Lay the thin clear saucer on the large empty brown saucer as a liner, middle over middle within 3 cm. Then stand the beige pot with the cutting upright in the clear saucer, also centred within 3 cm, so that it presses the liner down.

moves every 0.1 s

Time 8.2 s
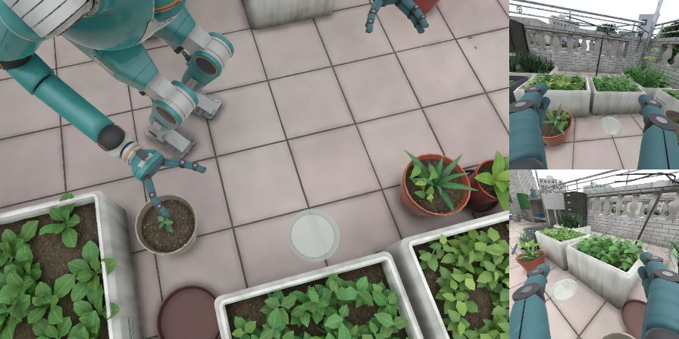C569 R455725317581512443443492418126t500425646i512574647m488574647e356676388 L596697425509507401401495490126t500575645i512426647m488426647e541647514

Rt500501500i500499500m500499500
R504503500499499502500t500509500i500491500m500491500
R510507500498497506500t500512500i500488500m500488500
R516512501496494510500t500511500i500489500m500489500
R521516501494492512500t500508499i500490499m500490499
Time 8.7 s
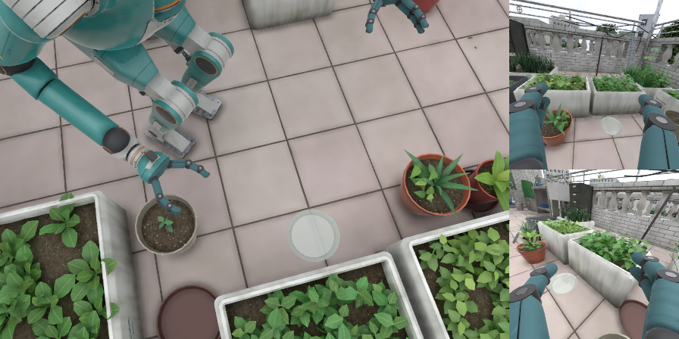C569 R460729317583518447450483415106t500438646i512561647m488561647e358678385 L596697425509507401401495490126t500575645i512426647m488426647e541647514

R524518501493492513500t500506500i500489500m500489500
R525518501493491514500t500506500i500489500m500489500
R525519501493491514500t500506500i500488500m500488500
R525519501492490514500t500507500i500489500m500489500
R526519501492490514500t500508500i500489500m500489500
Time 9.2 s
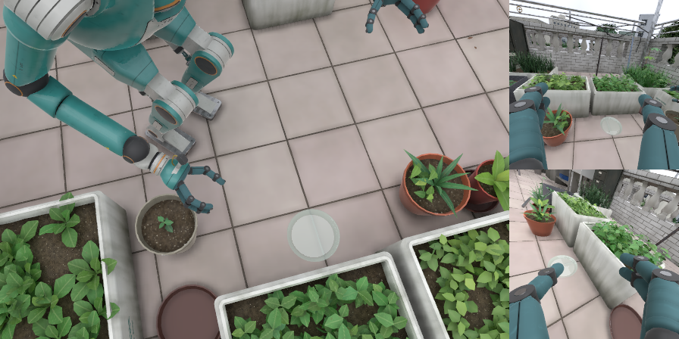C569 R474740318585533458473459413079t500447646i512544647m488544647e364685375 L596697425509507401401495490126t500575645i512426647m488426647e541647514

R526519501491490513500t500509500i500488500m500488500
R526519501491490512500t500509500i500488500m500488500
R526519501491490512500t500509500i500488500m500488500
R526520501490490512500t500508500i500488500m500488500
R526520502490490512500t500511500i500487500m500487500
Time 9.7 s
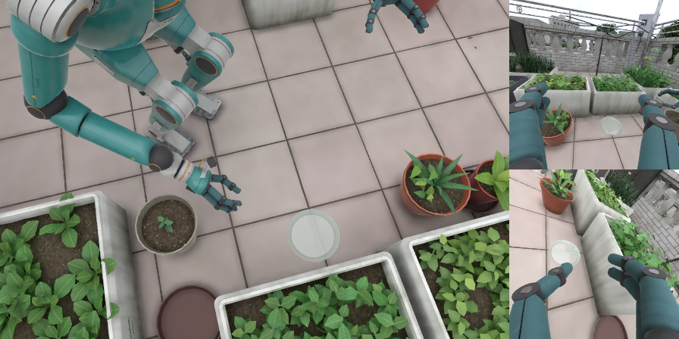C569 R489751319583545467500440420049t500461646i512526647m488526647e375692364 L596697425509507401401495490126t500575645i512426647m488426647e541647514

R526520502490490511500t500512500i500494500m500494500
R526520501490490511500t500512500i500494500m500494500
R526520501489490511500t500513500
R527519502489490511500t500503499i500496499m500496499
R527519502490490511500t500510496i500490497m500490497
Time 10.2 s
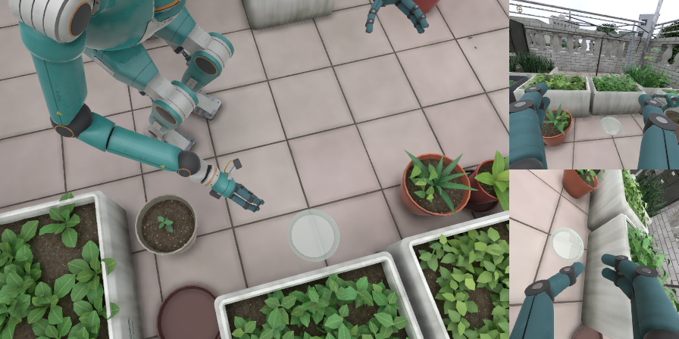C569 R503762320578556472528428436025t500476645i512518646m488518646e389697355 L596697425509507401401495490126t500575645i512426647m488426647e541647514

R526519501490489511500t500503499i500498499m500498499
R526520501489489511500t500511497i500494498m500494498
R527520502489490511500t500500502i500504502m500504502
R526519503490490511500t500501500i500499500m500499500e536501485
R524518502491491510500t500497502i500505501m500505501e536499485
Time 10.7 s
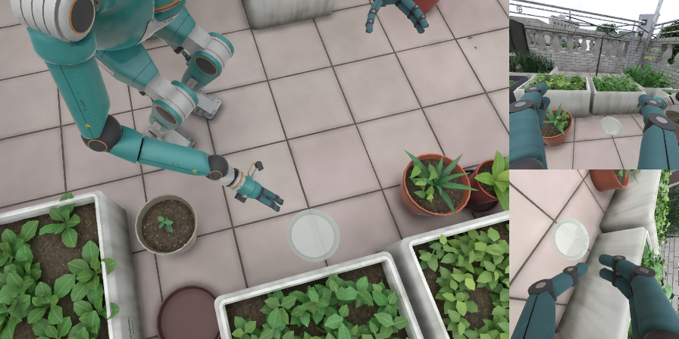C569 R518773321571565474553426459016t500482644i512515646m488515646e408699346 L596697425509507401401495490126t500575645i512426647m488426647e541647514

R521516501492492509500e533499489
R518513501493493508500i500503501m500503501
R514510501495495506500
R510507501497496504500
R505504501498497503500
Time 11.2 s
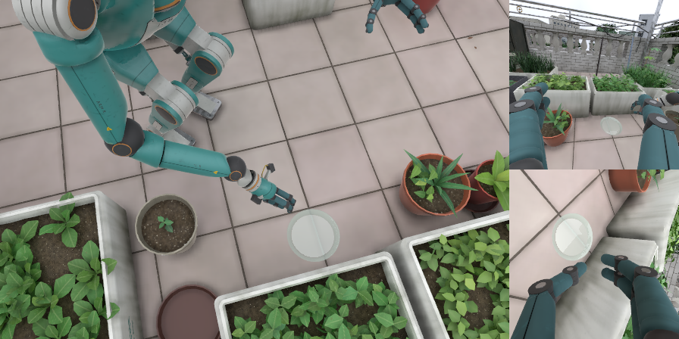C569 R526779321566570474565429474021t500481645i512518647m488518647e422699342 L596697425509507401401495490126t500575645i512426647m488426647e541647514

R502501500
hold
R500500500
hold
R500502500 L500502500
R499507501e499508505 L500507500e500507501
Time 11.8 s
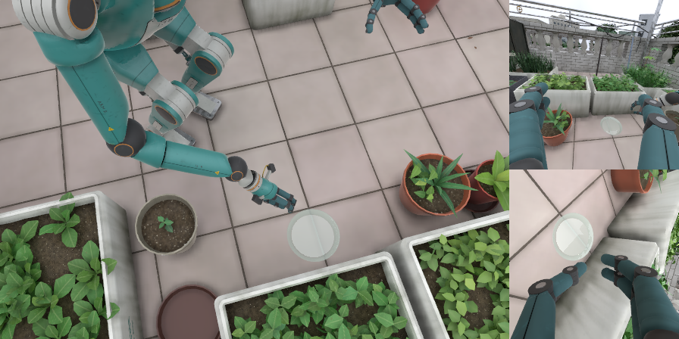C569 R526779321566571474566429474021t500481645i512518647m488518647e423698342 L596698425509507401401495490126t500575645i512426647m488426647e541648514

R499513501e498516507 L500513500e500513502
R499519501e497522506 L499519500500500501500e501518503
R500522500500500500500e498525506 L500521500e501521502
R499526501e500526507 L500526500e502525501
R500526500e501525507 L501527500e502525500
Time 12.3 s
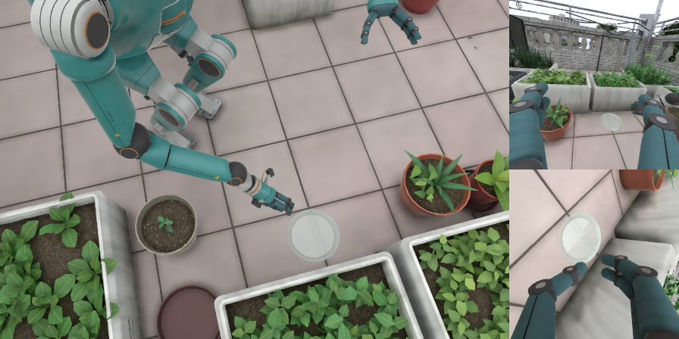C569 R525792322565571474566430474021t500481645i512518647m488518647e423710346 L596710425509507401401494490126t500575645i512426647m488426647e542658515

R500523499e500525504 L500524500e502523501
R500520500e498525502 L500520500e502520503
R500520501e497525502 L501519500e503519503
R500520500e498525502 L500520500e503519503
R500519499e498524502 L500519500e503518503
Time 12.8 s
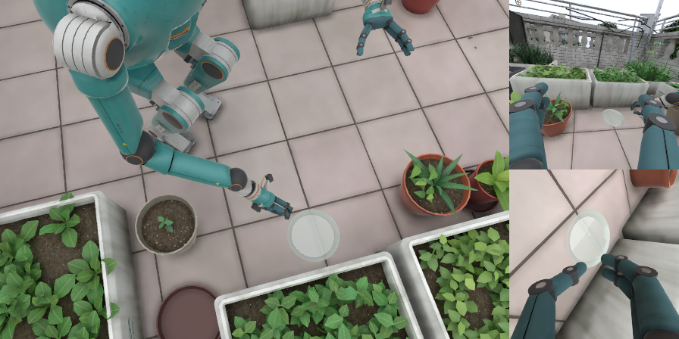C569 R525803322565571474566430474021t500481645i512518647m488518647e422724347 L596721425509507401401495490126t500575645i512426647m488426647e543670516

R501519500e499523502 L500519500e503518502
R501518500e499523501 L501518500e503518502
R501518499e498523502 L500518500e502518502
R500518499e498523502 L500518500e502517502
R500518500e499522502 L500518499e503517502
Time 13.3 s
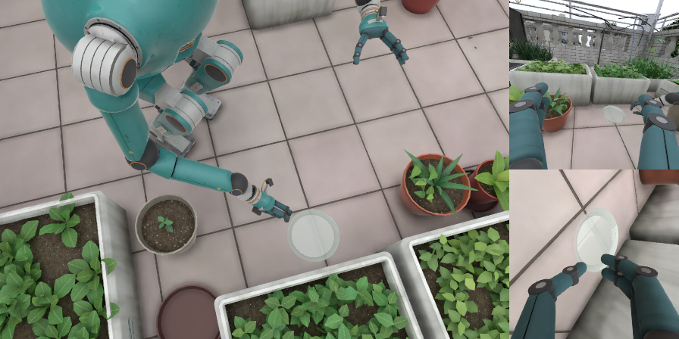C569 R526814322565571474566430474021t500481645i512518647m488518647e421737348 L596733425509507401401494490126t500575645i512426647m488426647e545680517

R501518499e500521503 L500518499e502517501
R501518499e501520503 L500518500e502517501
R501518500e501519504 L500518500e501517501
R501518500e502518505 L501518500500500499500e501518500
R501517500e502516505 L500517500e501517500
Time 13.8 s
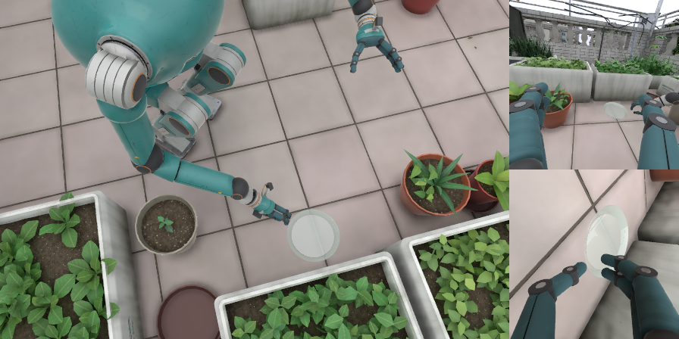C569 R526824322565571474566430474021t500481645i512518647m488518647e422747350 L597743425509507401401495490126t500575645i512426647m488426647e546690517

R500514500e501514504 L499514501e500514501
R500509500e501508504 L499509500
R500504500 L500504500
hold
R500501500 L500501500
hold
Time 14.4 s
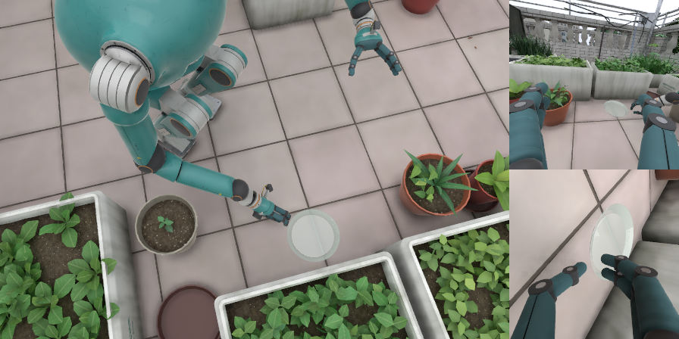C569 R526828322565571474566430474021t500481645i512518647m488518647e422751352 L596746425509507401401495491126t500575645i512426647m488426647e546694517

hold
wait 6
R504504498
R508508496
R510510496
R510510496
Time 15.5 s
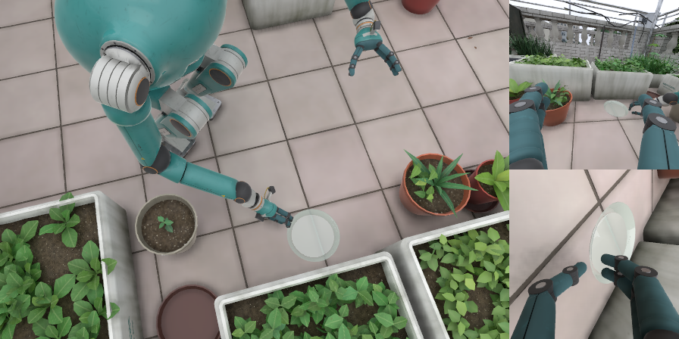C569 R529830320565571474566430474021t500481645i512518647m488518647e427751351 L596746425509507401401495490126t500575645i512426647m488426647e546694517

R510510496
R509510496
R508509496
R507507497t500504500i500495500m500495500
R504504499t500505500
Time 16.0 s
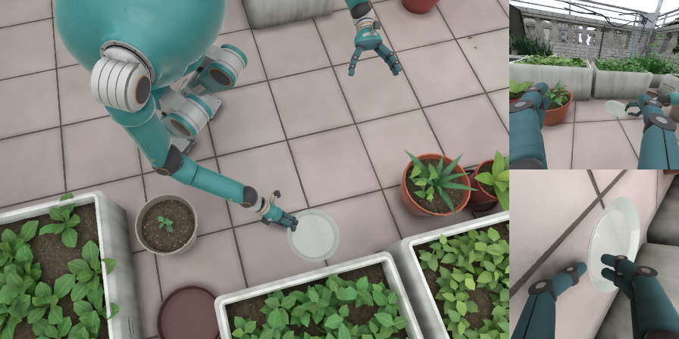C569 R534835318566571474566430474019t500481645i512517647m488517647e436751350 L596746425509507401401495490126t500575645i512426647m488426647e546694517

R501503500t500505500i500494500m500494500
R500502500t500505500i500494500m500494500
R499502500t500505500i500494500m500494500
R498503500t500505500i500494500m500494500
R498503500t500505500i500494500m500494500
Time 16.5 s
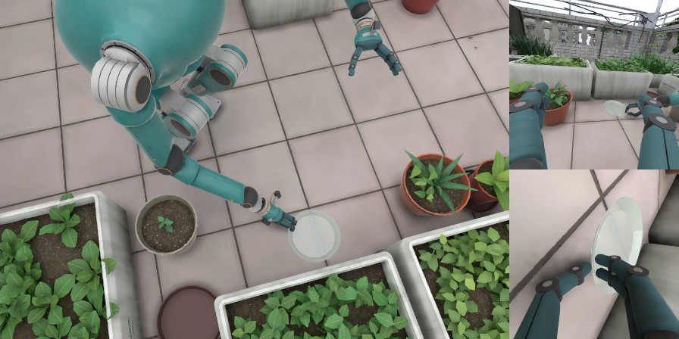C569 R534837318566571474566430474004t500489646i512509647m488509647e437751350 L596746425509507401401495490126t500575645i512426647m488426647e546694517

R498504501t500503498i500496498m500496498
R498504501500500500500t500508496i500492496m500492496
Rt500513493i500488493m500488493
Rt500514493i500488494m500488494
hold
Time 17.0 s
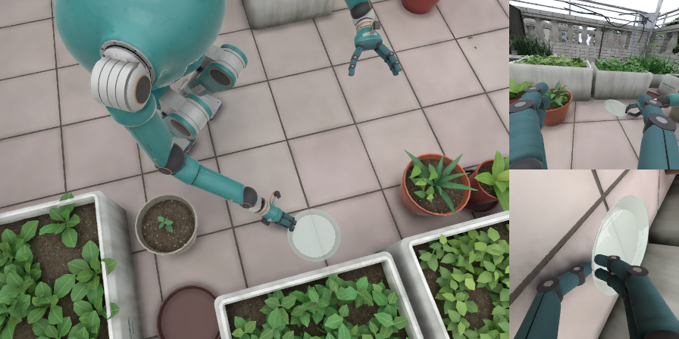C569 R534837318566570474565429474001t500490645i512508646m488508646e437751350 L596746425509507401401495490126t500575645i512426647m488426647e546694517

R498501500t500513494
R498492500
R499481500
R501473500
R500472501t500508497i500492497m500492497
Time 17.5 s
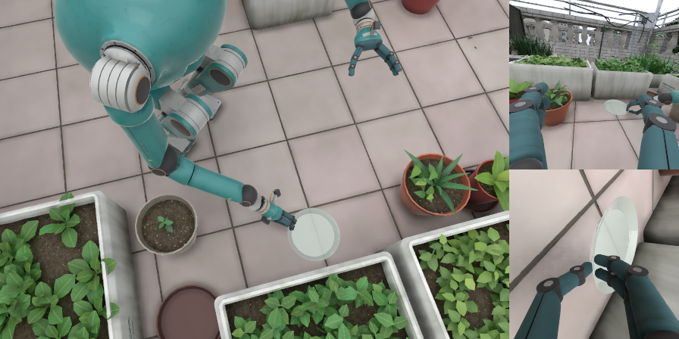C569 R533830319566571474566430474001t500490645i512508646m488508646e431751349 L596746425509507401401495491126t500575645i512426647m488426647e545694517

R500474500t500509496i500491496m500491496
R501479500t500510495m500489495
R500489500t500512495i500489495m500488495
Rt500512494i500488494m500487494
R500500500
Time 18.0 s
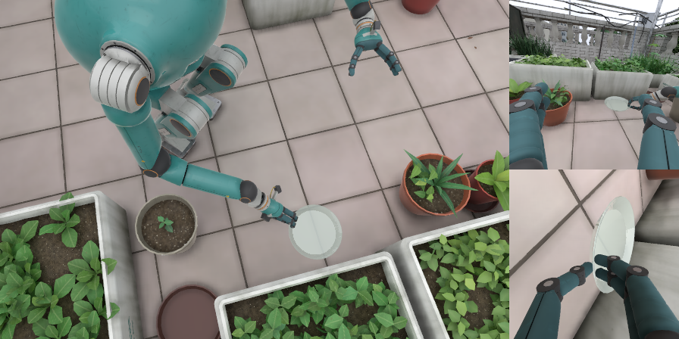C569 R533821319566571474566430474001t500491644i512508646m488509647e426751348 L596746425509507401401495490126t500575645i512426647m488426647e545694517

Ri500488495
R499498500
R495489498500501500500
R489477496501501502500
R480469494501501504500
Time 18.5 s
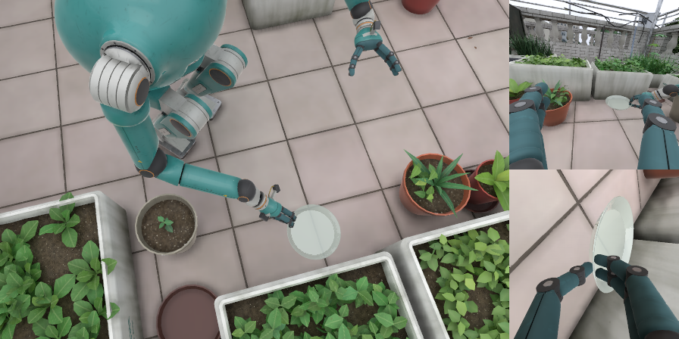C569 R530816318564572474567431473001t500491644i512508647m488509647e422751347 L596746425509507401401495491126t500575645i512426647m488426647e545694517

R472465493502501505500
R467466491502501505500
R464469490503501506500
R461474490503500507500
R458478489503500507500
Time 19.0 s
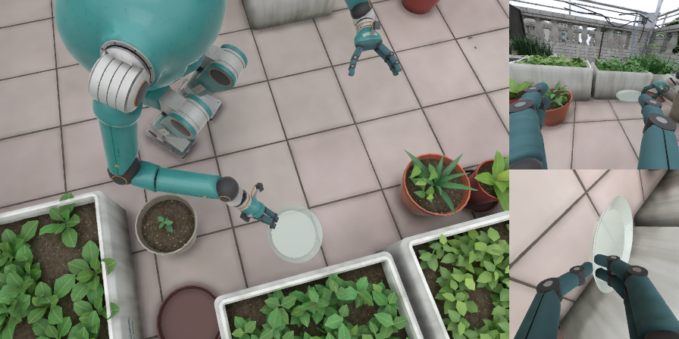C569 R512799313556580477574440469001t500491644i512508647m488509647e405746340 L596746425509507401401495491126t500575645i512426647m488426647e545694517

R456483488503500507500
R456485487503501507500
R456486486503502507500e470479483
R456487485503503508500
R456487485504504508500
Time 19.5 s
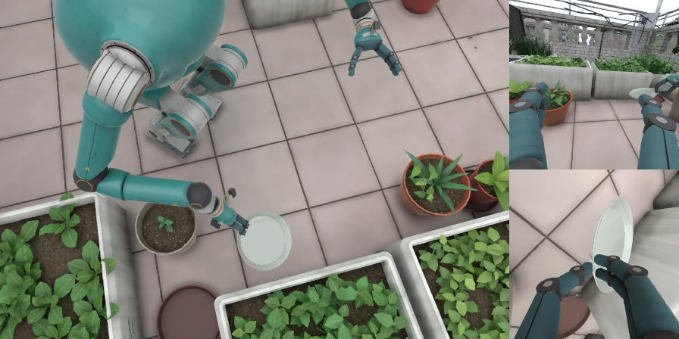C569 R487791306543588480580453464001t500491644i512508647m488509647e387735331 L596746425509507401401495491126t500575645i512426647m488426647e546694517

R456486485504504507500
R456486484503505507500t500511495m500486493
R457486483503505507500
R457487481503506506500
R457488480503506506500
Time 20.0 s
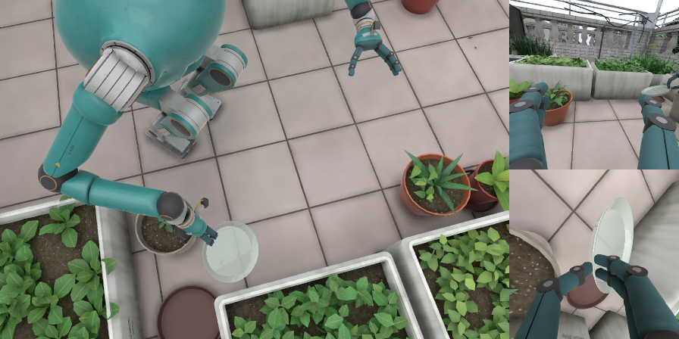C569 R462783297530594483582466454001t500491644i512508647m488508647e372721327 L596746425509507401401495491126t500575645i512426647m488426647e546694517

R457491478503506505500
R458493476503506504500
R460497473502506503500t500509496i500490495m500488494
R462502470501506502500t500507498i500491496m500490496e489486504
R466509467499505501500e493493505
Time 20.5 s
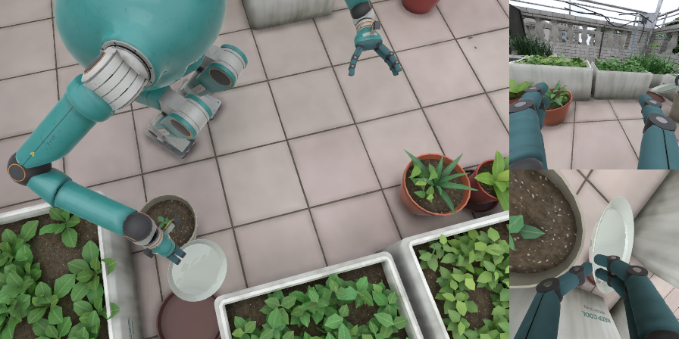C569 R439781283522597485578474443001t500490645i512508647m488508647e362709328 L596746425509507401401495490126t500575645i512426647m488426647e546694517

R471515464498504499500i500492496e497498503
R477521463497503497500m500490495
R482526463496503495500t500508496i500491496
R487530465495502494500t500510495i500490495m500488494
R491531468495502495500t500511495i500489495
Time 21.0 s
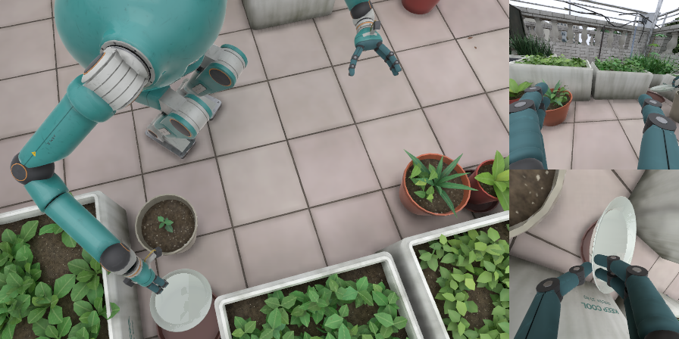C569 R428792265526594480573467440001t500490645i512508646m488508647e364712327 L596746425509507401401495491126t500575645i512426647m488426647e545694517

R495529474495501496500t500512495m500487494
R498526480496500496500
R499520487497500497500
R499515494
R500508498t500509496i500490495m500489494
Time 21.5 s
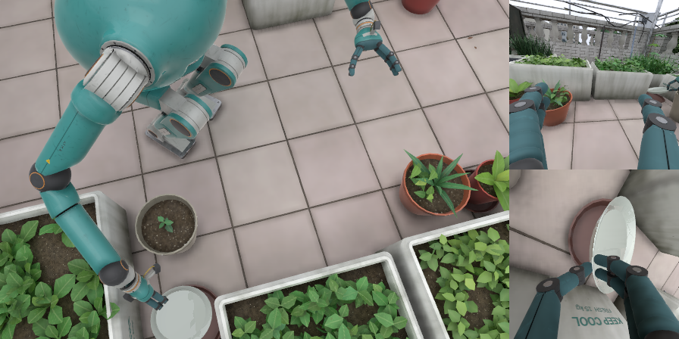C569 R426806253533591473569458442001t500490645i512508646m488508647e371719325 L596746425509507401401495490126t500575645i512426647m488426647e545694517

R500502499t500507497i500492496m500490495
hold
hold
R500509500
R501519499
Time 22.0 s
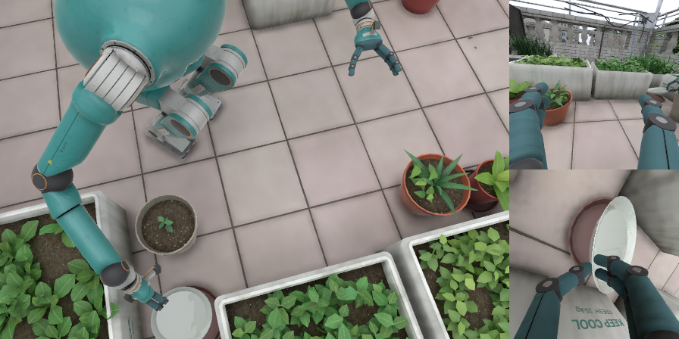C569 R426808252532591473569458442001t500490645i512508646m488508646e373720325 L596746425509507401401495490126t500575645i512426647m488426647e545694517

R501523499
R500522499
R500522500
R500521500
R500521500
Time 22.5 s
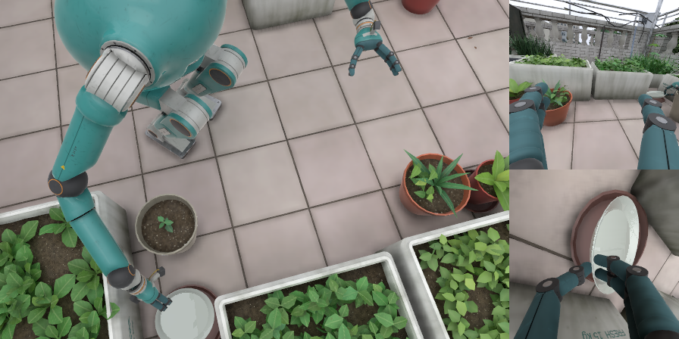C569 R427821252533591473569458442001t500490645i512508646m488508646e380726324 L596746425509507401401495490126t500575645i512426647m488426647e545694517

R500522500
R500522500
R499521500
R500518500t500509497i500494498m500492497
R500514500t500507497i500495498m500494497
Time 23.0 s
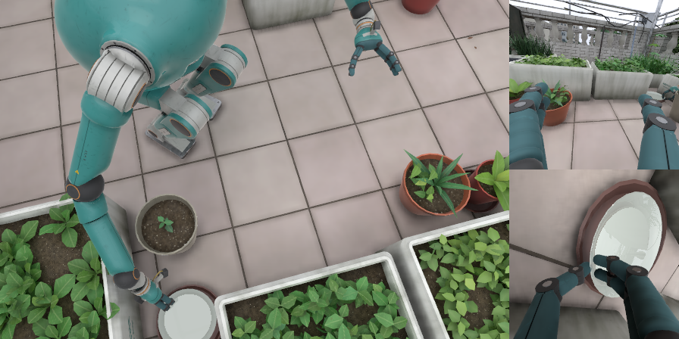C569 R427832252533591473569458442002t500488645i512507646m488507646e389732323 L596746425509507401401495490126t500575645i512426647m488426647e545694517

R500508500t500503499i500498499m500498499
R500503500t500499500i500501500m500501500
R501502500t500497500i500502500m500501500
R501502500500500500500t500495500i500503500m500502500
R501501499t500494501i500503500m500504500
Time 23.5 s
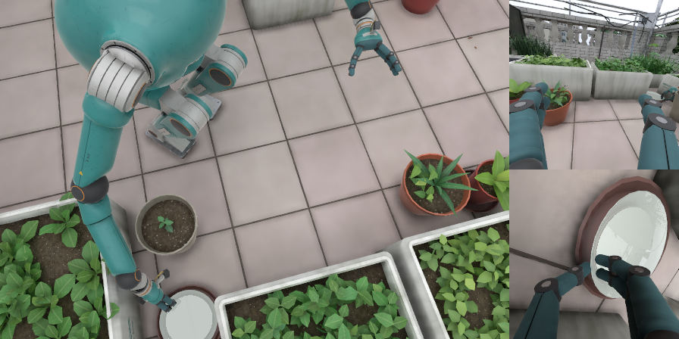C569 R427834252533590472569457442005t500488644i512510646m488510646e391732323 L596746425509507401401495490126t500575645i512426647m488426647e545694517

R502500499t500492501i500507500m500507500
Rt500491501
R500500500t500491501
R497498503t500491502
R493494506
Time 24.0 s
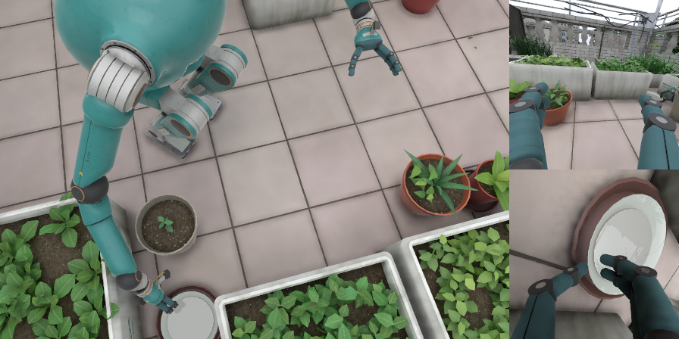C569 R428833251533590472569457442018t500482644i512517646m488517646e390732323 L596746425509507401401495490126t500575645i512426647m488426647e545694517

R491492508t500493502
R492491507
R493487506t500503500
R494482505t500506499
R496479504
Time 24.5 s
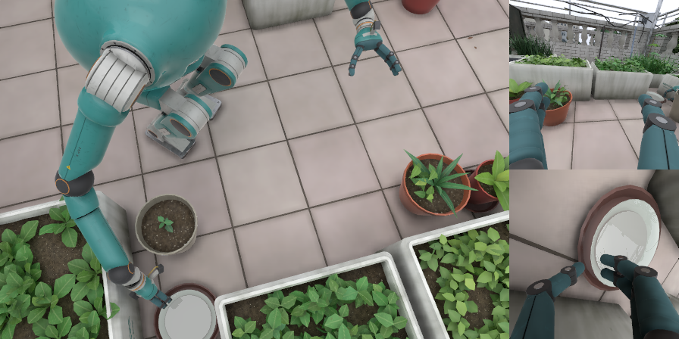C569 R424828255533590472569457442023t500477646i512517646m488517646e381728326 L596746425509507401401495490126t500575645i512426647m488426647e545694517

R496481503t500503500
R497488502
hold
hold
hold
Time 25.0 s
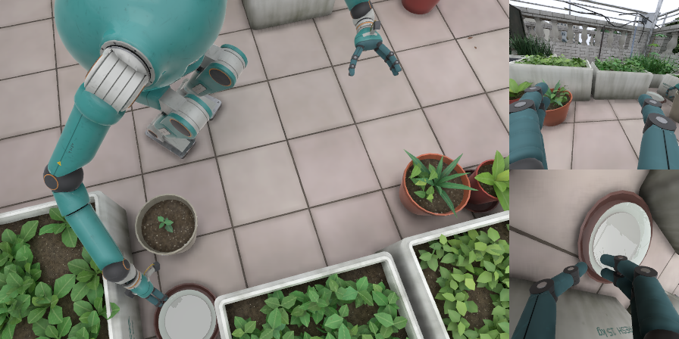C569 R422821256533590472569457442018t500482646i512517646m488517646e376725328 L596746425509507401401495490126t500575645i512426647m488426647e545694517

R501488500501499500500t500492500i500509501m500509501
R502474501503498499500t500483500i500517501m500517501
R505464502507495498500t500476500i500524500m500524500
R508461502511492498500t500479500i500522500m500522500
R510466504514492498500
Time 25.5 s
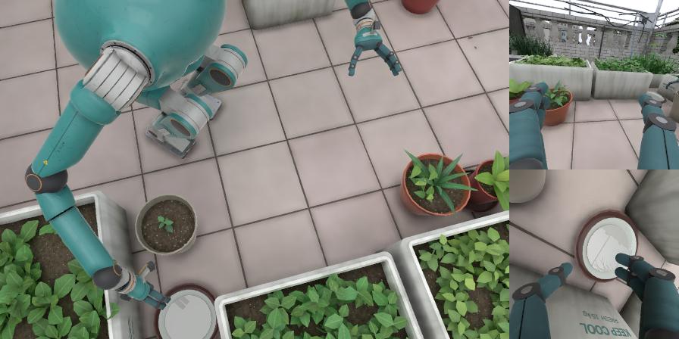C569 R425805257537592487573463443068t500457646i512542647m488541647e370716323 L596746425509507401401495490126t500575645i512426647m488426647e545694517

R511474507516493499500
R511483510517492501500
R510489512516491502500
R505496514514489503500
R497504514514488502500
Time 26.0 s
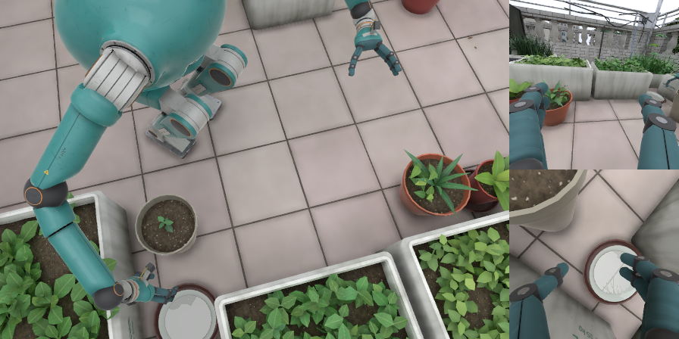C569 R429798265533592520584481449075t500453646i512546647m488546647e375711312 L596746425509507401401495490126t500575645i512426647m488426647e545694517

R486513513515489501500
R477520513516491501500
R475526516516494502500
R478529519515495502500
R486527521511497502500
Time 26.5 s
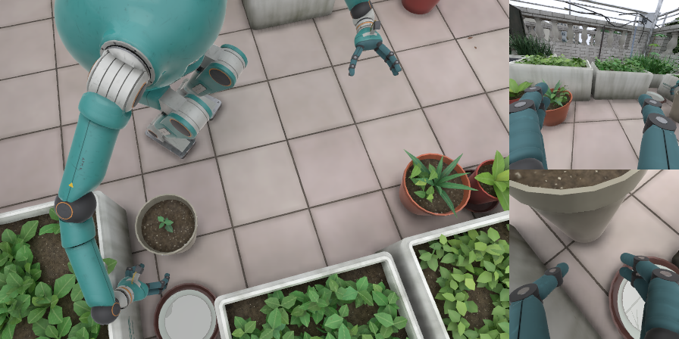C569 R418811274527583550591496458075t500453646i512546647m488546647e391718306 L596746425509507401401495490126t500575645i512426647m488426647e545694517

R494523519506498503500
R499517515503499502500
R501510510
R501505506
R501503503
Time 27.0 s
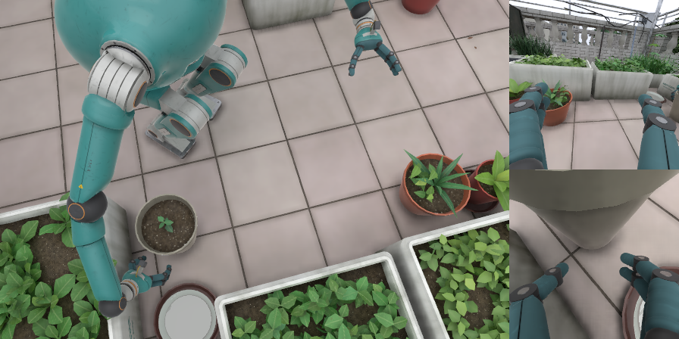C569 R418817280525581553591499459075t500453646i512546647m488546647e395723308 L596746425509507401401495490126t500575645i512426647m488426647e545694517

hold
hold
hold
R504500506
R508500513
R509500516500499500500
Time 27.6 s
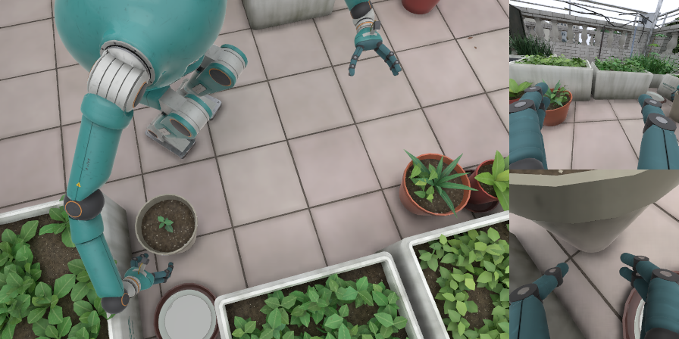C569 R419817283525581553591499459075t500453646i512546647m488546647e392723310 L596746425509507401401495490126t500575645i512426647m488426647e545694517

R509500515
R509500515
R508499514
R507499511
R505500509
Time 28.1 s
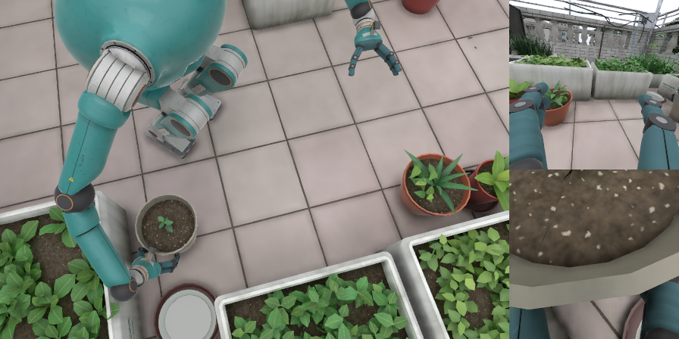C569 R424817291524582553591499459076t500453646i512546647m488546647e386723314 L596746425509507401401495491126t500575645i512426647m488426647e545694517

R506501509
R507501510
R509501511i500499500
R510501512t500501500
R510501512
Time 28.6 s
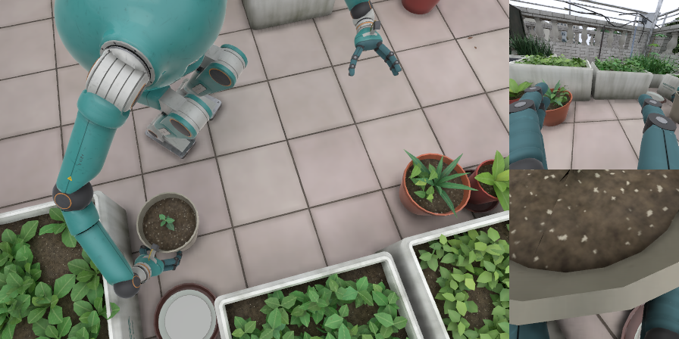C569 R426817292523582552592500460078t500450645i512546647m488546647e385723315 L596746425509507401401495490126t500575645i512426647m488426647e545694517

R510501512502501499500t500503500
R510501512t500504500
R511501512t500505500
R511501512t500507501
R510500511
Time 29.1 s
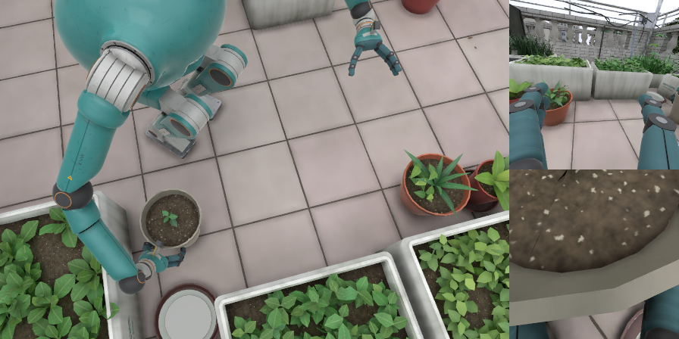C569 R428817295523582553592500461080t500449645i512546647m488546647e385723316 L596746425509507401401495490126t500575645i512426647m488426647e545694517

R511500511t500508501
R512501511t500509500
R512501510t500507500i500498500m500498500
R512500510t500509500i500495500m500496500
R512500511t500512500i500493499m500493499
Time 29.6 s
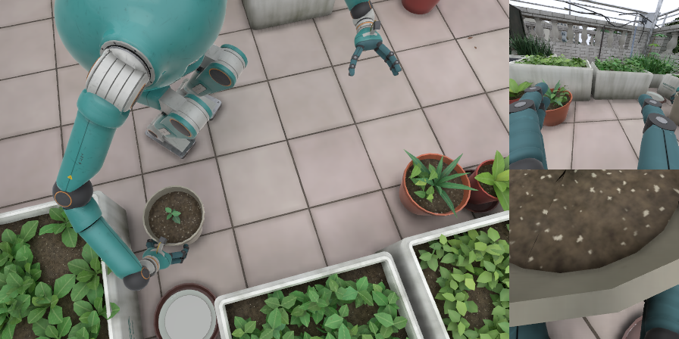C569 R431817298522582553592500462079t500448645i512545647m488544647e384724317 L596746425509507401401495490126t500575645i512426647m488426647e545694517

R512501511t500512501i500494500m500495500
R512500510t500509501i500497500m500499500
R512500510t500507500i500498500m500502500
R510501509t500506500i500499500m500503500
Ri500501500m500504500
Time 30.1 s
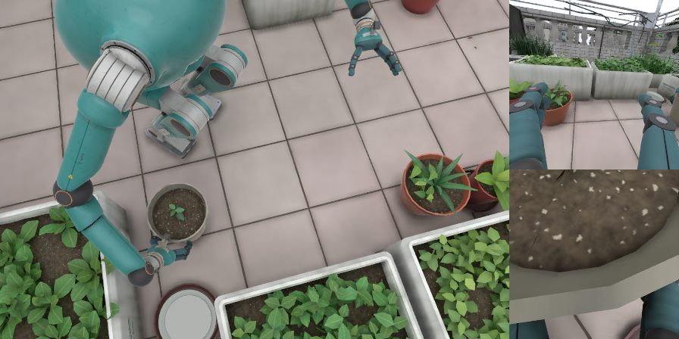C569 R434817300522582553592500462077t500448645i512543646m488542647e384724318 L596746425509507401401495490126t500575645i512426647m488426647e545694517

Rt500505501
hold
R505500504t500504501i500501500m500502500
R507500505
R508500507
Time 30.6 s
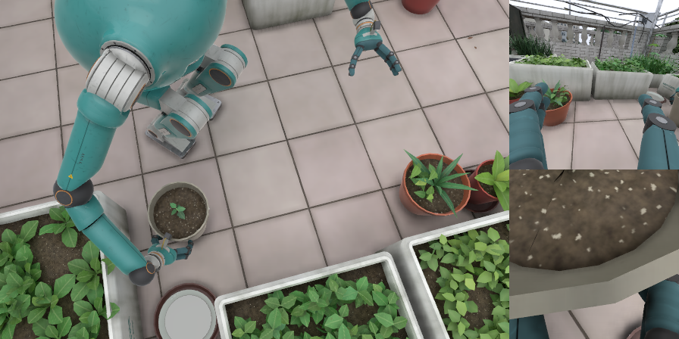C569 R435817301523582553592500461081t500447645i512544646m488545647e384725318 L596746425509507401401495490126t500575645i512426647m488426647e545694517

R510500508
R511500509t500507500i500502500
R512500510t500509500
R512500510t500512501i500501500
R513500510t500515501
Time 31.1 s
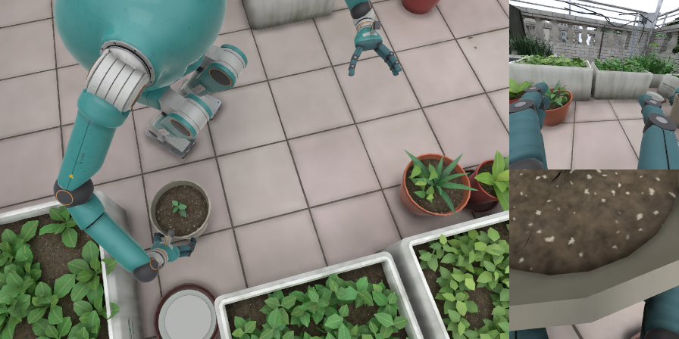C569 R437817303522582553593500462085t500443644i512546646m488545647e384725318 L596746425509507401401495490126t500575645i512426647m488426647e545694517

R513500509t500517501
R514500509t500519501
R514500510t500520501
R515500511t500521501
R515500511t500521500
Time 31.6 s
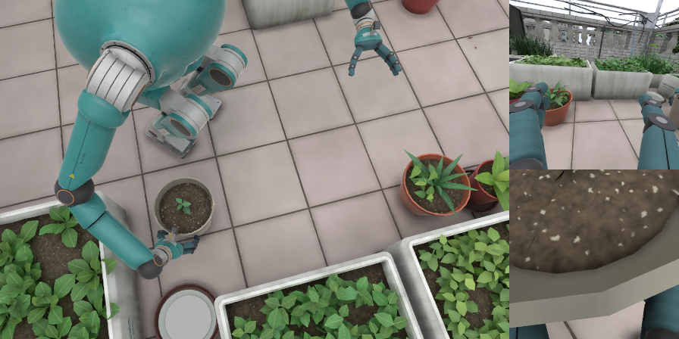C569 R439817305521582553593500463082t500447645i512547646m488545647e384726319 L596746425509507401401495490126t500575645i512426647m488426647e545694517

R515501511t500520500
R515501511t500518499
R514500511
R514500511
R514501512t500512500
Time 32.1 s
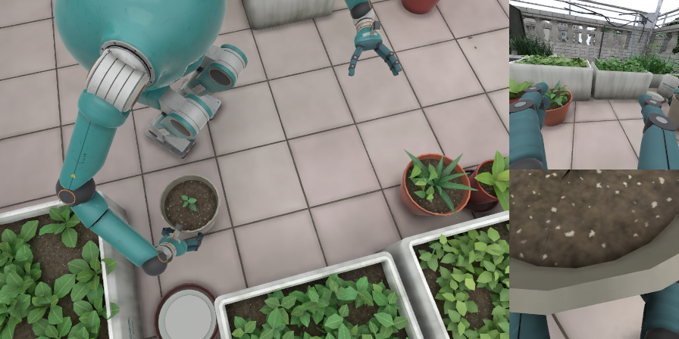C569 R442817308521582553593500462072t500457645i512546646m488545647e385726319 L596746425509507401401495490126t500575645i512426647m488426647e545694517

R515501512t500510500
R515500511t500509500
R514500511t500508500
R513501512
R513500512t500507500
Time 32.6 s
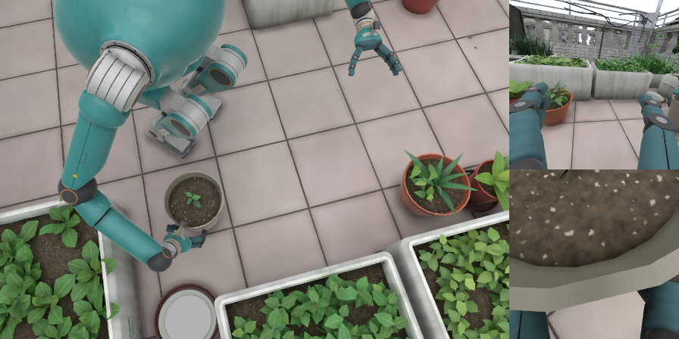C569 R446817310522582553593500462072t500457645i512546646m488545647e385727320 L596746425509507401401495490126t500575645i512426647m488426647e545694517

R513500512
R513500512t500506500
R513500511
R513500511t500506500
Rt500507501
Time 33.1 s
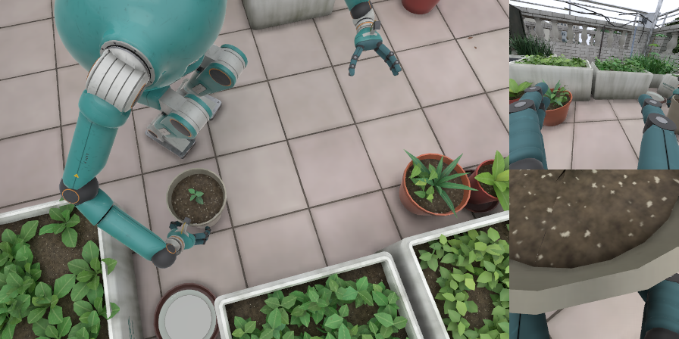C569 R448817313521582553593500462075t500454645i512546646m488545647e386728321 L596746425509507401401495490126t500575645i512426647m488426647e545694517

R509500507t500507501
hold
hold
hold
Rt500507500
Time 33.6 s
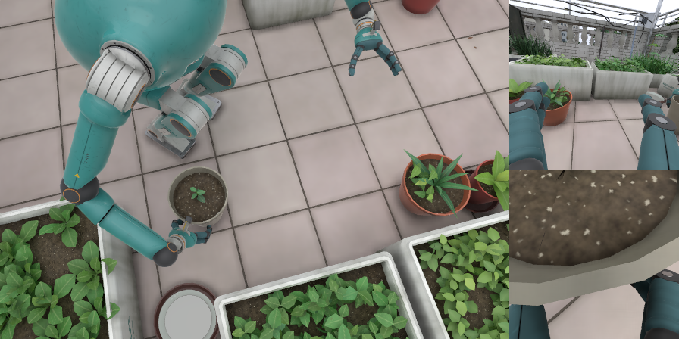C569 R450817314522581554592500462075t500454646i512546646m488545647e386728321 L596746425509507401401495490126t500575645i512426647m488426647e545694517

hold
hold
Rt500506500
Rt500505499
hold
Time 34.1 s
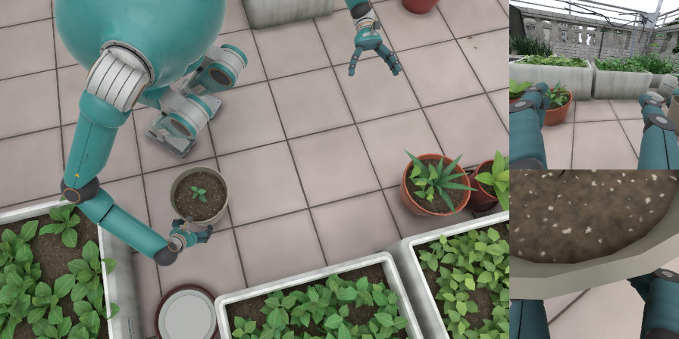C569 R450817315523581554592500461074t500455646i512546646m488545647e386729321 L596746425509507401401495490126t500575645i512426647m488426647e545694517

R504500502
R506500504t500503500
R508500505
R509500507t500503500
R510500509
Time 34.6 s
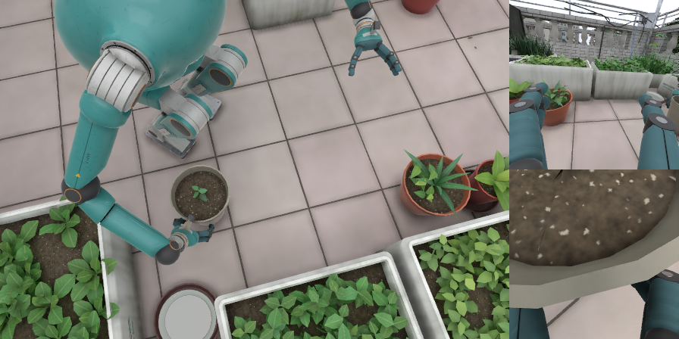C569 R451817315523582553592500461076t500453645i512546646m488545647e386729322 L596746425509507401401495491126t500575645i512426647m488426647e545694517

R511500510
R511500510t500505501
R512500511
R513500511
R513500511t500509501
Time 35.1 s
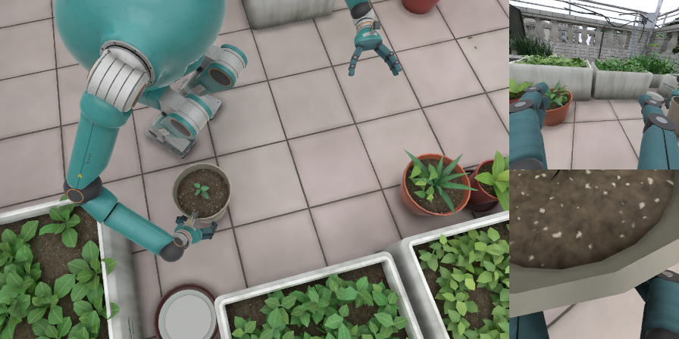C569 R454817318521582553593500462081t500448645i512546646m488545647e387730322 L596746425509507401401495490126t500575645i512426647m488426647e545694517

R513500511
R513500512t500512501
R514500512t500513500
R514500512t500514500
R514500513t500515500
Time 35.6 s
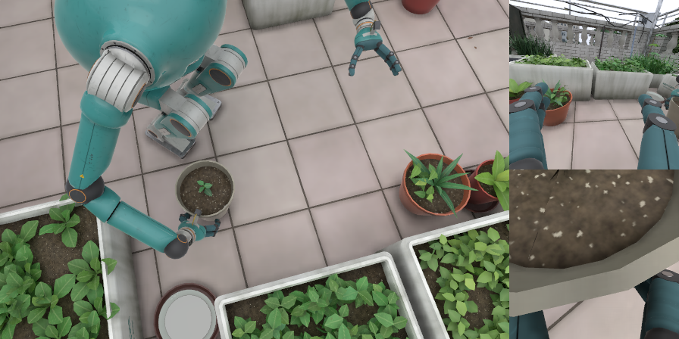C569 R456817320521582553593500463079t500449645i512546646m488545647e388731322 L596746425509507401401495490126t500575645i512426647m488426647e545694517

R514500513
R515501513t500515501
R515500512
R514500512t500515500
R514500513t500514500
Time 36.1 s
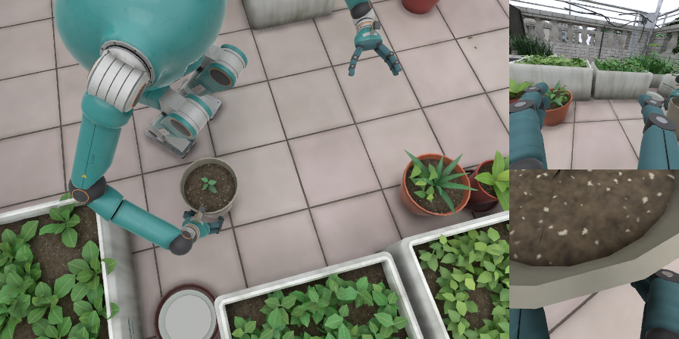C569 R459817322521582553593500463076t500453645i512546646m488545647e390732323 L596746425509507401401495490126t500575645i512426647m488426647e545694517

R514500513
R514500513
R514501513
R514501513
R514500513t500510500
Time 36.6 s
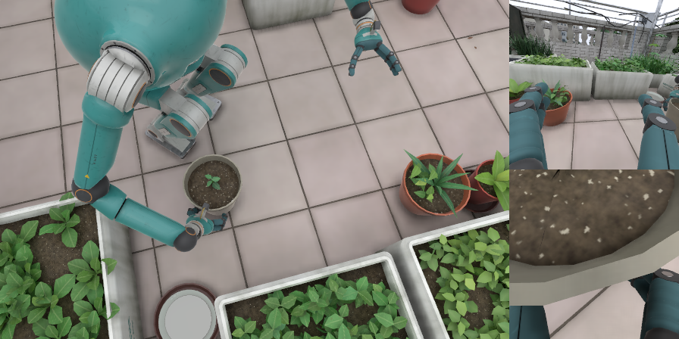C569 R462817325521582553593501463074t500455646i512546646m488545647e391733323 L596746425509507401401495490126t500575645i512426647m488426647e545694517

R514500513
R513500512
hold
R509500509t500509500
hold
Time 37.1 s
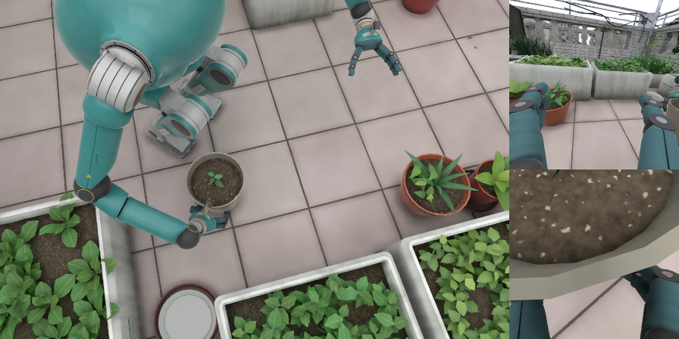C569 R464817327521582553593500462074t500455646i512546646m488545647e392734324 L596746425509507401401495490126t500575645i512426647m488426647e545694517

Rt500508500
Rt500507500
hold
Rt500506500
Rt500505500
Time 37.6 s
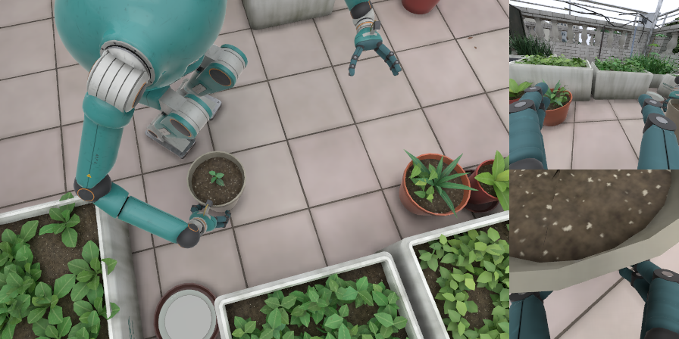C569 R465817327522581554592500461073t500456646i512546646m488545647e392734324 L596746425509507401401495490126t500575645i512426647m488426647e545694517

Rt500504500
R504500503t500503500
hold
Rt500502500
Rt500501500
hold
Rt500500501
hold
Rt500499500
hold
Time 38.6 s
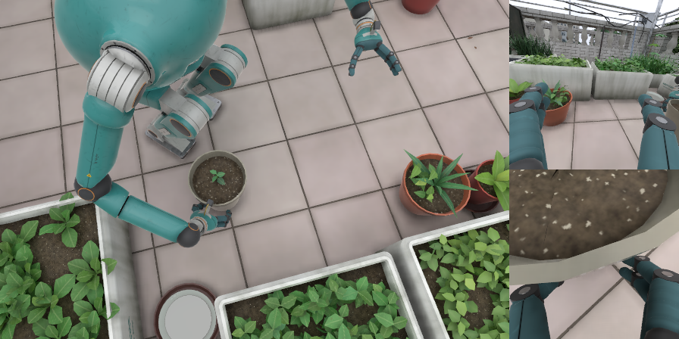C569 R466817328524581554592500460074t500455646i512546646m488545647e392734325 L596746425509507401401495490126t500575645i512426647m488426647e545694517

Rt500499500
R499500498t500494500i500505500m500506500
R495498489t500492500
R491496480t500504500i500495500m500495500
R490492476t500506500i500495500m500495500
R490487476501503499500i500495500
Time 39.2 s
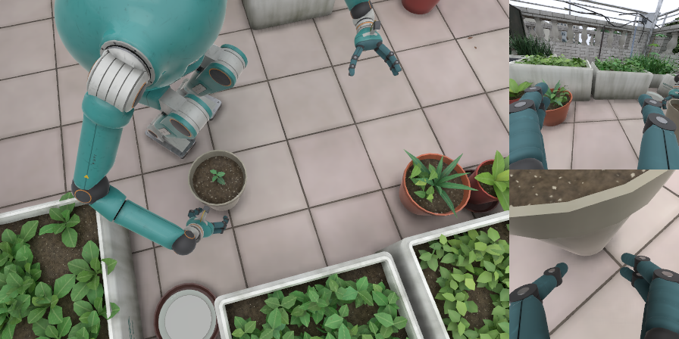C569 R463815321524581554592500460074t500454646i512545646m488545647e391732322 L596746425509507401401495490126t500575645i512426647m488426647e545694517

R491476478502508499500i500495500m500495500
R492470481503513498500i500495500
R493472480504516498500i500495500m500495500
R493478479504518497500t500504500i500495500m500495500
R493481479504518497500i500495500m500495500
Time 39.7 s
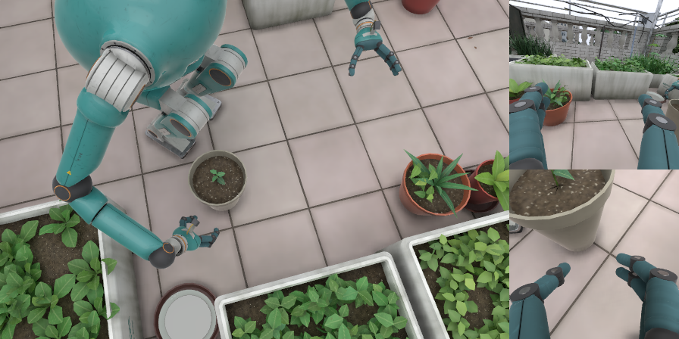C569 R459801309540577550579499438066t500457646i512539646m488539647e381725322 L596746425509507401401495490126t500575645i512426647m488426647e545694517

R493483480504518497500t500504500i500495500m500495500
R493486480503518496500t500505500i500495500m500495500
R493487480503518496500t500505500i500495500m500495500
R493488480503518496500t500505500i500495500m500495500
R493490480502518496500t500505500i500495500m500495500
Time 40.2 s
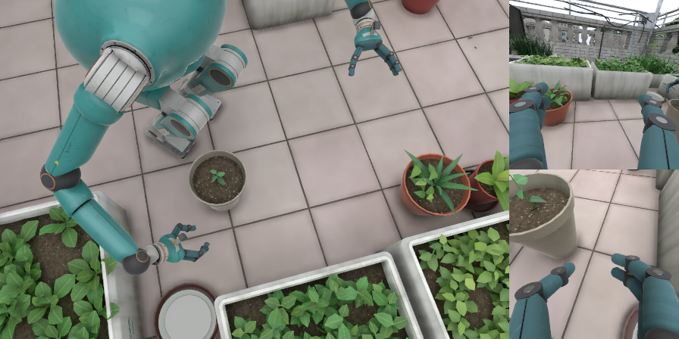C569 R456793299558571540556500417053t500463646i512533647m488533647e374723328 L596746425509507401401495491126t500575645i512426647m488426647e545694517

R493491480502518496500t500506500i500495500m500494500
R493492481501518496500t500506500i500495500m500494500
R494493482501518497500t500506500i500495500m500494500
R494494482501518497500t500506500i500495500m500494500
R494496482500518497500t500506500i500495500m500494500
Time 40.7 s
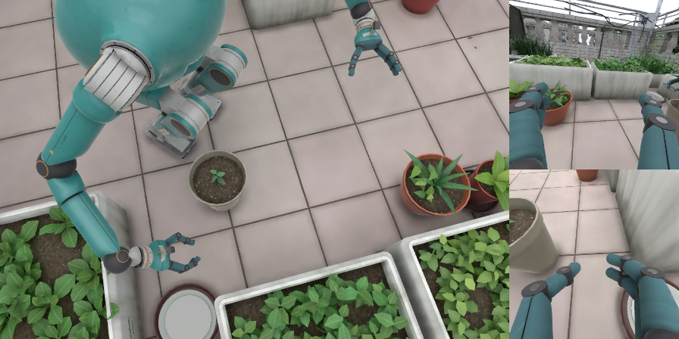C569 R452789287573565519525500403037t500471646i512526647m488525647e370724336 L596746425509507401401495490126t500575645i512426647m488426647e545694517

R495498482500519497500t500506500i500495500m500494500
R495501483500519498500t500506500i500495500m500494500
R495503484500518499500t500506500i500495500m500494500
R495506485499518499500t500506500i500495500m500494500
R496508486499519500500t500506500i500495500m500494500
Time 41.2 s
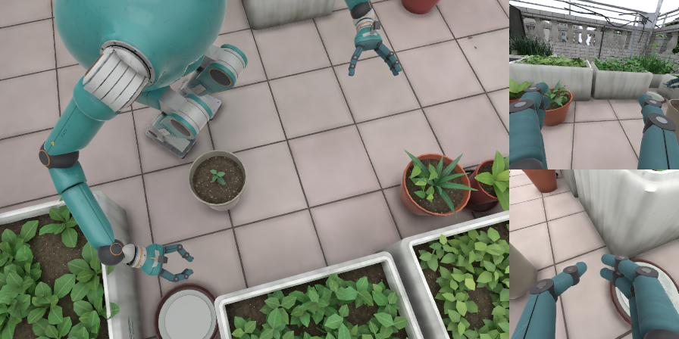C569 R449789276578562489487500401018t500482646i512518647m488515647e370727344 L596746425509507401401495490126t500575645i512426647m488426647e545694517

R496509486500519500500t500506500i500495500m500494500
R496510486500518500500t500506499i500495500m500494499
R496511486500518500500t500506499i500495500m500494499
R497511486500519501500t500506500i500495500m500494500
R497511486500519501500t500505500i500495500e511512512
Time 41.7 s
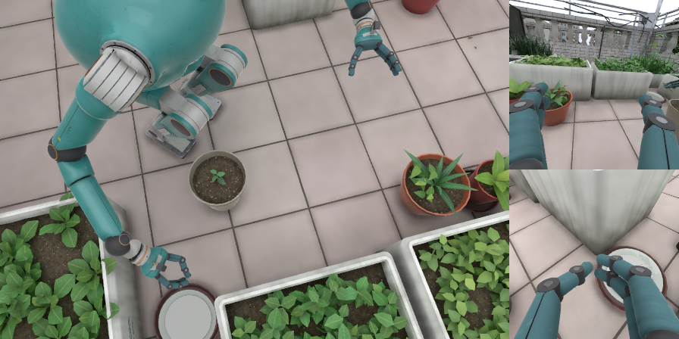C569 R447795268569563463453500412001t500491645i512511647m488507646e372730350 L596746425509507401401495490126t500575645i512426647m488426647e545694517

R497512486500519500500t500504500i500495500
R497513486500519500500i500495500
R497513486500519501500t500504499i500498499m500497499
R496515485500519501500t500509496i500495497m500493497
R496517485500518501500t500511494i500493496m500491495
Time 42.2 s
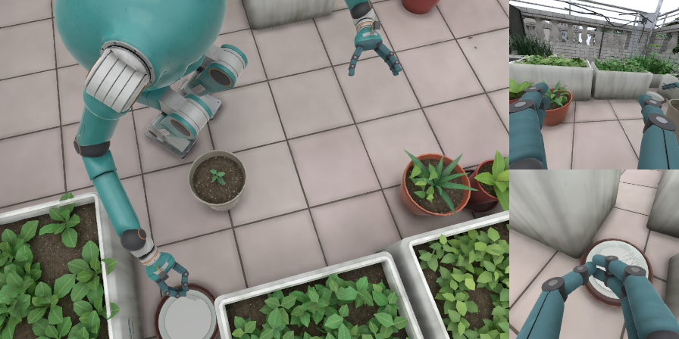C569 R445802259551563442425501434000t500496645i512505646m488504647e386741358 L596746425509507401401495490126t500575645i512426647m488426647e546694517

R497519486500518500500t500509496i500494498m500492497
R497522487500517500500t500502499i500499500m500497499
R497524490500514501500t500501500i500500501m500498499
R498523493500510501500t500501500m500498499
R499518496500506501500m500498499
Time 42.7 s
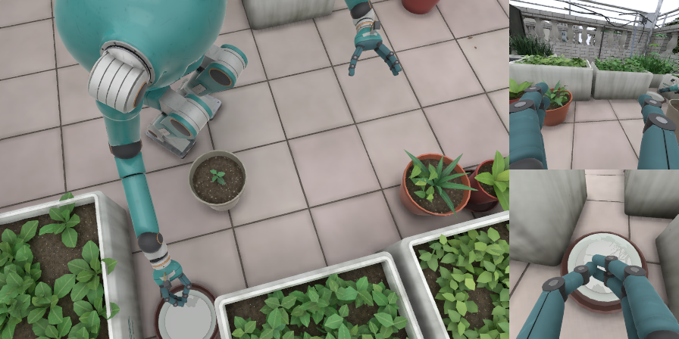C569 R443814253534564431410501457000t500496645i512505647m488504647e405749361 L596746425509507401401495490126t500575645i512426647m488426647e546694517

R500512498
R500506499500501500500t500501499m500499499
R500503499i500500499
hold
R500500500t500503499i500499499m500498499
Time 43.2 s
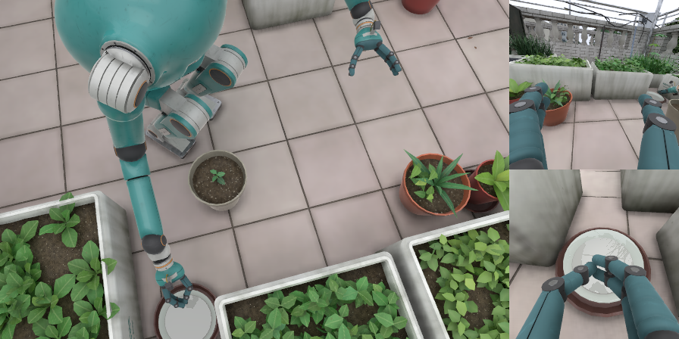C569 R443818252532564430409500459000t500496645i512506646m488504646e407750359 L596746425509507401401495490126t500575645i512426647m488426647e546694517

Rm500497499
hold
R499504500
R498514500
R497523500
R497526501t500502499
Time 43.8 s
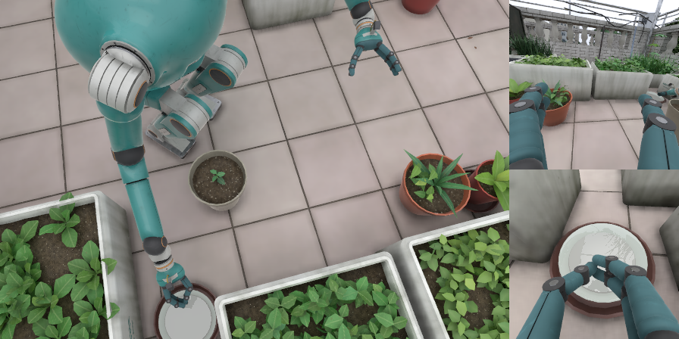C569 R442824252532564430409500459000t500496645i512506646m488504646e406749356 L596746425509507401401495491126t500575645i512426647m488426647e546694517

R497525501
R497522500
R498518502500499500500
R498512507500498500500
R497508512500497500500
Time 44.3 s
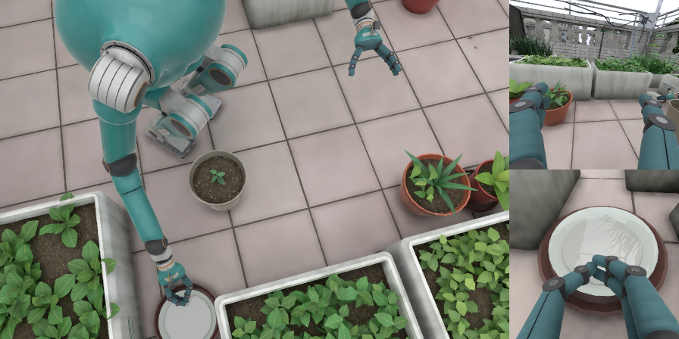C569 R441835254533564430409500458000t500496645i512506646m488504646e402747347 L596746425509507401401495491126t500575645i512426647m488426647e546694517

R498504517500495500500
R497501519500494500500
R497500520501494500500
R499500520501494499500
R500501520500492499500
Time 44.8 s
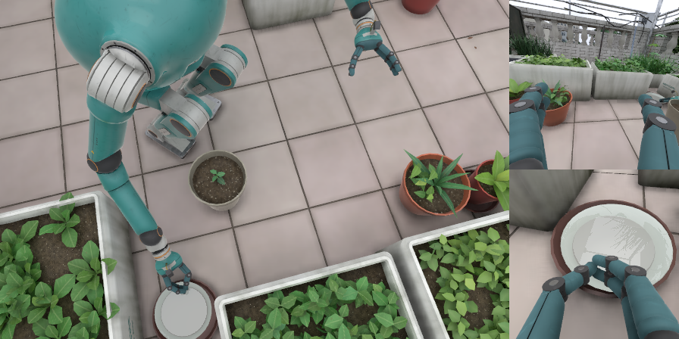C569 R440835265540564434415500448000t500496645i512506646m488504647e392743348 L596746425509507401401495491126t500575645i512426647m488426647e546694517

R500501520500489500500
R501501522501488500500t500503499i500498500m500495499
R502500523501487500500t500508496i500494498m500491497
R502501523500486500500t500513493i500490495m500487494
R502501522500487499500t500513493i500490495m500487494
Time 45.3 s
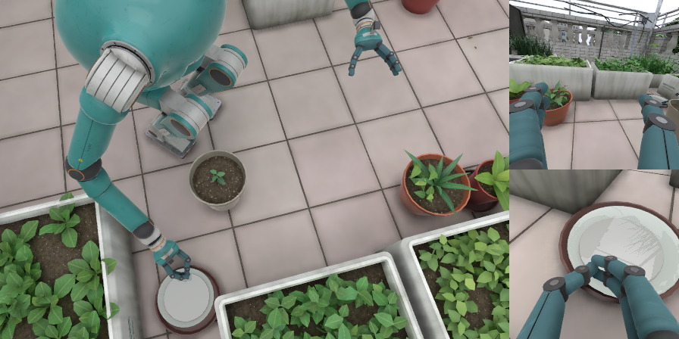C569 R440835275553564444427499431000t500497644i512504646m488503647e382735340 L596746425509507401401495491126t500575645i512426647m488426647e546694517

R503501521501487499500
R505501521501486500500
R505501521501486500500
R505501521501487500500
R506501521500487500500
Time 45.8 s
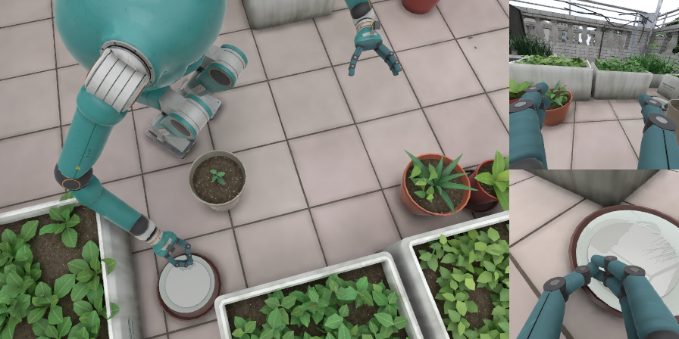C569 R443835288566564460448500415000t500498644i512504645m488503647e379730332 L596746425509507401401495490126t500575645i512426647m488426647e546694517

R507501521500486500500
R507501520500486500500
R508501520501487500500
R509501520501487500500
R510501520500486500500
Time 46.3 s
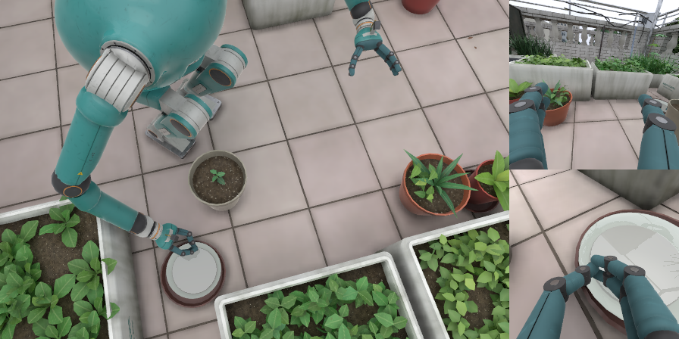C569 R446835298573564476468500405000t500498644i512504645m488503647e380727326 L596746425509507401401495490126t500575645i512426647m488426647e546694517

R510501519500486500500
R510501519500486500500
R511501519500486500500
R512501519500487499500
R513501519500487499500
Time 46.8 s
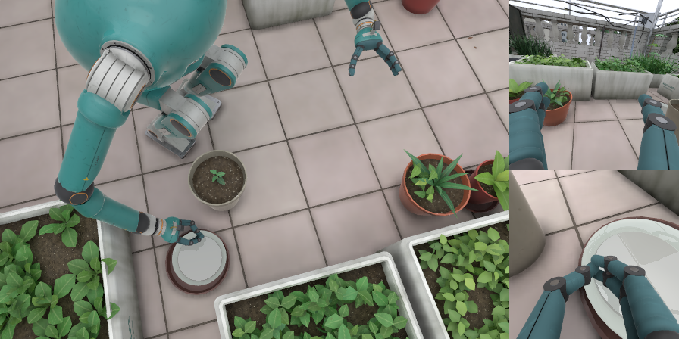C569 R451835310577564496495500400000t500498644i512504645m488502646e384726320 L596746425509507401401495490126t500575645i512426647m488426647e546694517

R513501518500487500500
R512501517500488500500
R510501515500489500500t500509495i500493497m500490495
R508501511500491500500t500505498i500496499m500494498
R507501507500494500500t500502499i500499499m500496498
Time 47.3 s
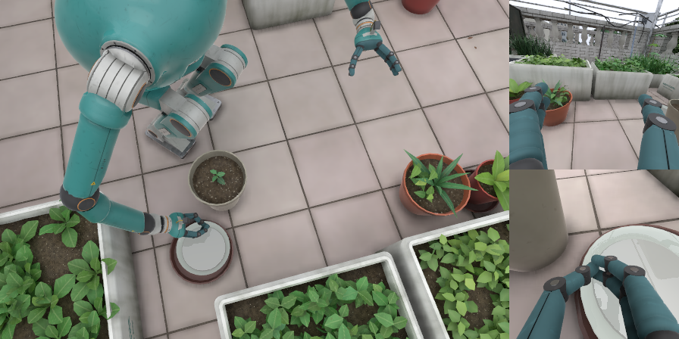C569 R455835317576564511514500401000t500498644i512504646m488502646e388726316 L596746425509507401401495490126t500575645i512426647m488426647e546694517

R505501504i500498499
Rt500501500i500499500m500499499
Rt500502499i500497499m500497498
Rt500503499
Rt500504498
R502499498t500505498i500496498m500495498 L497501499t500498501i500501501m500501501
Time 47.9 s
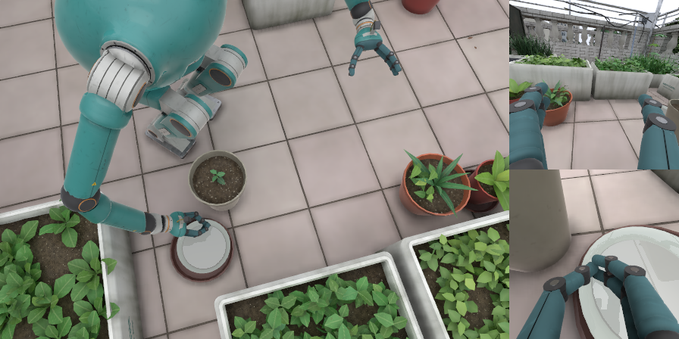C569 R455835318576564512516500401000t500498644i512505646m488503646e389726315 L596746425509507401401495490126t500575645i512426647m488426647e546694517

R501495494t500505497i500495498 L488506495503501500500t500494502i500504502m500504502
R500489491t500503499i500497499m500496499 L478511491506503500500t500499500i500501500m500501500
R500483493t500482506i500518505m500517505 L469515487509505500500t500495501i500504501m500504501
R500478496t500453508i500544506m500540506 L462518484511505500500t500491503i500508502m500508502
R500473497500499499500t500435501i500554503m500561500 L459520483512506500500t500502499i500499499m500499499
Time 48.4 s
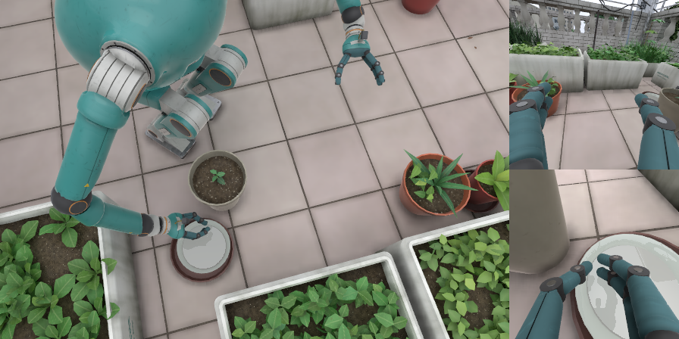C569 R455828316576564512516500401023t500480651i512521651m488519651e385720312 L583753419503519402400496496120t500568648i512431648m488431648e545692519

R498470498500497499500t500450496i500542499m500551496 L458520482512507500500
R495468497500494500500t500470493i500532494m500534494 L458520482511507500500
R494469496500491500500t500487496 L458520482509507499500
R492474496500488500500 L458520482508508499500
R492478497501487500500 L458521482508508499500
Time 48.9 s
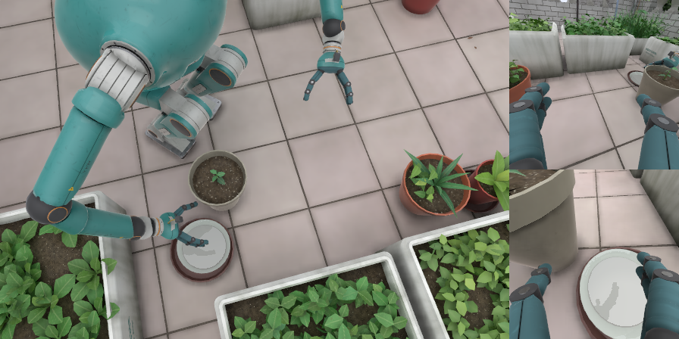C569 R452813314574564520526499404126t500428646i512570648m488571647e382704302 L562764410493536407400497507126t500573646i512428647m488428647e547694516

R493482497501488501500 L459521482507509498500
R494485497500488501500 L459521482506510498500
R495487499500488501500 L459521482505510498500
R497489501500488501500 L458520482504510498500
R498492503499487501500 L458520483504510498500
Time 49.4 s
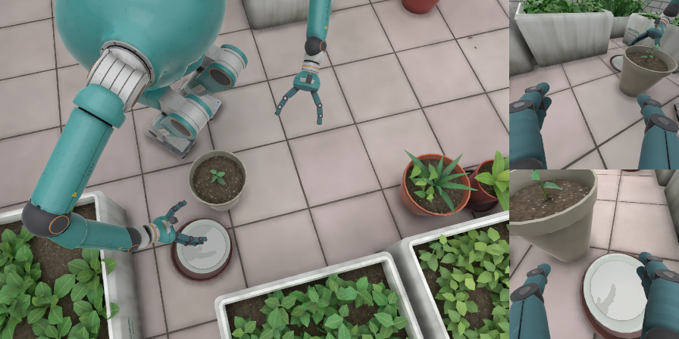C569 R449804314565566537550500413126t500426646i512572647m488572647e389693293 L536777399477547415403499525126t500573646i512428647m488428647e551702507

R500494504499487501500 L458521482505510498500
R501495505499488502500 L459521481505510499500
R502496506499488502500 L459521481504510499500
R503498507498488502500 L459521481504510498500
R504499509498488502500 L459521480504509497500
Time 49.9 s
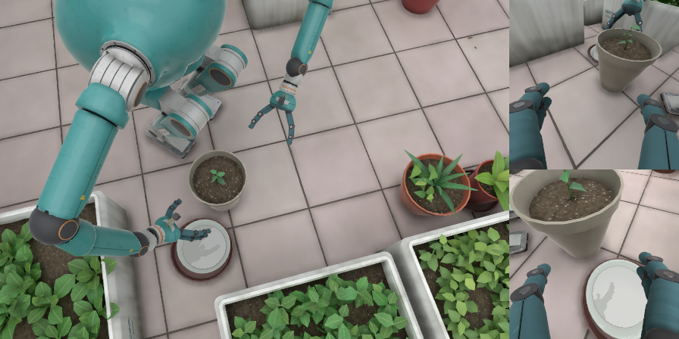C569 R449801317553569549569499428126t500426646i512572647m488572647e396689288 L513789389464555425410499543126t500573646i512428647m488428647e555711488

R505500511499489502500 L460521479504509498500
R507501512499490501500 L461521479503508498500
R509503515499492501500 L464520479503507498500
R510505516499494501500 L468518479503506498500
R510506514500496500500 L474515480502504499500
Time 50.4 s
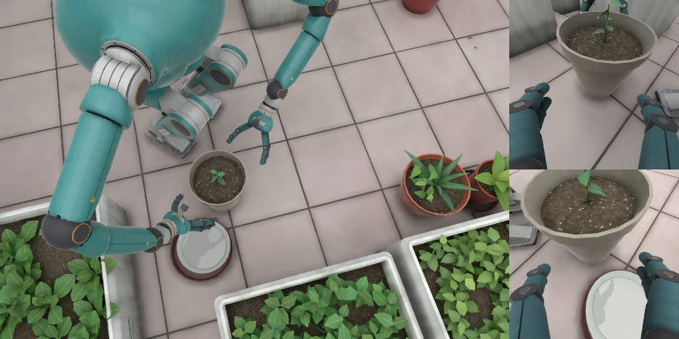C569 R453803325542572556580500440126t500426646i512572647m488572647e403691286 L492800377456560434417500556126t500573646i512428647m488428647e553722466

R508505511500498500500 L480512484501503500500
R506504508 L487508488
R504503506 L492505491
L496502496
hold
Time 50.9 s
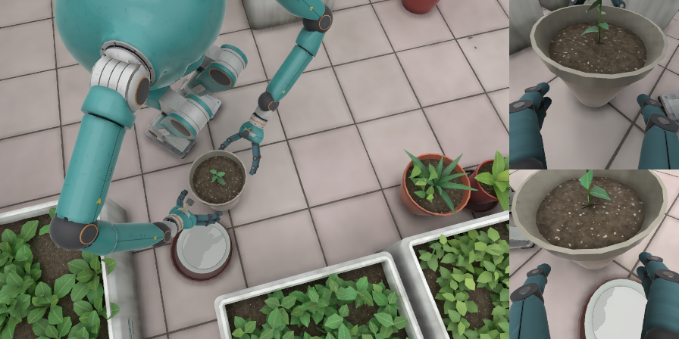C569 R456805329541572556581500442126t500426646i512572647m488572647e405694286 L485804371454561435418500558126t500573646i512428647m488428647e549726458

L500500500
hold
R501500501 L499500498
R505500506 L496500493
R509500511 L492499489e498500484
R511500513 L491499487e497500482
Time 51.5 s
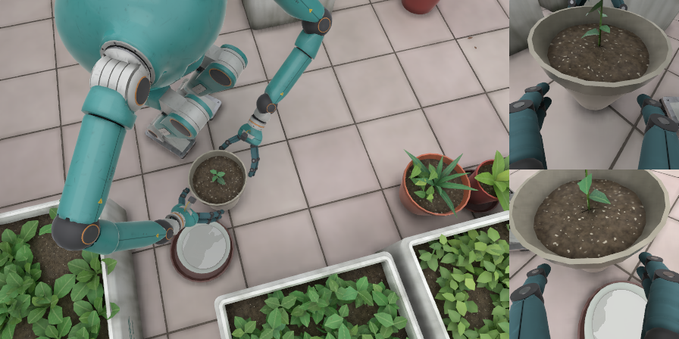C569 R458805331541572557581500442126t500426646i512572647m488572647e406694286 L483804368454561435418500558126t500573646i512428647m488428647e549726454

R511499513 L491499487e496501485
R510499513 L491500487e495502486
R510500512 L491500487e494503487
R510499513 L491498487e494503488
R511498513t500505502 L491497487i500504502e495502488
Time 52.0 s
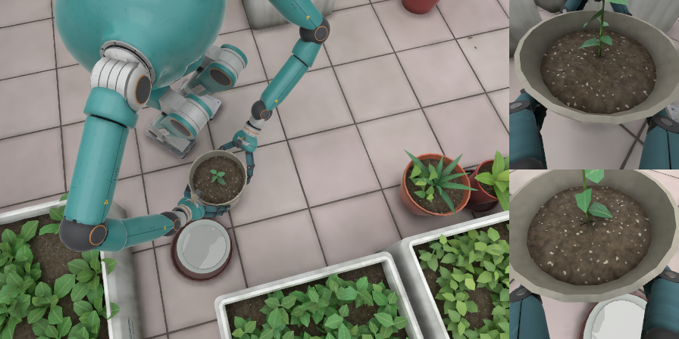C569 R462805336540573556582499442126t500421643i512576645m488572647e409696286 L479805363454562436418500558126t500580643i512422644m488428647e546727447

R509498512i500496502 L493497490500500500500t500492503i500507503e496501492
R508497511502501499500t500510504i500494502 L495496493t500489505i500509504e497502496
Rt500512505i500492503 Lt500487506i500511505e497502498
Rt500513505i500491503 Lt500485506i500513505
R508495510t500514506i500490504 L496494494t500483507i500514505
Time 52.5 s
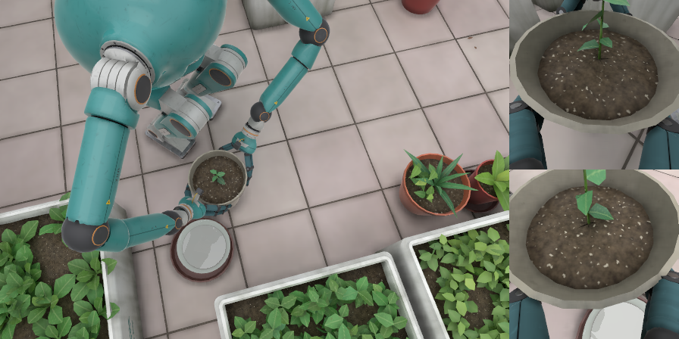C569 R462805337539573556582499443126t500420642i512578644m488572647e410696286 L479805362454562437419500559126t500582642i512420644m488428647e546727446

R508489510t500516506i500489504 L496487494t500482507i500516506
R508480510t500517506i500487504 L496477494t500480507i500517506
R507472509t500517506i500486505 L494465493t500479507i500519506
R506468509t500517506i500483506 L492458492t500478507i500521507
R506468509i500481507 L492460491t500477507i500523507e511485493
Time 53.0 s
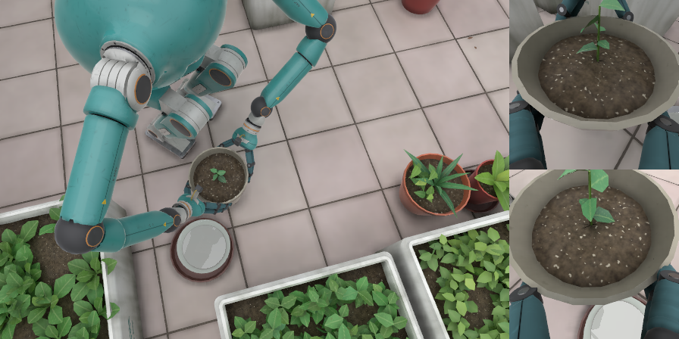C569 R462797337539573555582499443126t500423644i512580643m488572647e409689284 L480797363455564437419500558126t500580643i512419643m488427646e551721445

R507471509t500518506i500480507 L493464491t500476508i500525508e509487493
R507476509i500478508 L493470491t500475508i500527509e506491495
R506482510t500519506i500477508 L492476492t500473508i500529509e503495497
Rt500520506i500476508 L492482492t500472508i500531509m500502501
R506492510t500521506i500474508 Lt500471508i500533509
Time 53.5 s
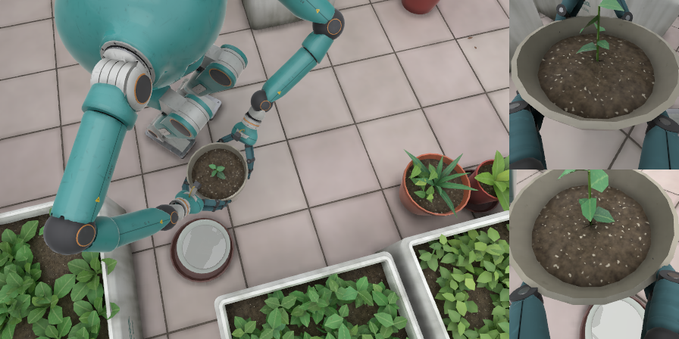C569 R463789337539573556582499443126t500423644i512579644m488572647e409681283 L480788363455564438419500559126t500579643i512419643m488426646e555716444

Rt500522506i500473508 Lt500470508i500534509
Ri500471509 Lt500469508i500536509
R505493507t500523506i500470509 L491487488i500538509m500503501
R503494498t500524506i500469509 L489487480i500539509
R500494490t500525506i500468509 L487487472t500468508i500541509
R497494484t500526506i500467508 L485487466i500543509m500503501
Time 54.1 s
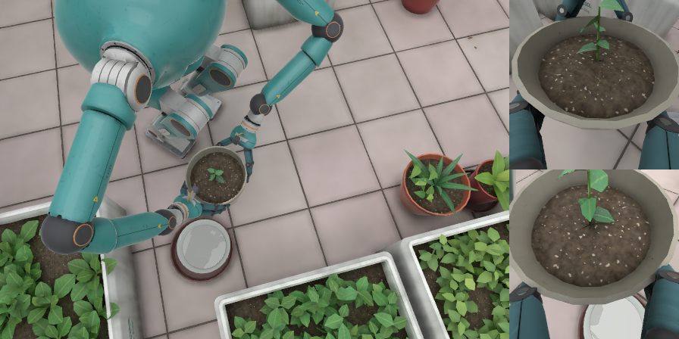C569 R461789332540573556582499443126t500423644i512579644m488572647e408680283 L479789358455564438419499559126t500579643i512420643m488427646e553716439

R495494480i500465509 L483487462t500467508i500544509
R494494476t500527507i500464509 L482487459t500466508i500546509
R494494475i500463509 L482487458i500547508e483498466
R494494474t500528507i500461509 L481486458t500465508i500549508e482496466
R494494474t500529507i500460509 L481486457t500464508i500550508e480495467
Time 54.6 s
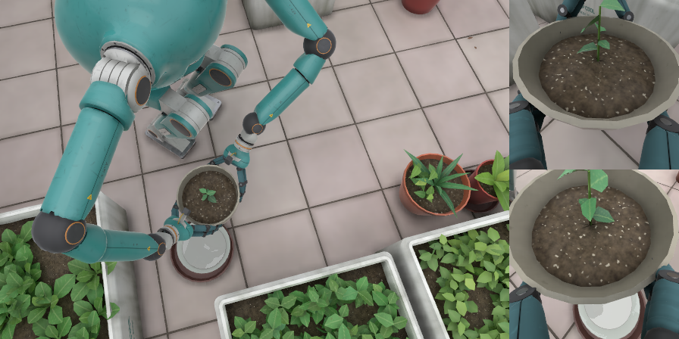C569 R455789315540573556582499443126t500423644i512578644m488572647e406676283 L473789341455564438419500559126t500580643i512420643m488427646e546715423

R493494474t500530507i500459509 L481487457t500463508i500551508e477496468
R493494474i500458508 L481487458t500462509i500552508e476494468
R494494475t500531507i500456508 L481487458t500461509i500552508e475492469
R494495475t500532507i500455508 L481487459t500460509e473491470
R495495478i500454508 L482487461t500459509i500552508m500502501e473490473
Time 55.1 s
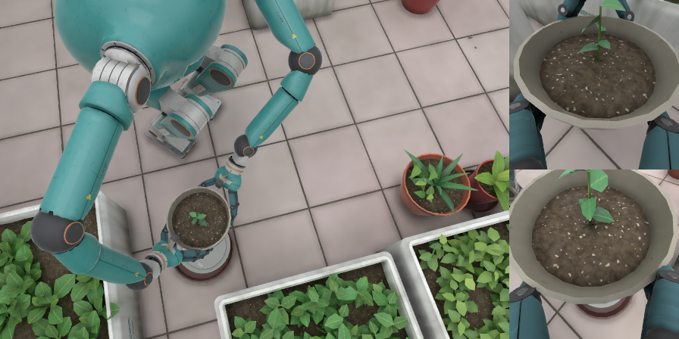C569 R449789296540573555582499442126t500423644i512578644m488572647e406676283 L466788322454563438419500559126t500580643i512421644m488428647e534711406

R496495482t500533507i500453508 L483487465t500458509e474491477
R498495486t500534508i500452508 L485487470e476492480
R500495490i500451508 L486487474
R501495495t500535508i500450508 L488488478
R503495499t500535507i500449508 L489488483t500457509
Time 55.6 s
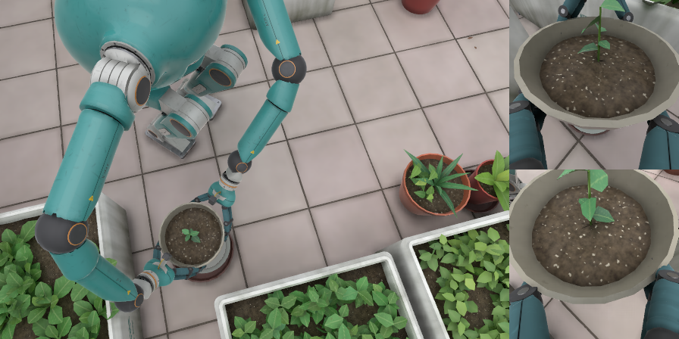C569 R445789285540573555582499442126t500423645i512578644m488572647e406679283 L462788310454563438419500559126t500580643i512421644m488428647e522706397

R505495504t500536507 L491488488t500457508
hold
Lt500456508m500501501
hold
R506497509 L493490492m500502500
R506504508 L493497491t500456507m500502500
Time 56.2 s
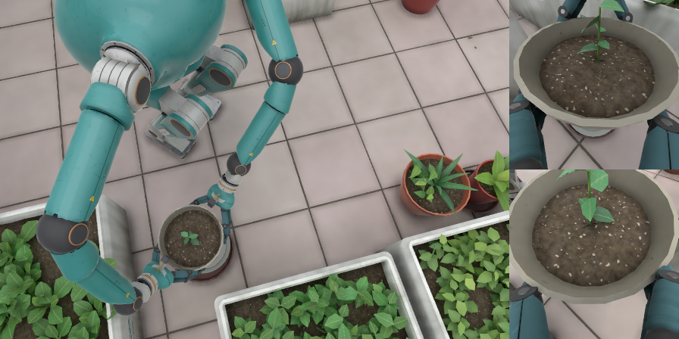C569 R444789283540573555582499442126t500424645i512578644m488572647e406680283 L462789309454563438419500559126t500580643i512421644m488427647e521706396

R507510508 L493503491
R507513509 L493506492
R506512509 L493506492
R506511509 L492506492t500457508
R506510509t500535507 L493505492
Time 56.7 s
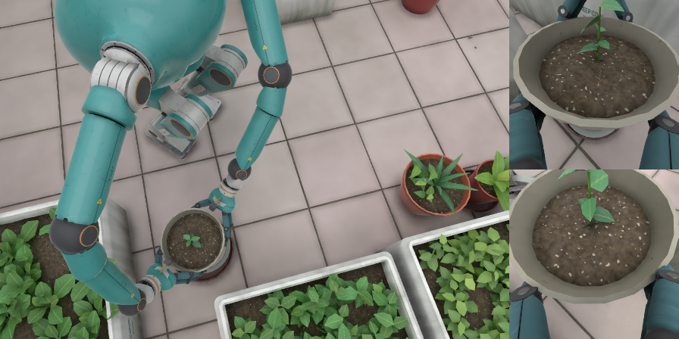C569 R445798283540573555582499442126t500424645i512578644m488572647e407689284 L462798308454563437419500559126t500580643i512421644m488427646e514711396

R506508510 L493504493t500458508
R506506510 L493504493
R507505509 L493503493t500459508
R506506509 L492502493
hold
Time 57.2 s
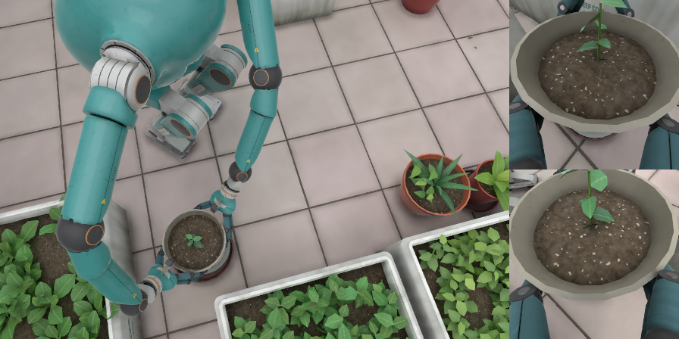C569 R445801283540573555582499442126t500424645i512578644m488572647e408694285 L462802308454562436419501559126t500580643i512421644m488428647e508715397

R506505510 Lt500460508
L492497494
Lt500461509
R505505508t500532507i500450508m500502499 L493497496t500463510i500551509m500500501
R501504502t500531508m500502500 L498497502t500464510m500499501
R497503495t500529507i500452508 L503497508t500464510
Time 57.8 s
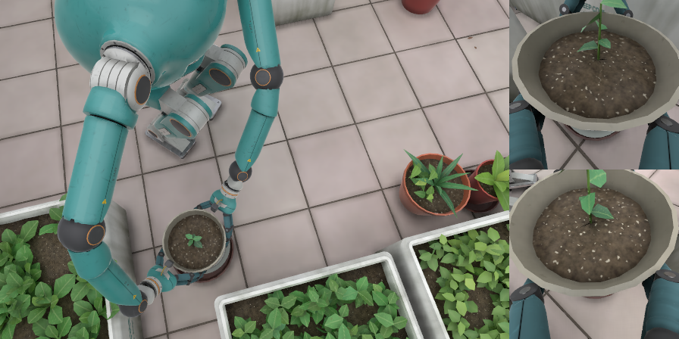C569 R444802282541572556581499442126t500429647i512573647m488573647e408695286 L463802309454562436419501559126t500579643i512421644m488427647e509716398

R494502490501500500500t500525506i500456506 L507498512t500466509m500499500
R491500488t500503500i500489502m500494500 L510498514
R488497486t500489496i500511497m500488500 L511497514
R486491486500502500500t500483495i500519495 L512495516i500534503
R485481486500508500500i500517495m500490499 L513492520499499501500t500490501i500518501
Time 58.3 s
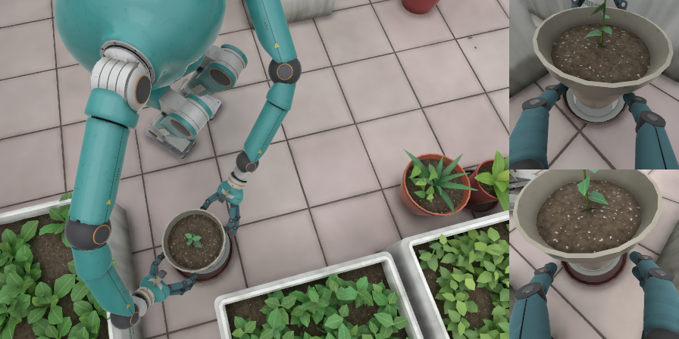C569 R439800274541572556581500441115t500432648i512564650m488563647e409699287 L469801317455562436418500558090t500550652i512458653m488426647e523718405

R485473490501513499500t500494498m500489500 L517489527499497501500t500512498i500505501
R488471498501516499500m500489500 L525487534499494500500t500524495i500480499e540511545
R492473505501518499500m500488500 L529485538499492500500t500523494i500466495e537512553
R495476509501519498500t500508502i500494502m500497501 L531485539499490501500t500515495i500467493e530513558
R496480512501519498500t500501500i500499500m500499500 L531488539499489501500i500478494
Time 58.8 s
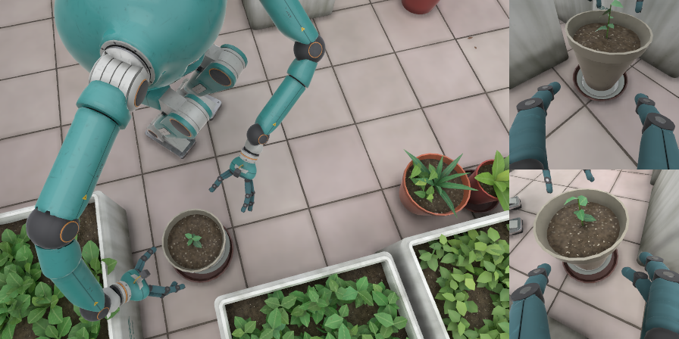C569 R434787273556570544562500422118t500426646i512573647m488549647e399679285 L481795333461561431413500549119t500570647i512442652m488426647e542724430

R497482514501518498500t500507499i500492499m500497499 L531489539499489501500
R498483515501518497500t500510498i500491499m500497499 L531489540499489500500
R499485516501518496500t500512499i500490499m500497500 L531490540499488500500e507505559
R499488517501519496500t500511499i500489499 L531491540499487501500e503502558
R499491518502519496500t500509500i500488500 L531491540499487501500e499500557
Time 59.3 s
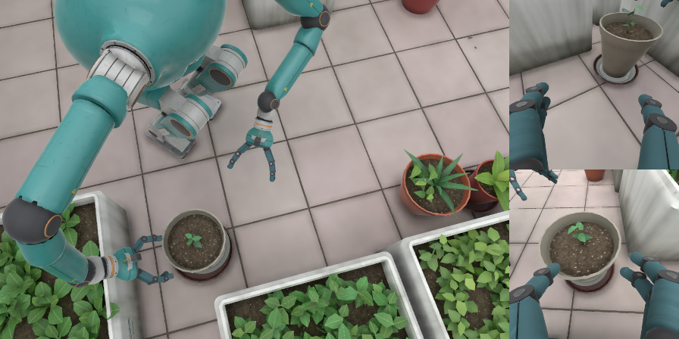C569 R433778282572566520528499404093t500442645i512558646m488546647e398666285 L500788357479559422403500526126t500575645i512427647m488426647e548727463

R499495519501518495500t500508500i500488500 L531491539499487500500e495498556
R501499519501518494500t500508500i500494500 L531491539499487500500e492495554
R501502519500518494500t500501500i500496500 L531491539499487500500e491492552
R502503518500518494500t500501500i500498500 L530491539498487500500e489489550
R504505517500518494500t500502500 L531491539498487500500e487487548
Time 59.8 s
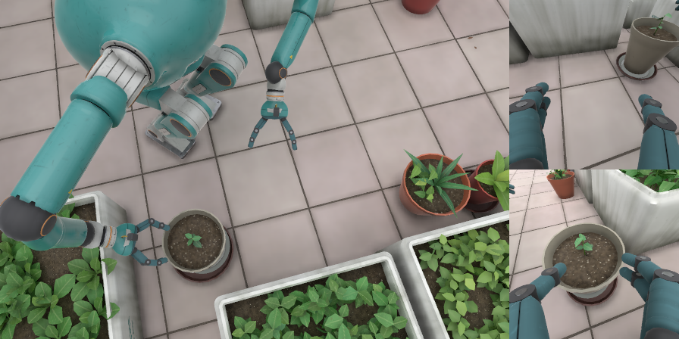C569 R433777292581558494493500400080t500450646i512547646m488546647e394669287 L518782379499558418400500501126t500575645i512427647m488426647e544723492

R506506516499518495500t500509500i500492500m500492500 L531491540499487500500
R507506515499518496500t500501500i500499500m500500499 L531491539499488500500
R508505514499518497500t500499500m500502500 L531491539499488500500e476485543
R510504513499518497500t500498500m500504500 L531491539499487500500e469487543
R511502512499518498500 L531491539499487499500e468487538
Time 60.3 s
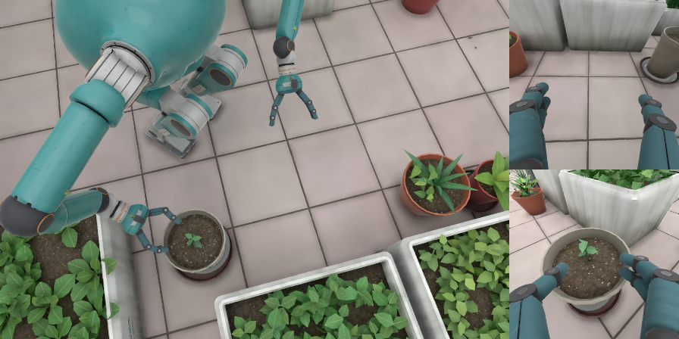C569 R437780299579551466460500408075t500453646i512545646m488545647e386680291 L535777401518557420402499478126t500575645i512426647m488426647e533714516

R511501511499518499500e493522508 L531491538499488499500e469487532
R511501510499519500500 L530491537499488499500e469487530
R512500509500519500500 L527492534499489499500e472489523
R513499508500518500500 L523493528499491500500e475492518
R514499507500518500500 L519494522499493500500e481494513
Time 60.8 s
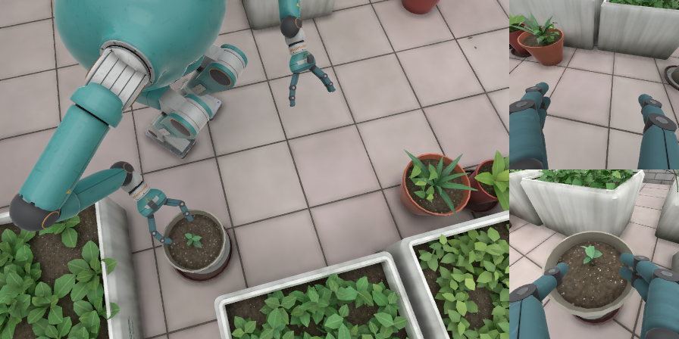C569 R443780304562551440430500428076t500453646i512545646m488546647e382693297 L551772420534555424409499459126t500575645i512426647m488426647e518707531

R513498507500519500500 L513496516499495499500e488496507
R513497507501519500500 L508498510499496499500
R513498507501519500500 L504499505
R514498507501518500500
R514498507501518501500
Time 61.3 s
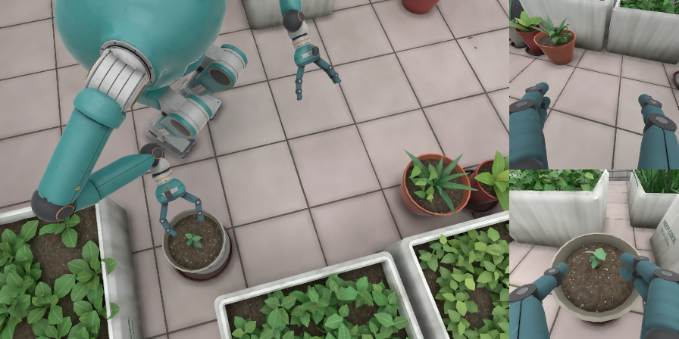C569 R449779308537552423410501457076t500453646i512545646m488546647e382711306 L555771425539554425411500454126t500575645i512426647m488426647e514706533

R514498507501519501500e502539532
R514498507501519500500e500541543
R513499506501518500500e503539547
R514499506501518500500e510538548
R514499507501518500500e517536549
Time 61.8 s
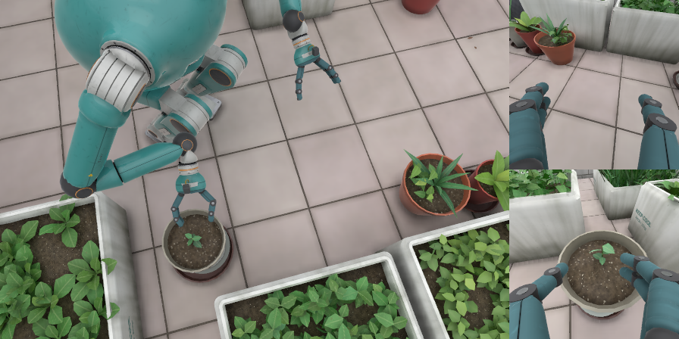C569 R456778311507555417400500491076t500453646i512545646m488546647e385732328 L555771425539554425411500454126t500575645i512426647m488426647e514706533

R514500507501519500500e523534551
R515501507502519500500e528530550
R515502508502518499500e532524549
R514503509501518499500e534519548
R514506510501518499500e538515547
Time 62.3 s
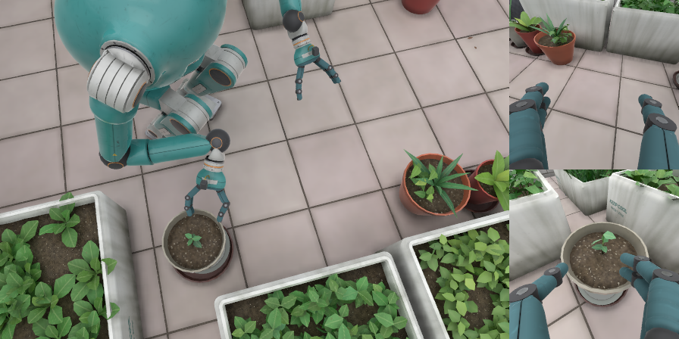C569 R464779316478558421404501527076t500453646i512545646m488546647e401747356 L555771425539554425411500454126t500575645i512426647m488426647e514706533

R513512513502518499500e538510547
R511524518503515499500e532506534
R507535522502510499500e520503509
R501543522501502499500e504501493
R494546517501495499500e492500487
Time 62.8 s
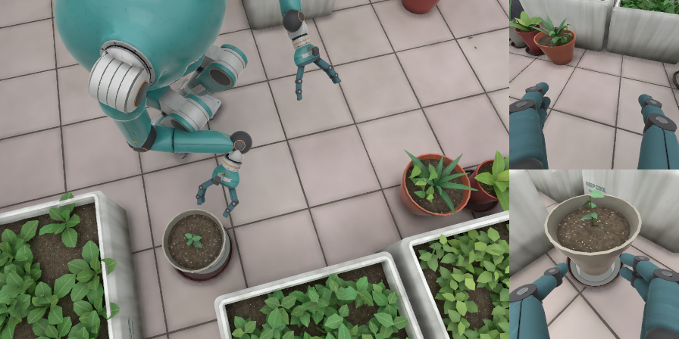C569 R468794326463561430412501547076t500453646i512545646m488546647e414750368 L555771425539554425411500454126t500575645i512426647m488426647e514706533

R488547511501491499500e485498490
R486544504501489500500e484497497
R487536497501491500500e486497500
R489527491501493499500
R492518489
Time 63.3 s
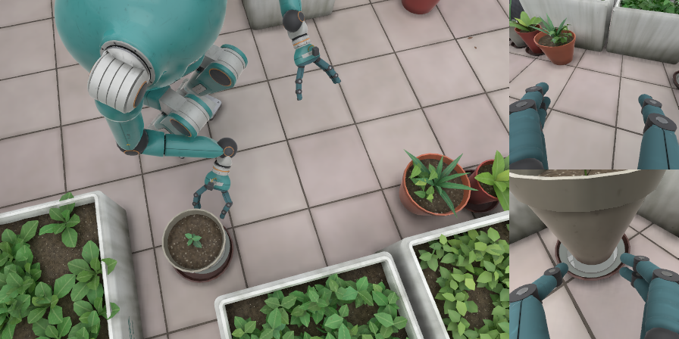C569 R462815326475561425406501533076t500453646i512545646m488546647e407749365 L555771425539554425411500454126t500575645i512426647m488426647e514706533

R495510491500498500500
R499504495
hold
hold
R496499495501500500500
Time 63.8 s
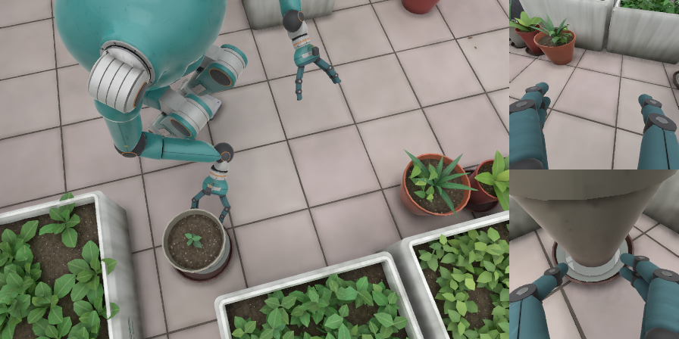C569 R461818324476561425405501531076t500453646i512545646m488546647e407749363 L555771425539554425411500454126t500575645i512426647m488426647e514706533

R492500489
R492500486
R493500486500499501500
R493500487
R493500487
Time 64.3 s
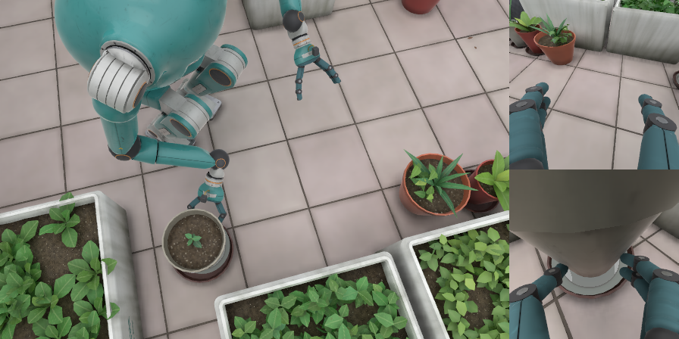C569 R457818318476562425405500530076t500452645i512546646m488546647e403748360 L555771425539554425411500454126t500575645i512426647m488426647e514706533

R491499483500499500500e492497487
R489499478
R487500474499498500500
R486500471499496500500t500502500
R485499470499496500500
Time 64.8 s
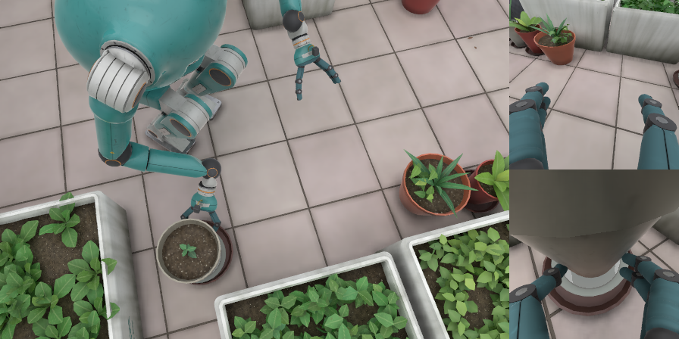C569 R452818308480563425403500525078t500452645i512548646m488546647e397746354 L555771425539554425411500454126t500575645i512426647m488426647e514706533

R485499468499496501500i500497501
R485499465499496501500e487491478
R486499465499496500500t500503501i500495501e488491477
R488499465499496500500t500504501e490491479
R489499465499496501500i500494501e492491480
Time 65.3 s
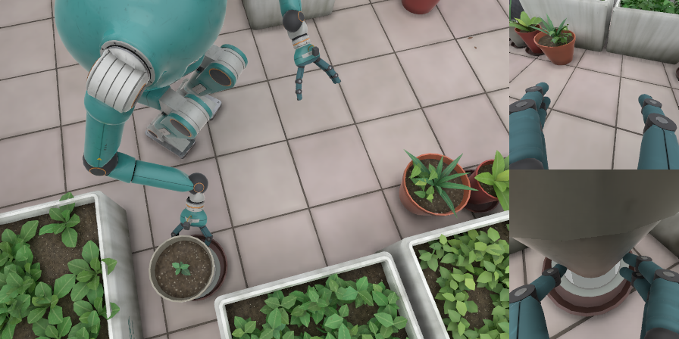C569 R446818294487563424401500517079t500451645i512549646m488546647e390741345 L555771425539554425411500454126t500575645i512426647m488426647e514706533

R490500464498496501500i500493501e494491479
R490500463498495500500t500504501
R491499464499495500500t500504501i500492501
R492499463499496501500t500505501i500491501
R494500462499496501500i500490501
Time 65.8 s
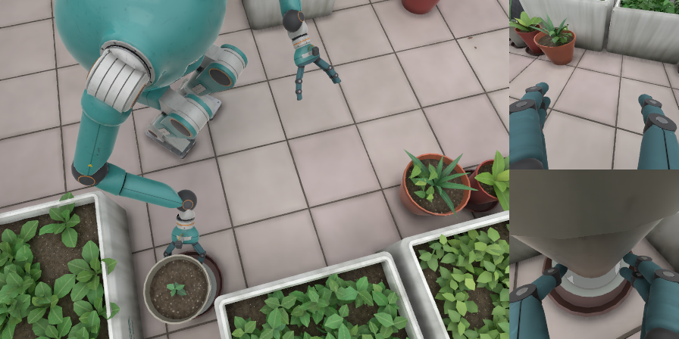C569 R442818279494562422400500508079t500452646i512550647m488546647e386737336 L555771425539554425411500454126t500575645i512426647m488426647e514706533

R495500462499495500500
R497500463500495500500i500488500
R498500463500495501500t500505500
R501499462499496500500i500485500e506492478
R502498462498497500500i500483500
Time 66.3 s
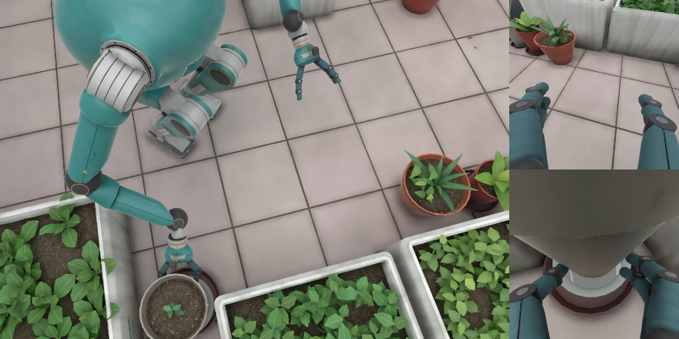C569 R440819264501563422400500499079t500453646i512553646m488546647e386732327 L555771425539554425411500454126t500575645i512426647m488426647e514706533

R503498469499498500500i500482500
R503498478i500481500
R503498484499499500500i500481500
R502498489i500480500
Ri500479500
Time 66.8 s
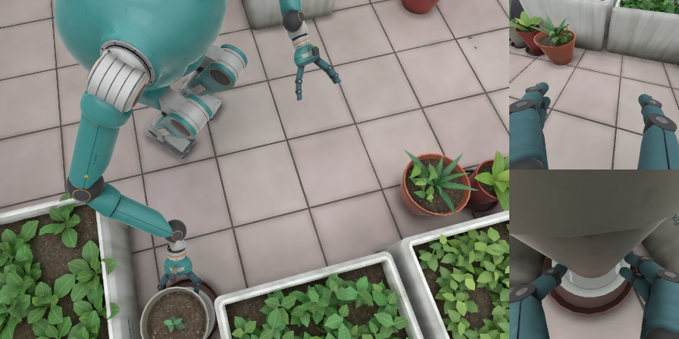C569 R441819256502563422400500497080t500451645i512551646m488546647e388731324 L555771425539554425411500454126t500575645i512426647m488426647e514706533

Rt500506500i500478500
R502498495t500500501i500484501m500506500
R502496504t500491501i500493503m500515500
R502493515t500479501i500505505m500521500
R502490525t500477500i500515504m500522500
R499485528t500485499i500522499
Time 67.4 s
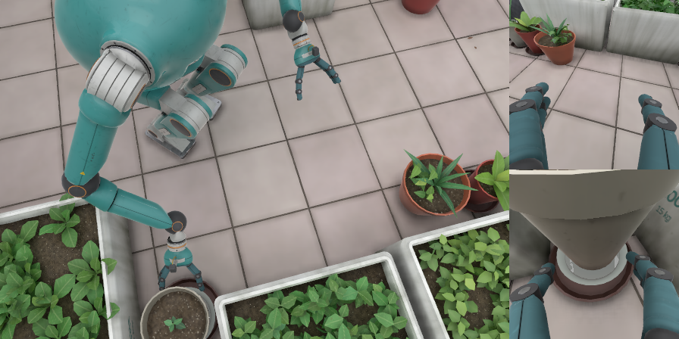C569 R441815264502562422400500497119t500429647i512559651m488570647e385731326 L555771425539554425411500454126t500575645i512426647m488426647e514706533

R499473527t500493498i500518496
R499462525t500496499e478484502
R500457524t500498499i500506497
R500458522
R499464519
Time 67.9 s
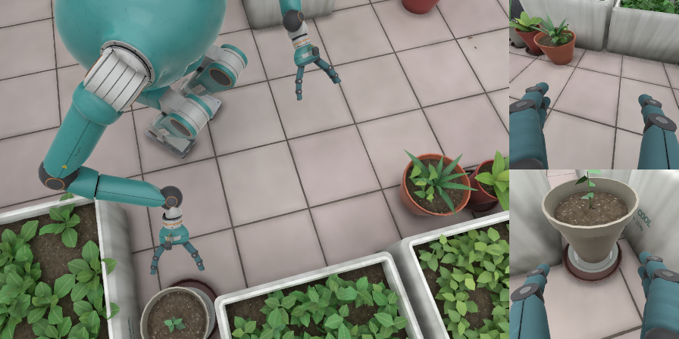C569 R440794277503562422400500496126t500425645i512573647m488574647e373723329 L555771425539554425411500454126t500575645i512426647m488426647e514706533

R500470515
R500478511i500501500
R500486507e496495499
R500493503e499497498
Re500499499
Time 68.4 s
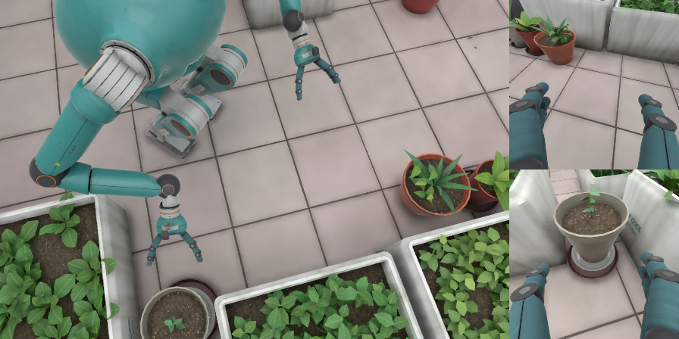C569 R440786282503562422400500496126t500425645i512574647m488574647e369719330 L555771425539554425411500454126t500575645i512426647m488426647e514706533

hold
hold
hold
hold
hold
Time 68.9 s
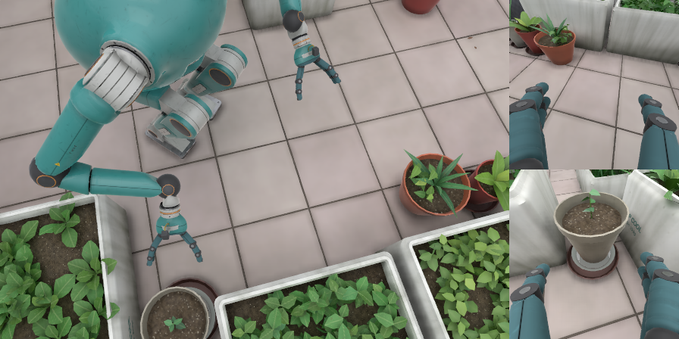C569 R440786282503562422400500496126t500425645i512574647m488574647e370720330 L555771425539554425411500454126t500575645i512426647m488426647e514706533

hold
hold
hold
hold
hold
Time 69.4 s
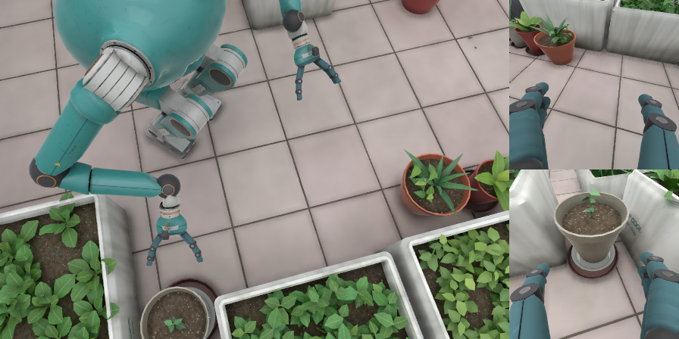C569 R440786282503562422400500496126t500425645i512574647m488574647e370720330 L555771425539554425411500454126t500575645i512426647m488426647e514706533

done
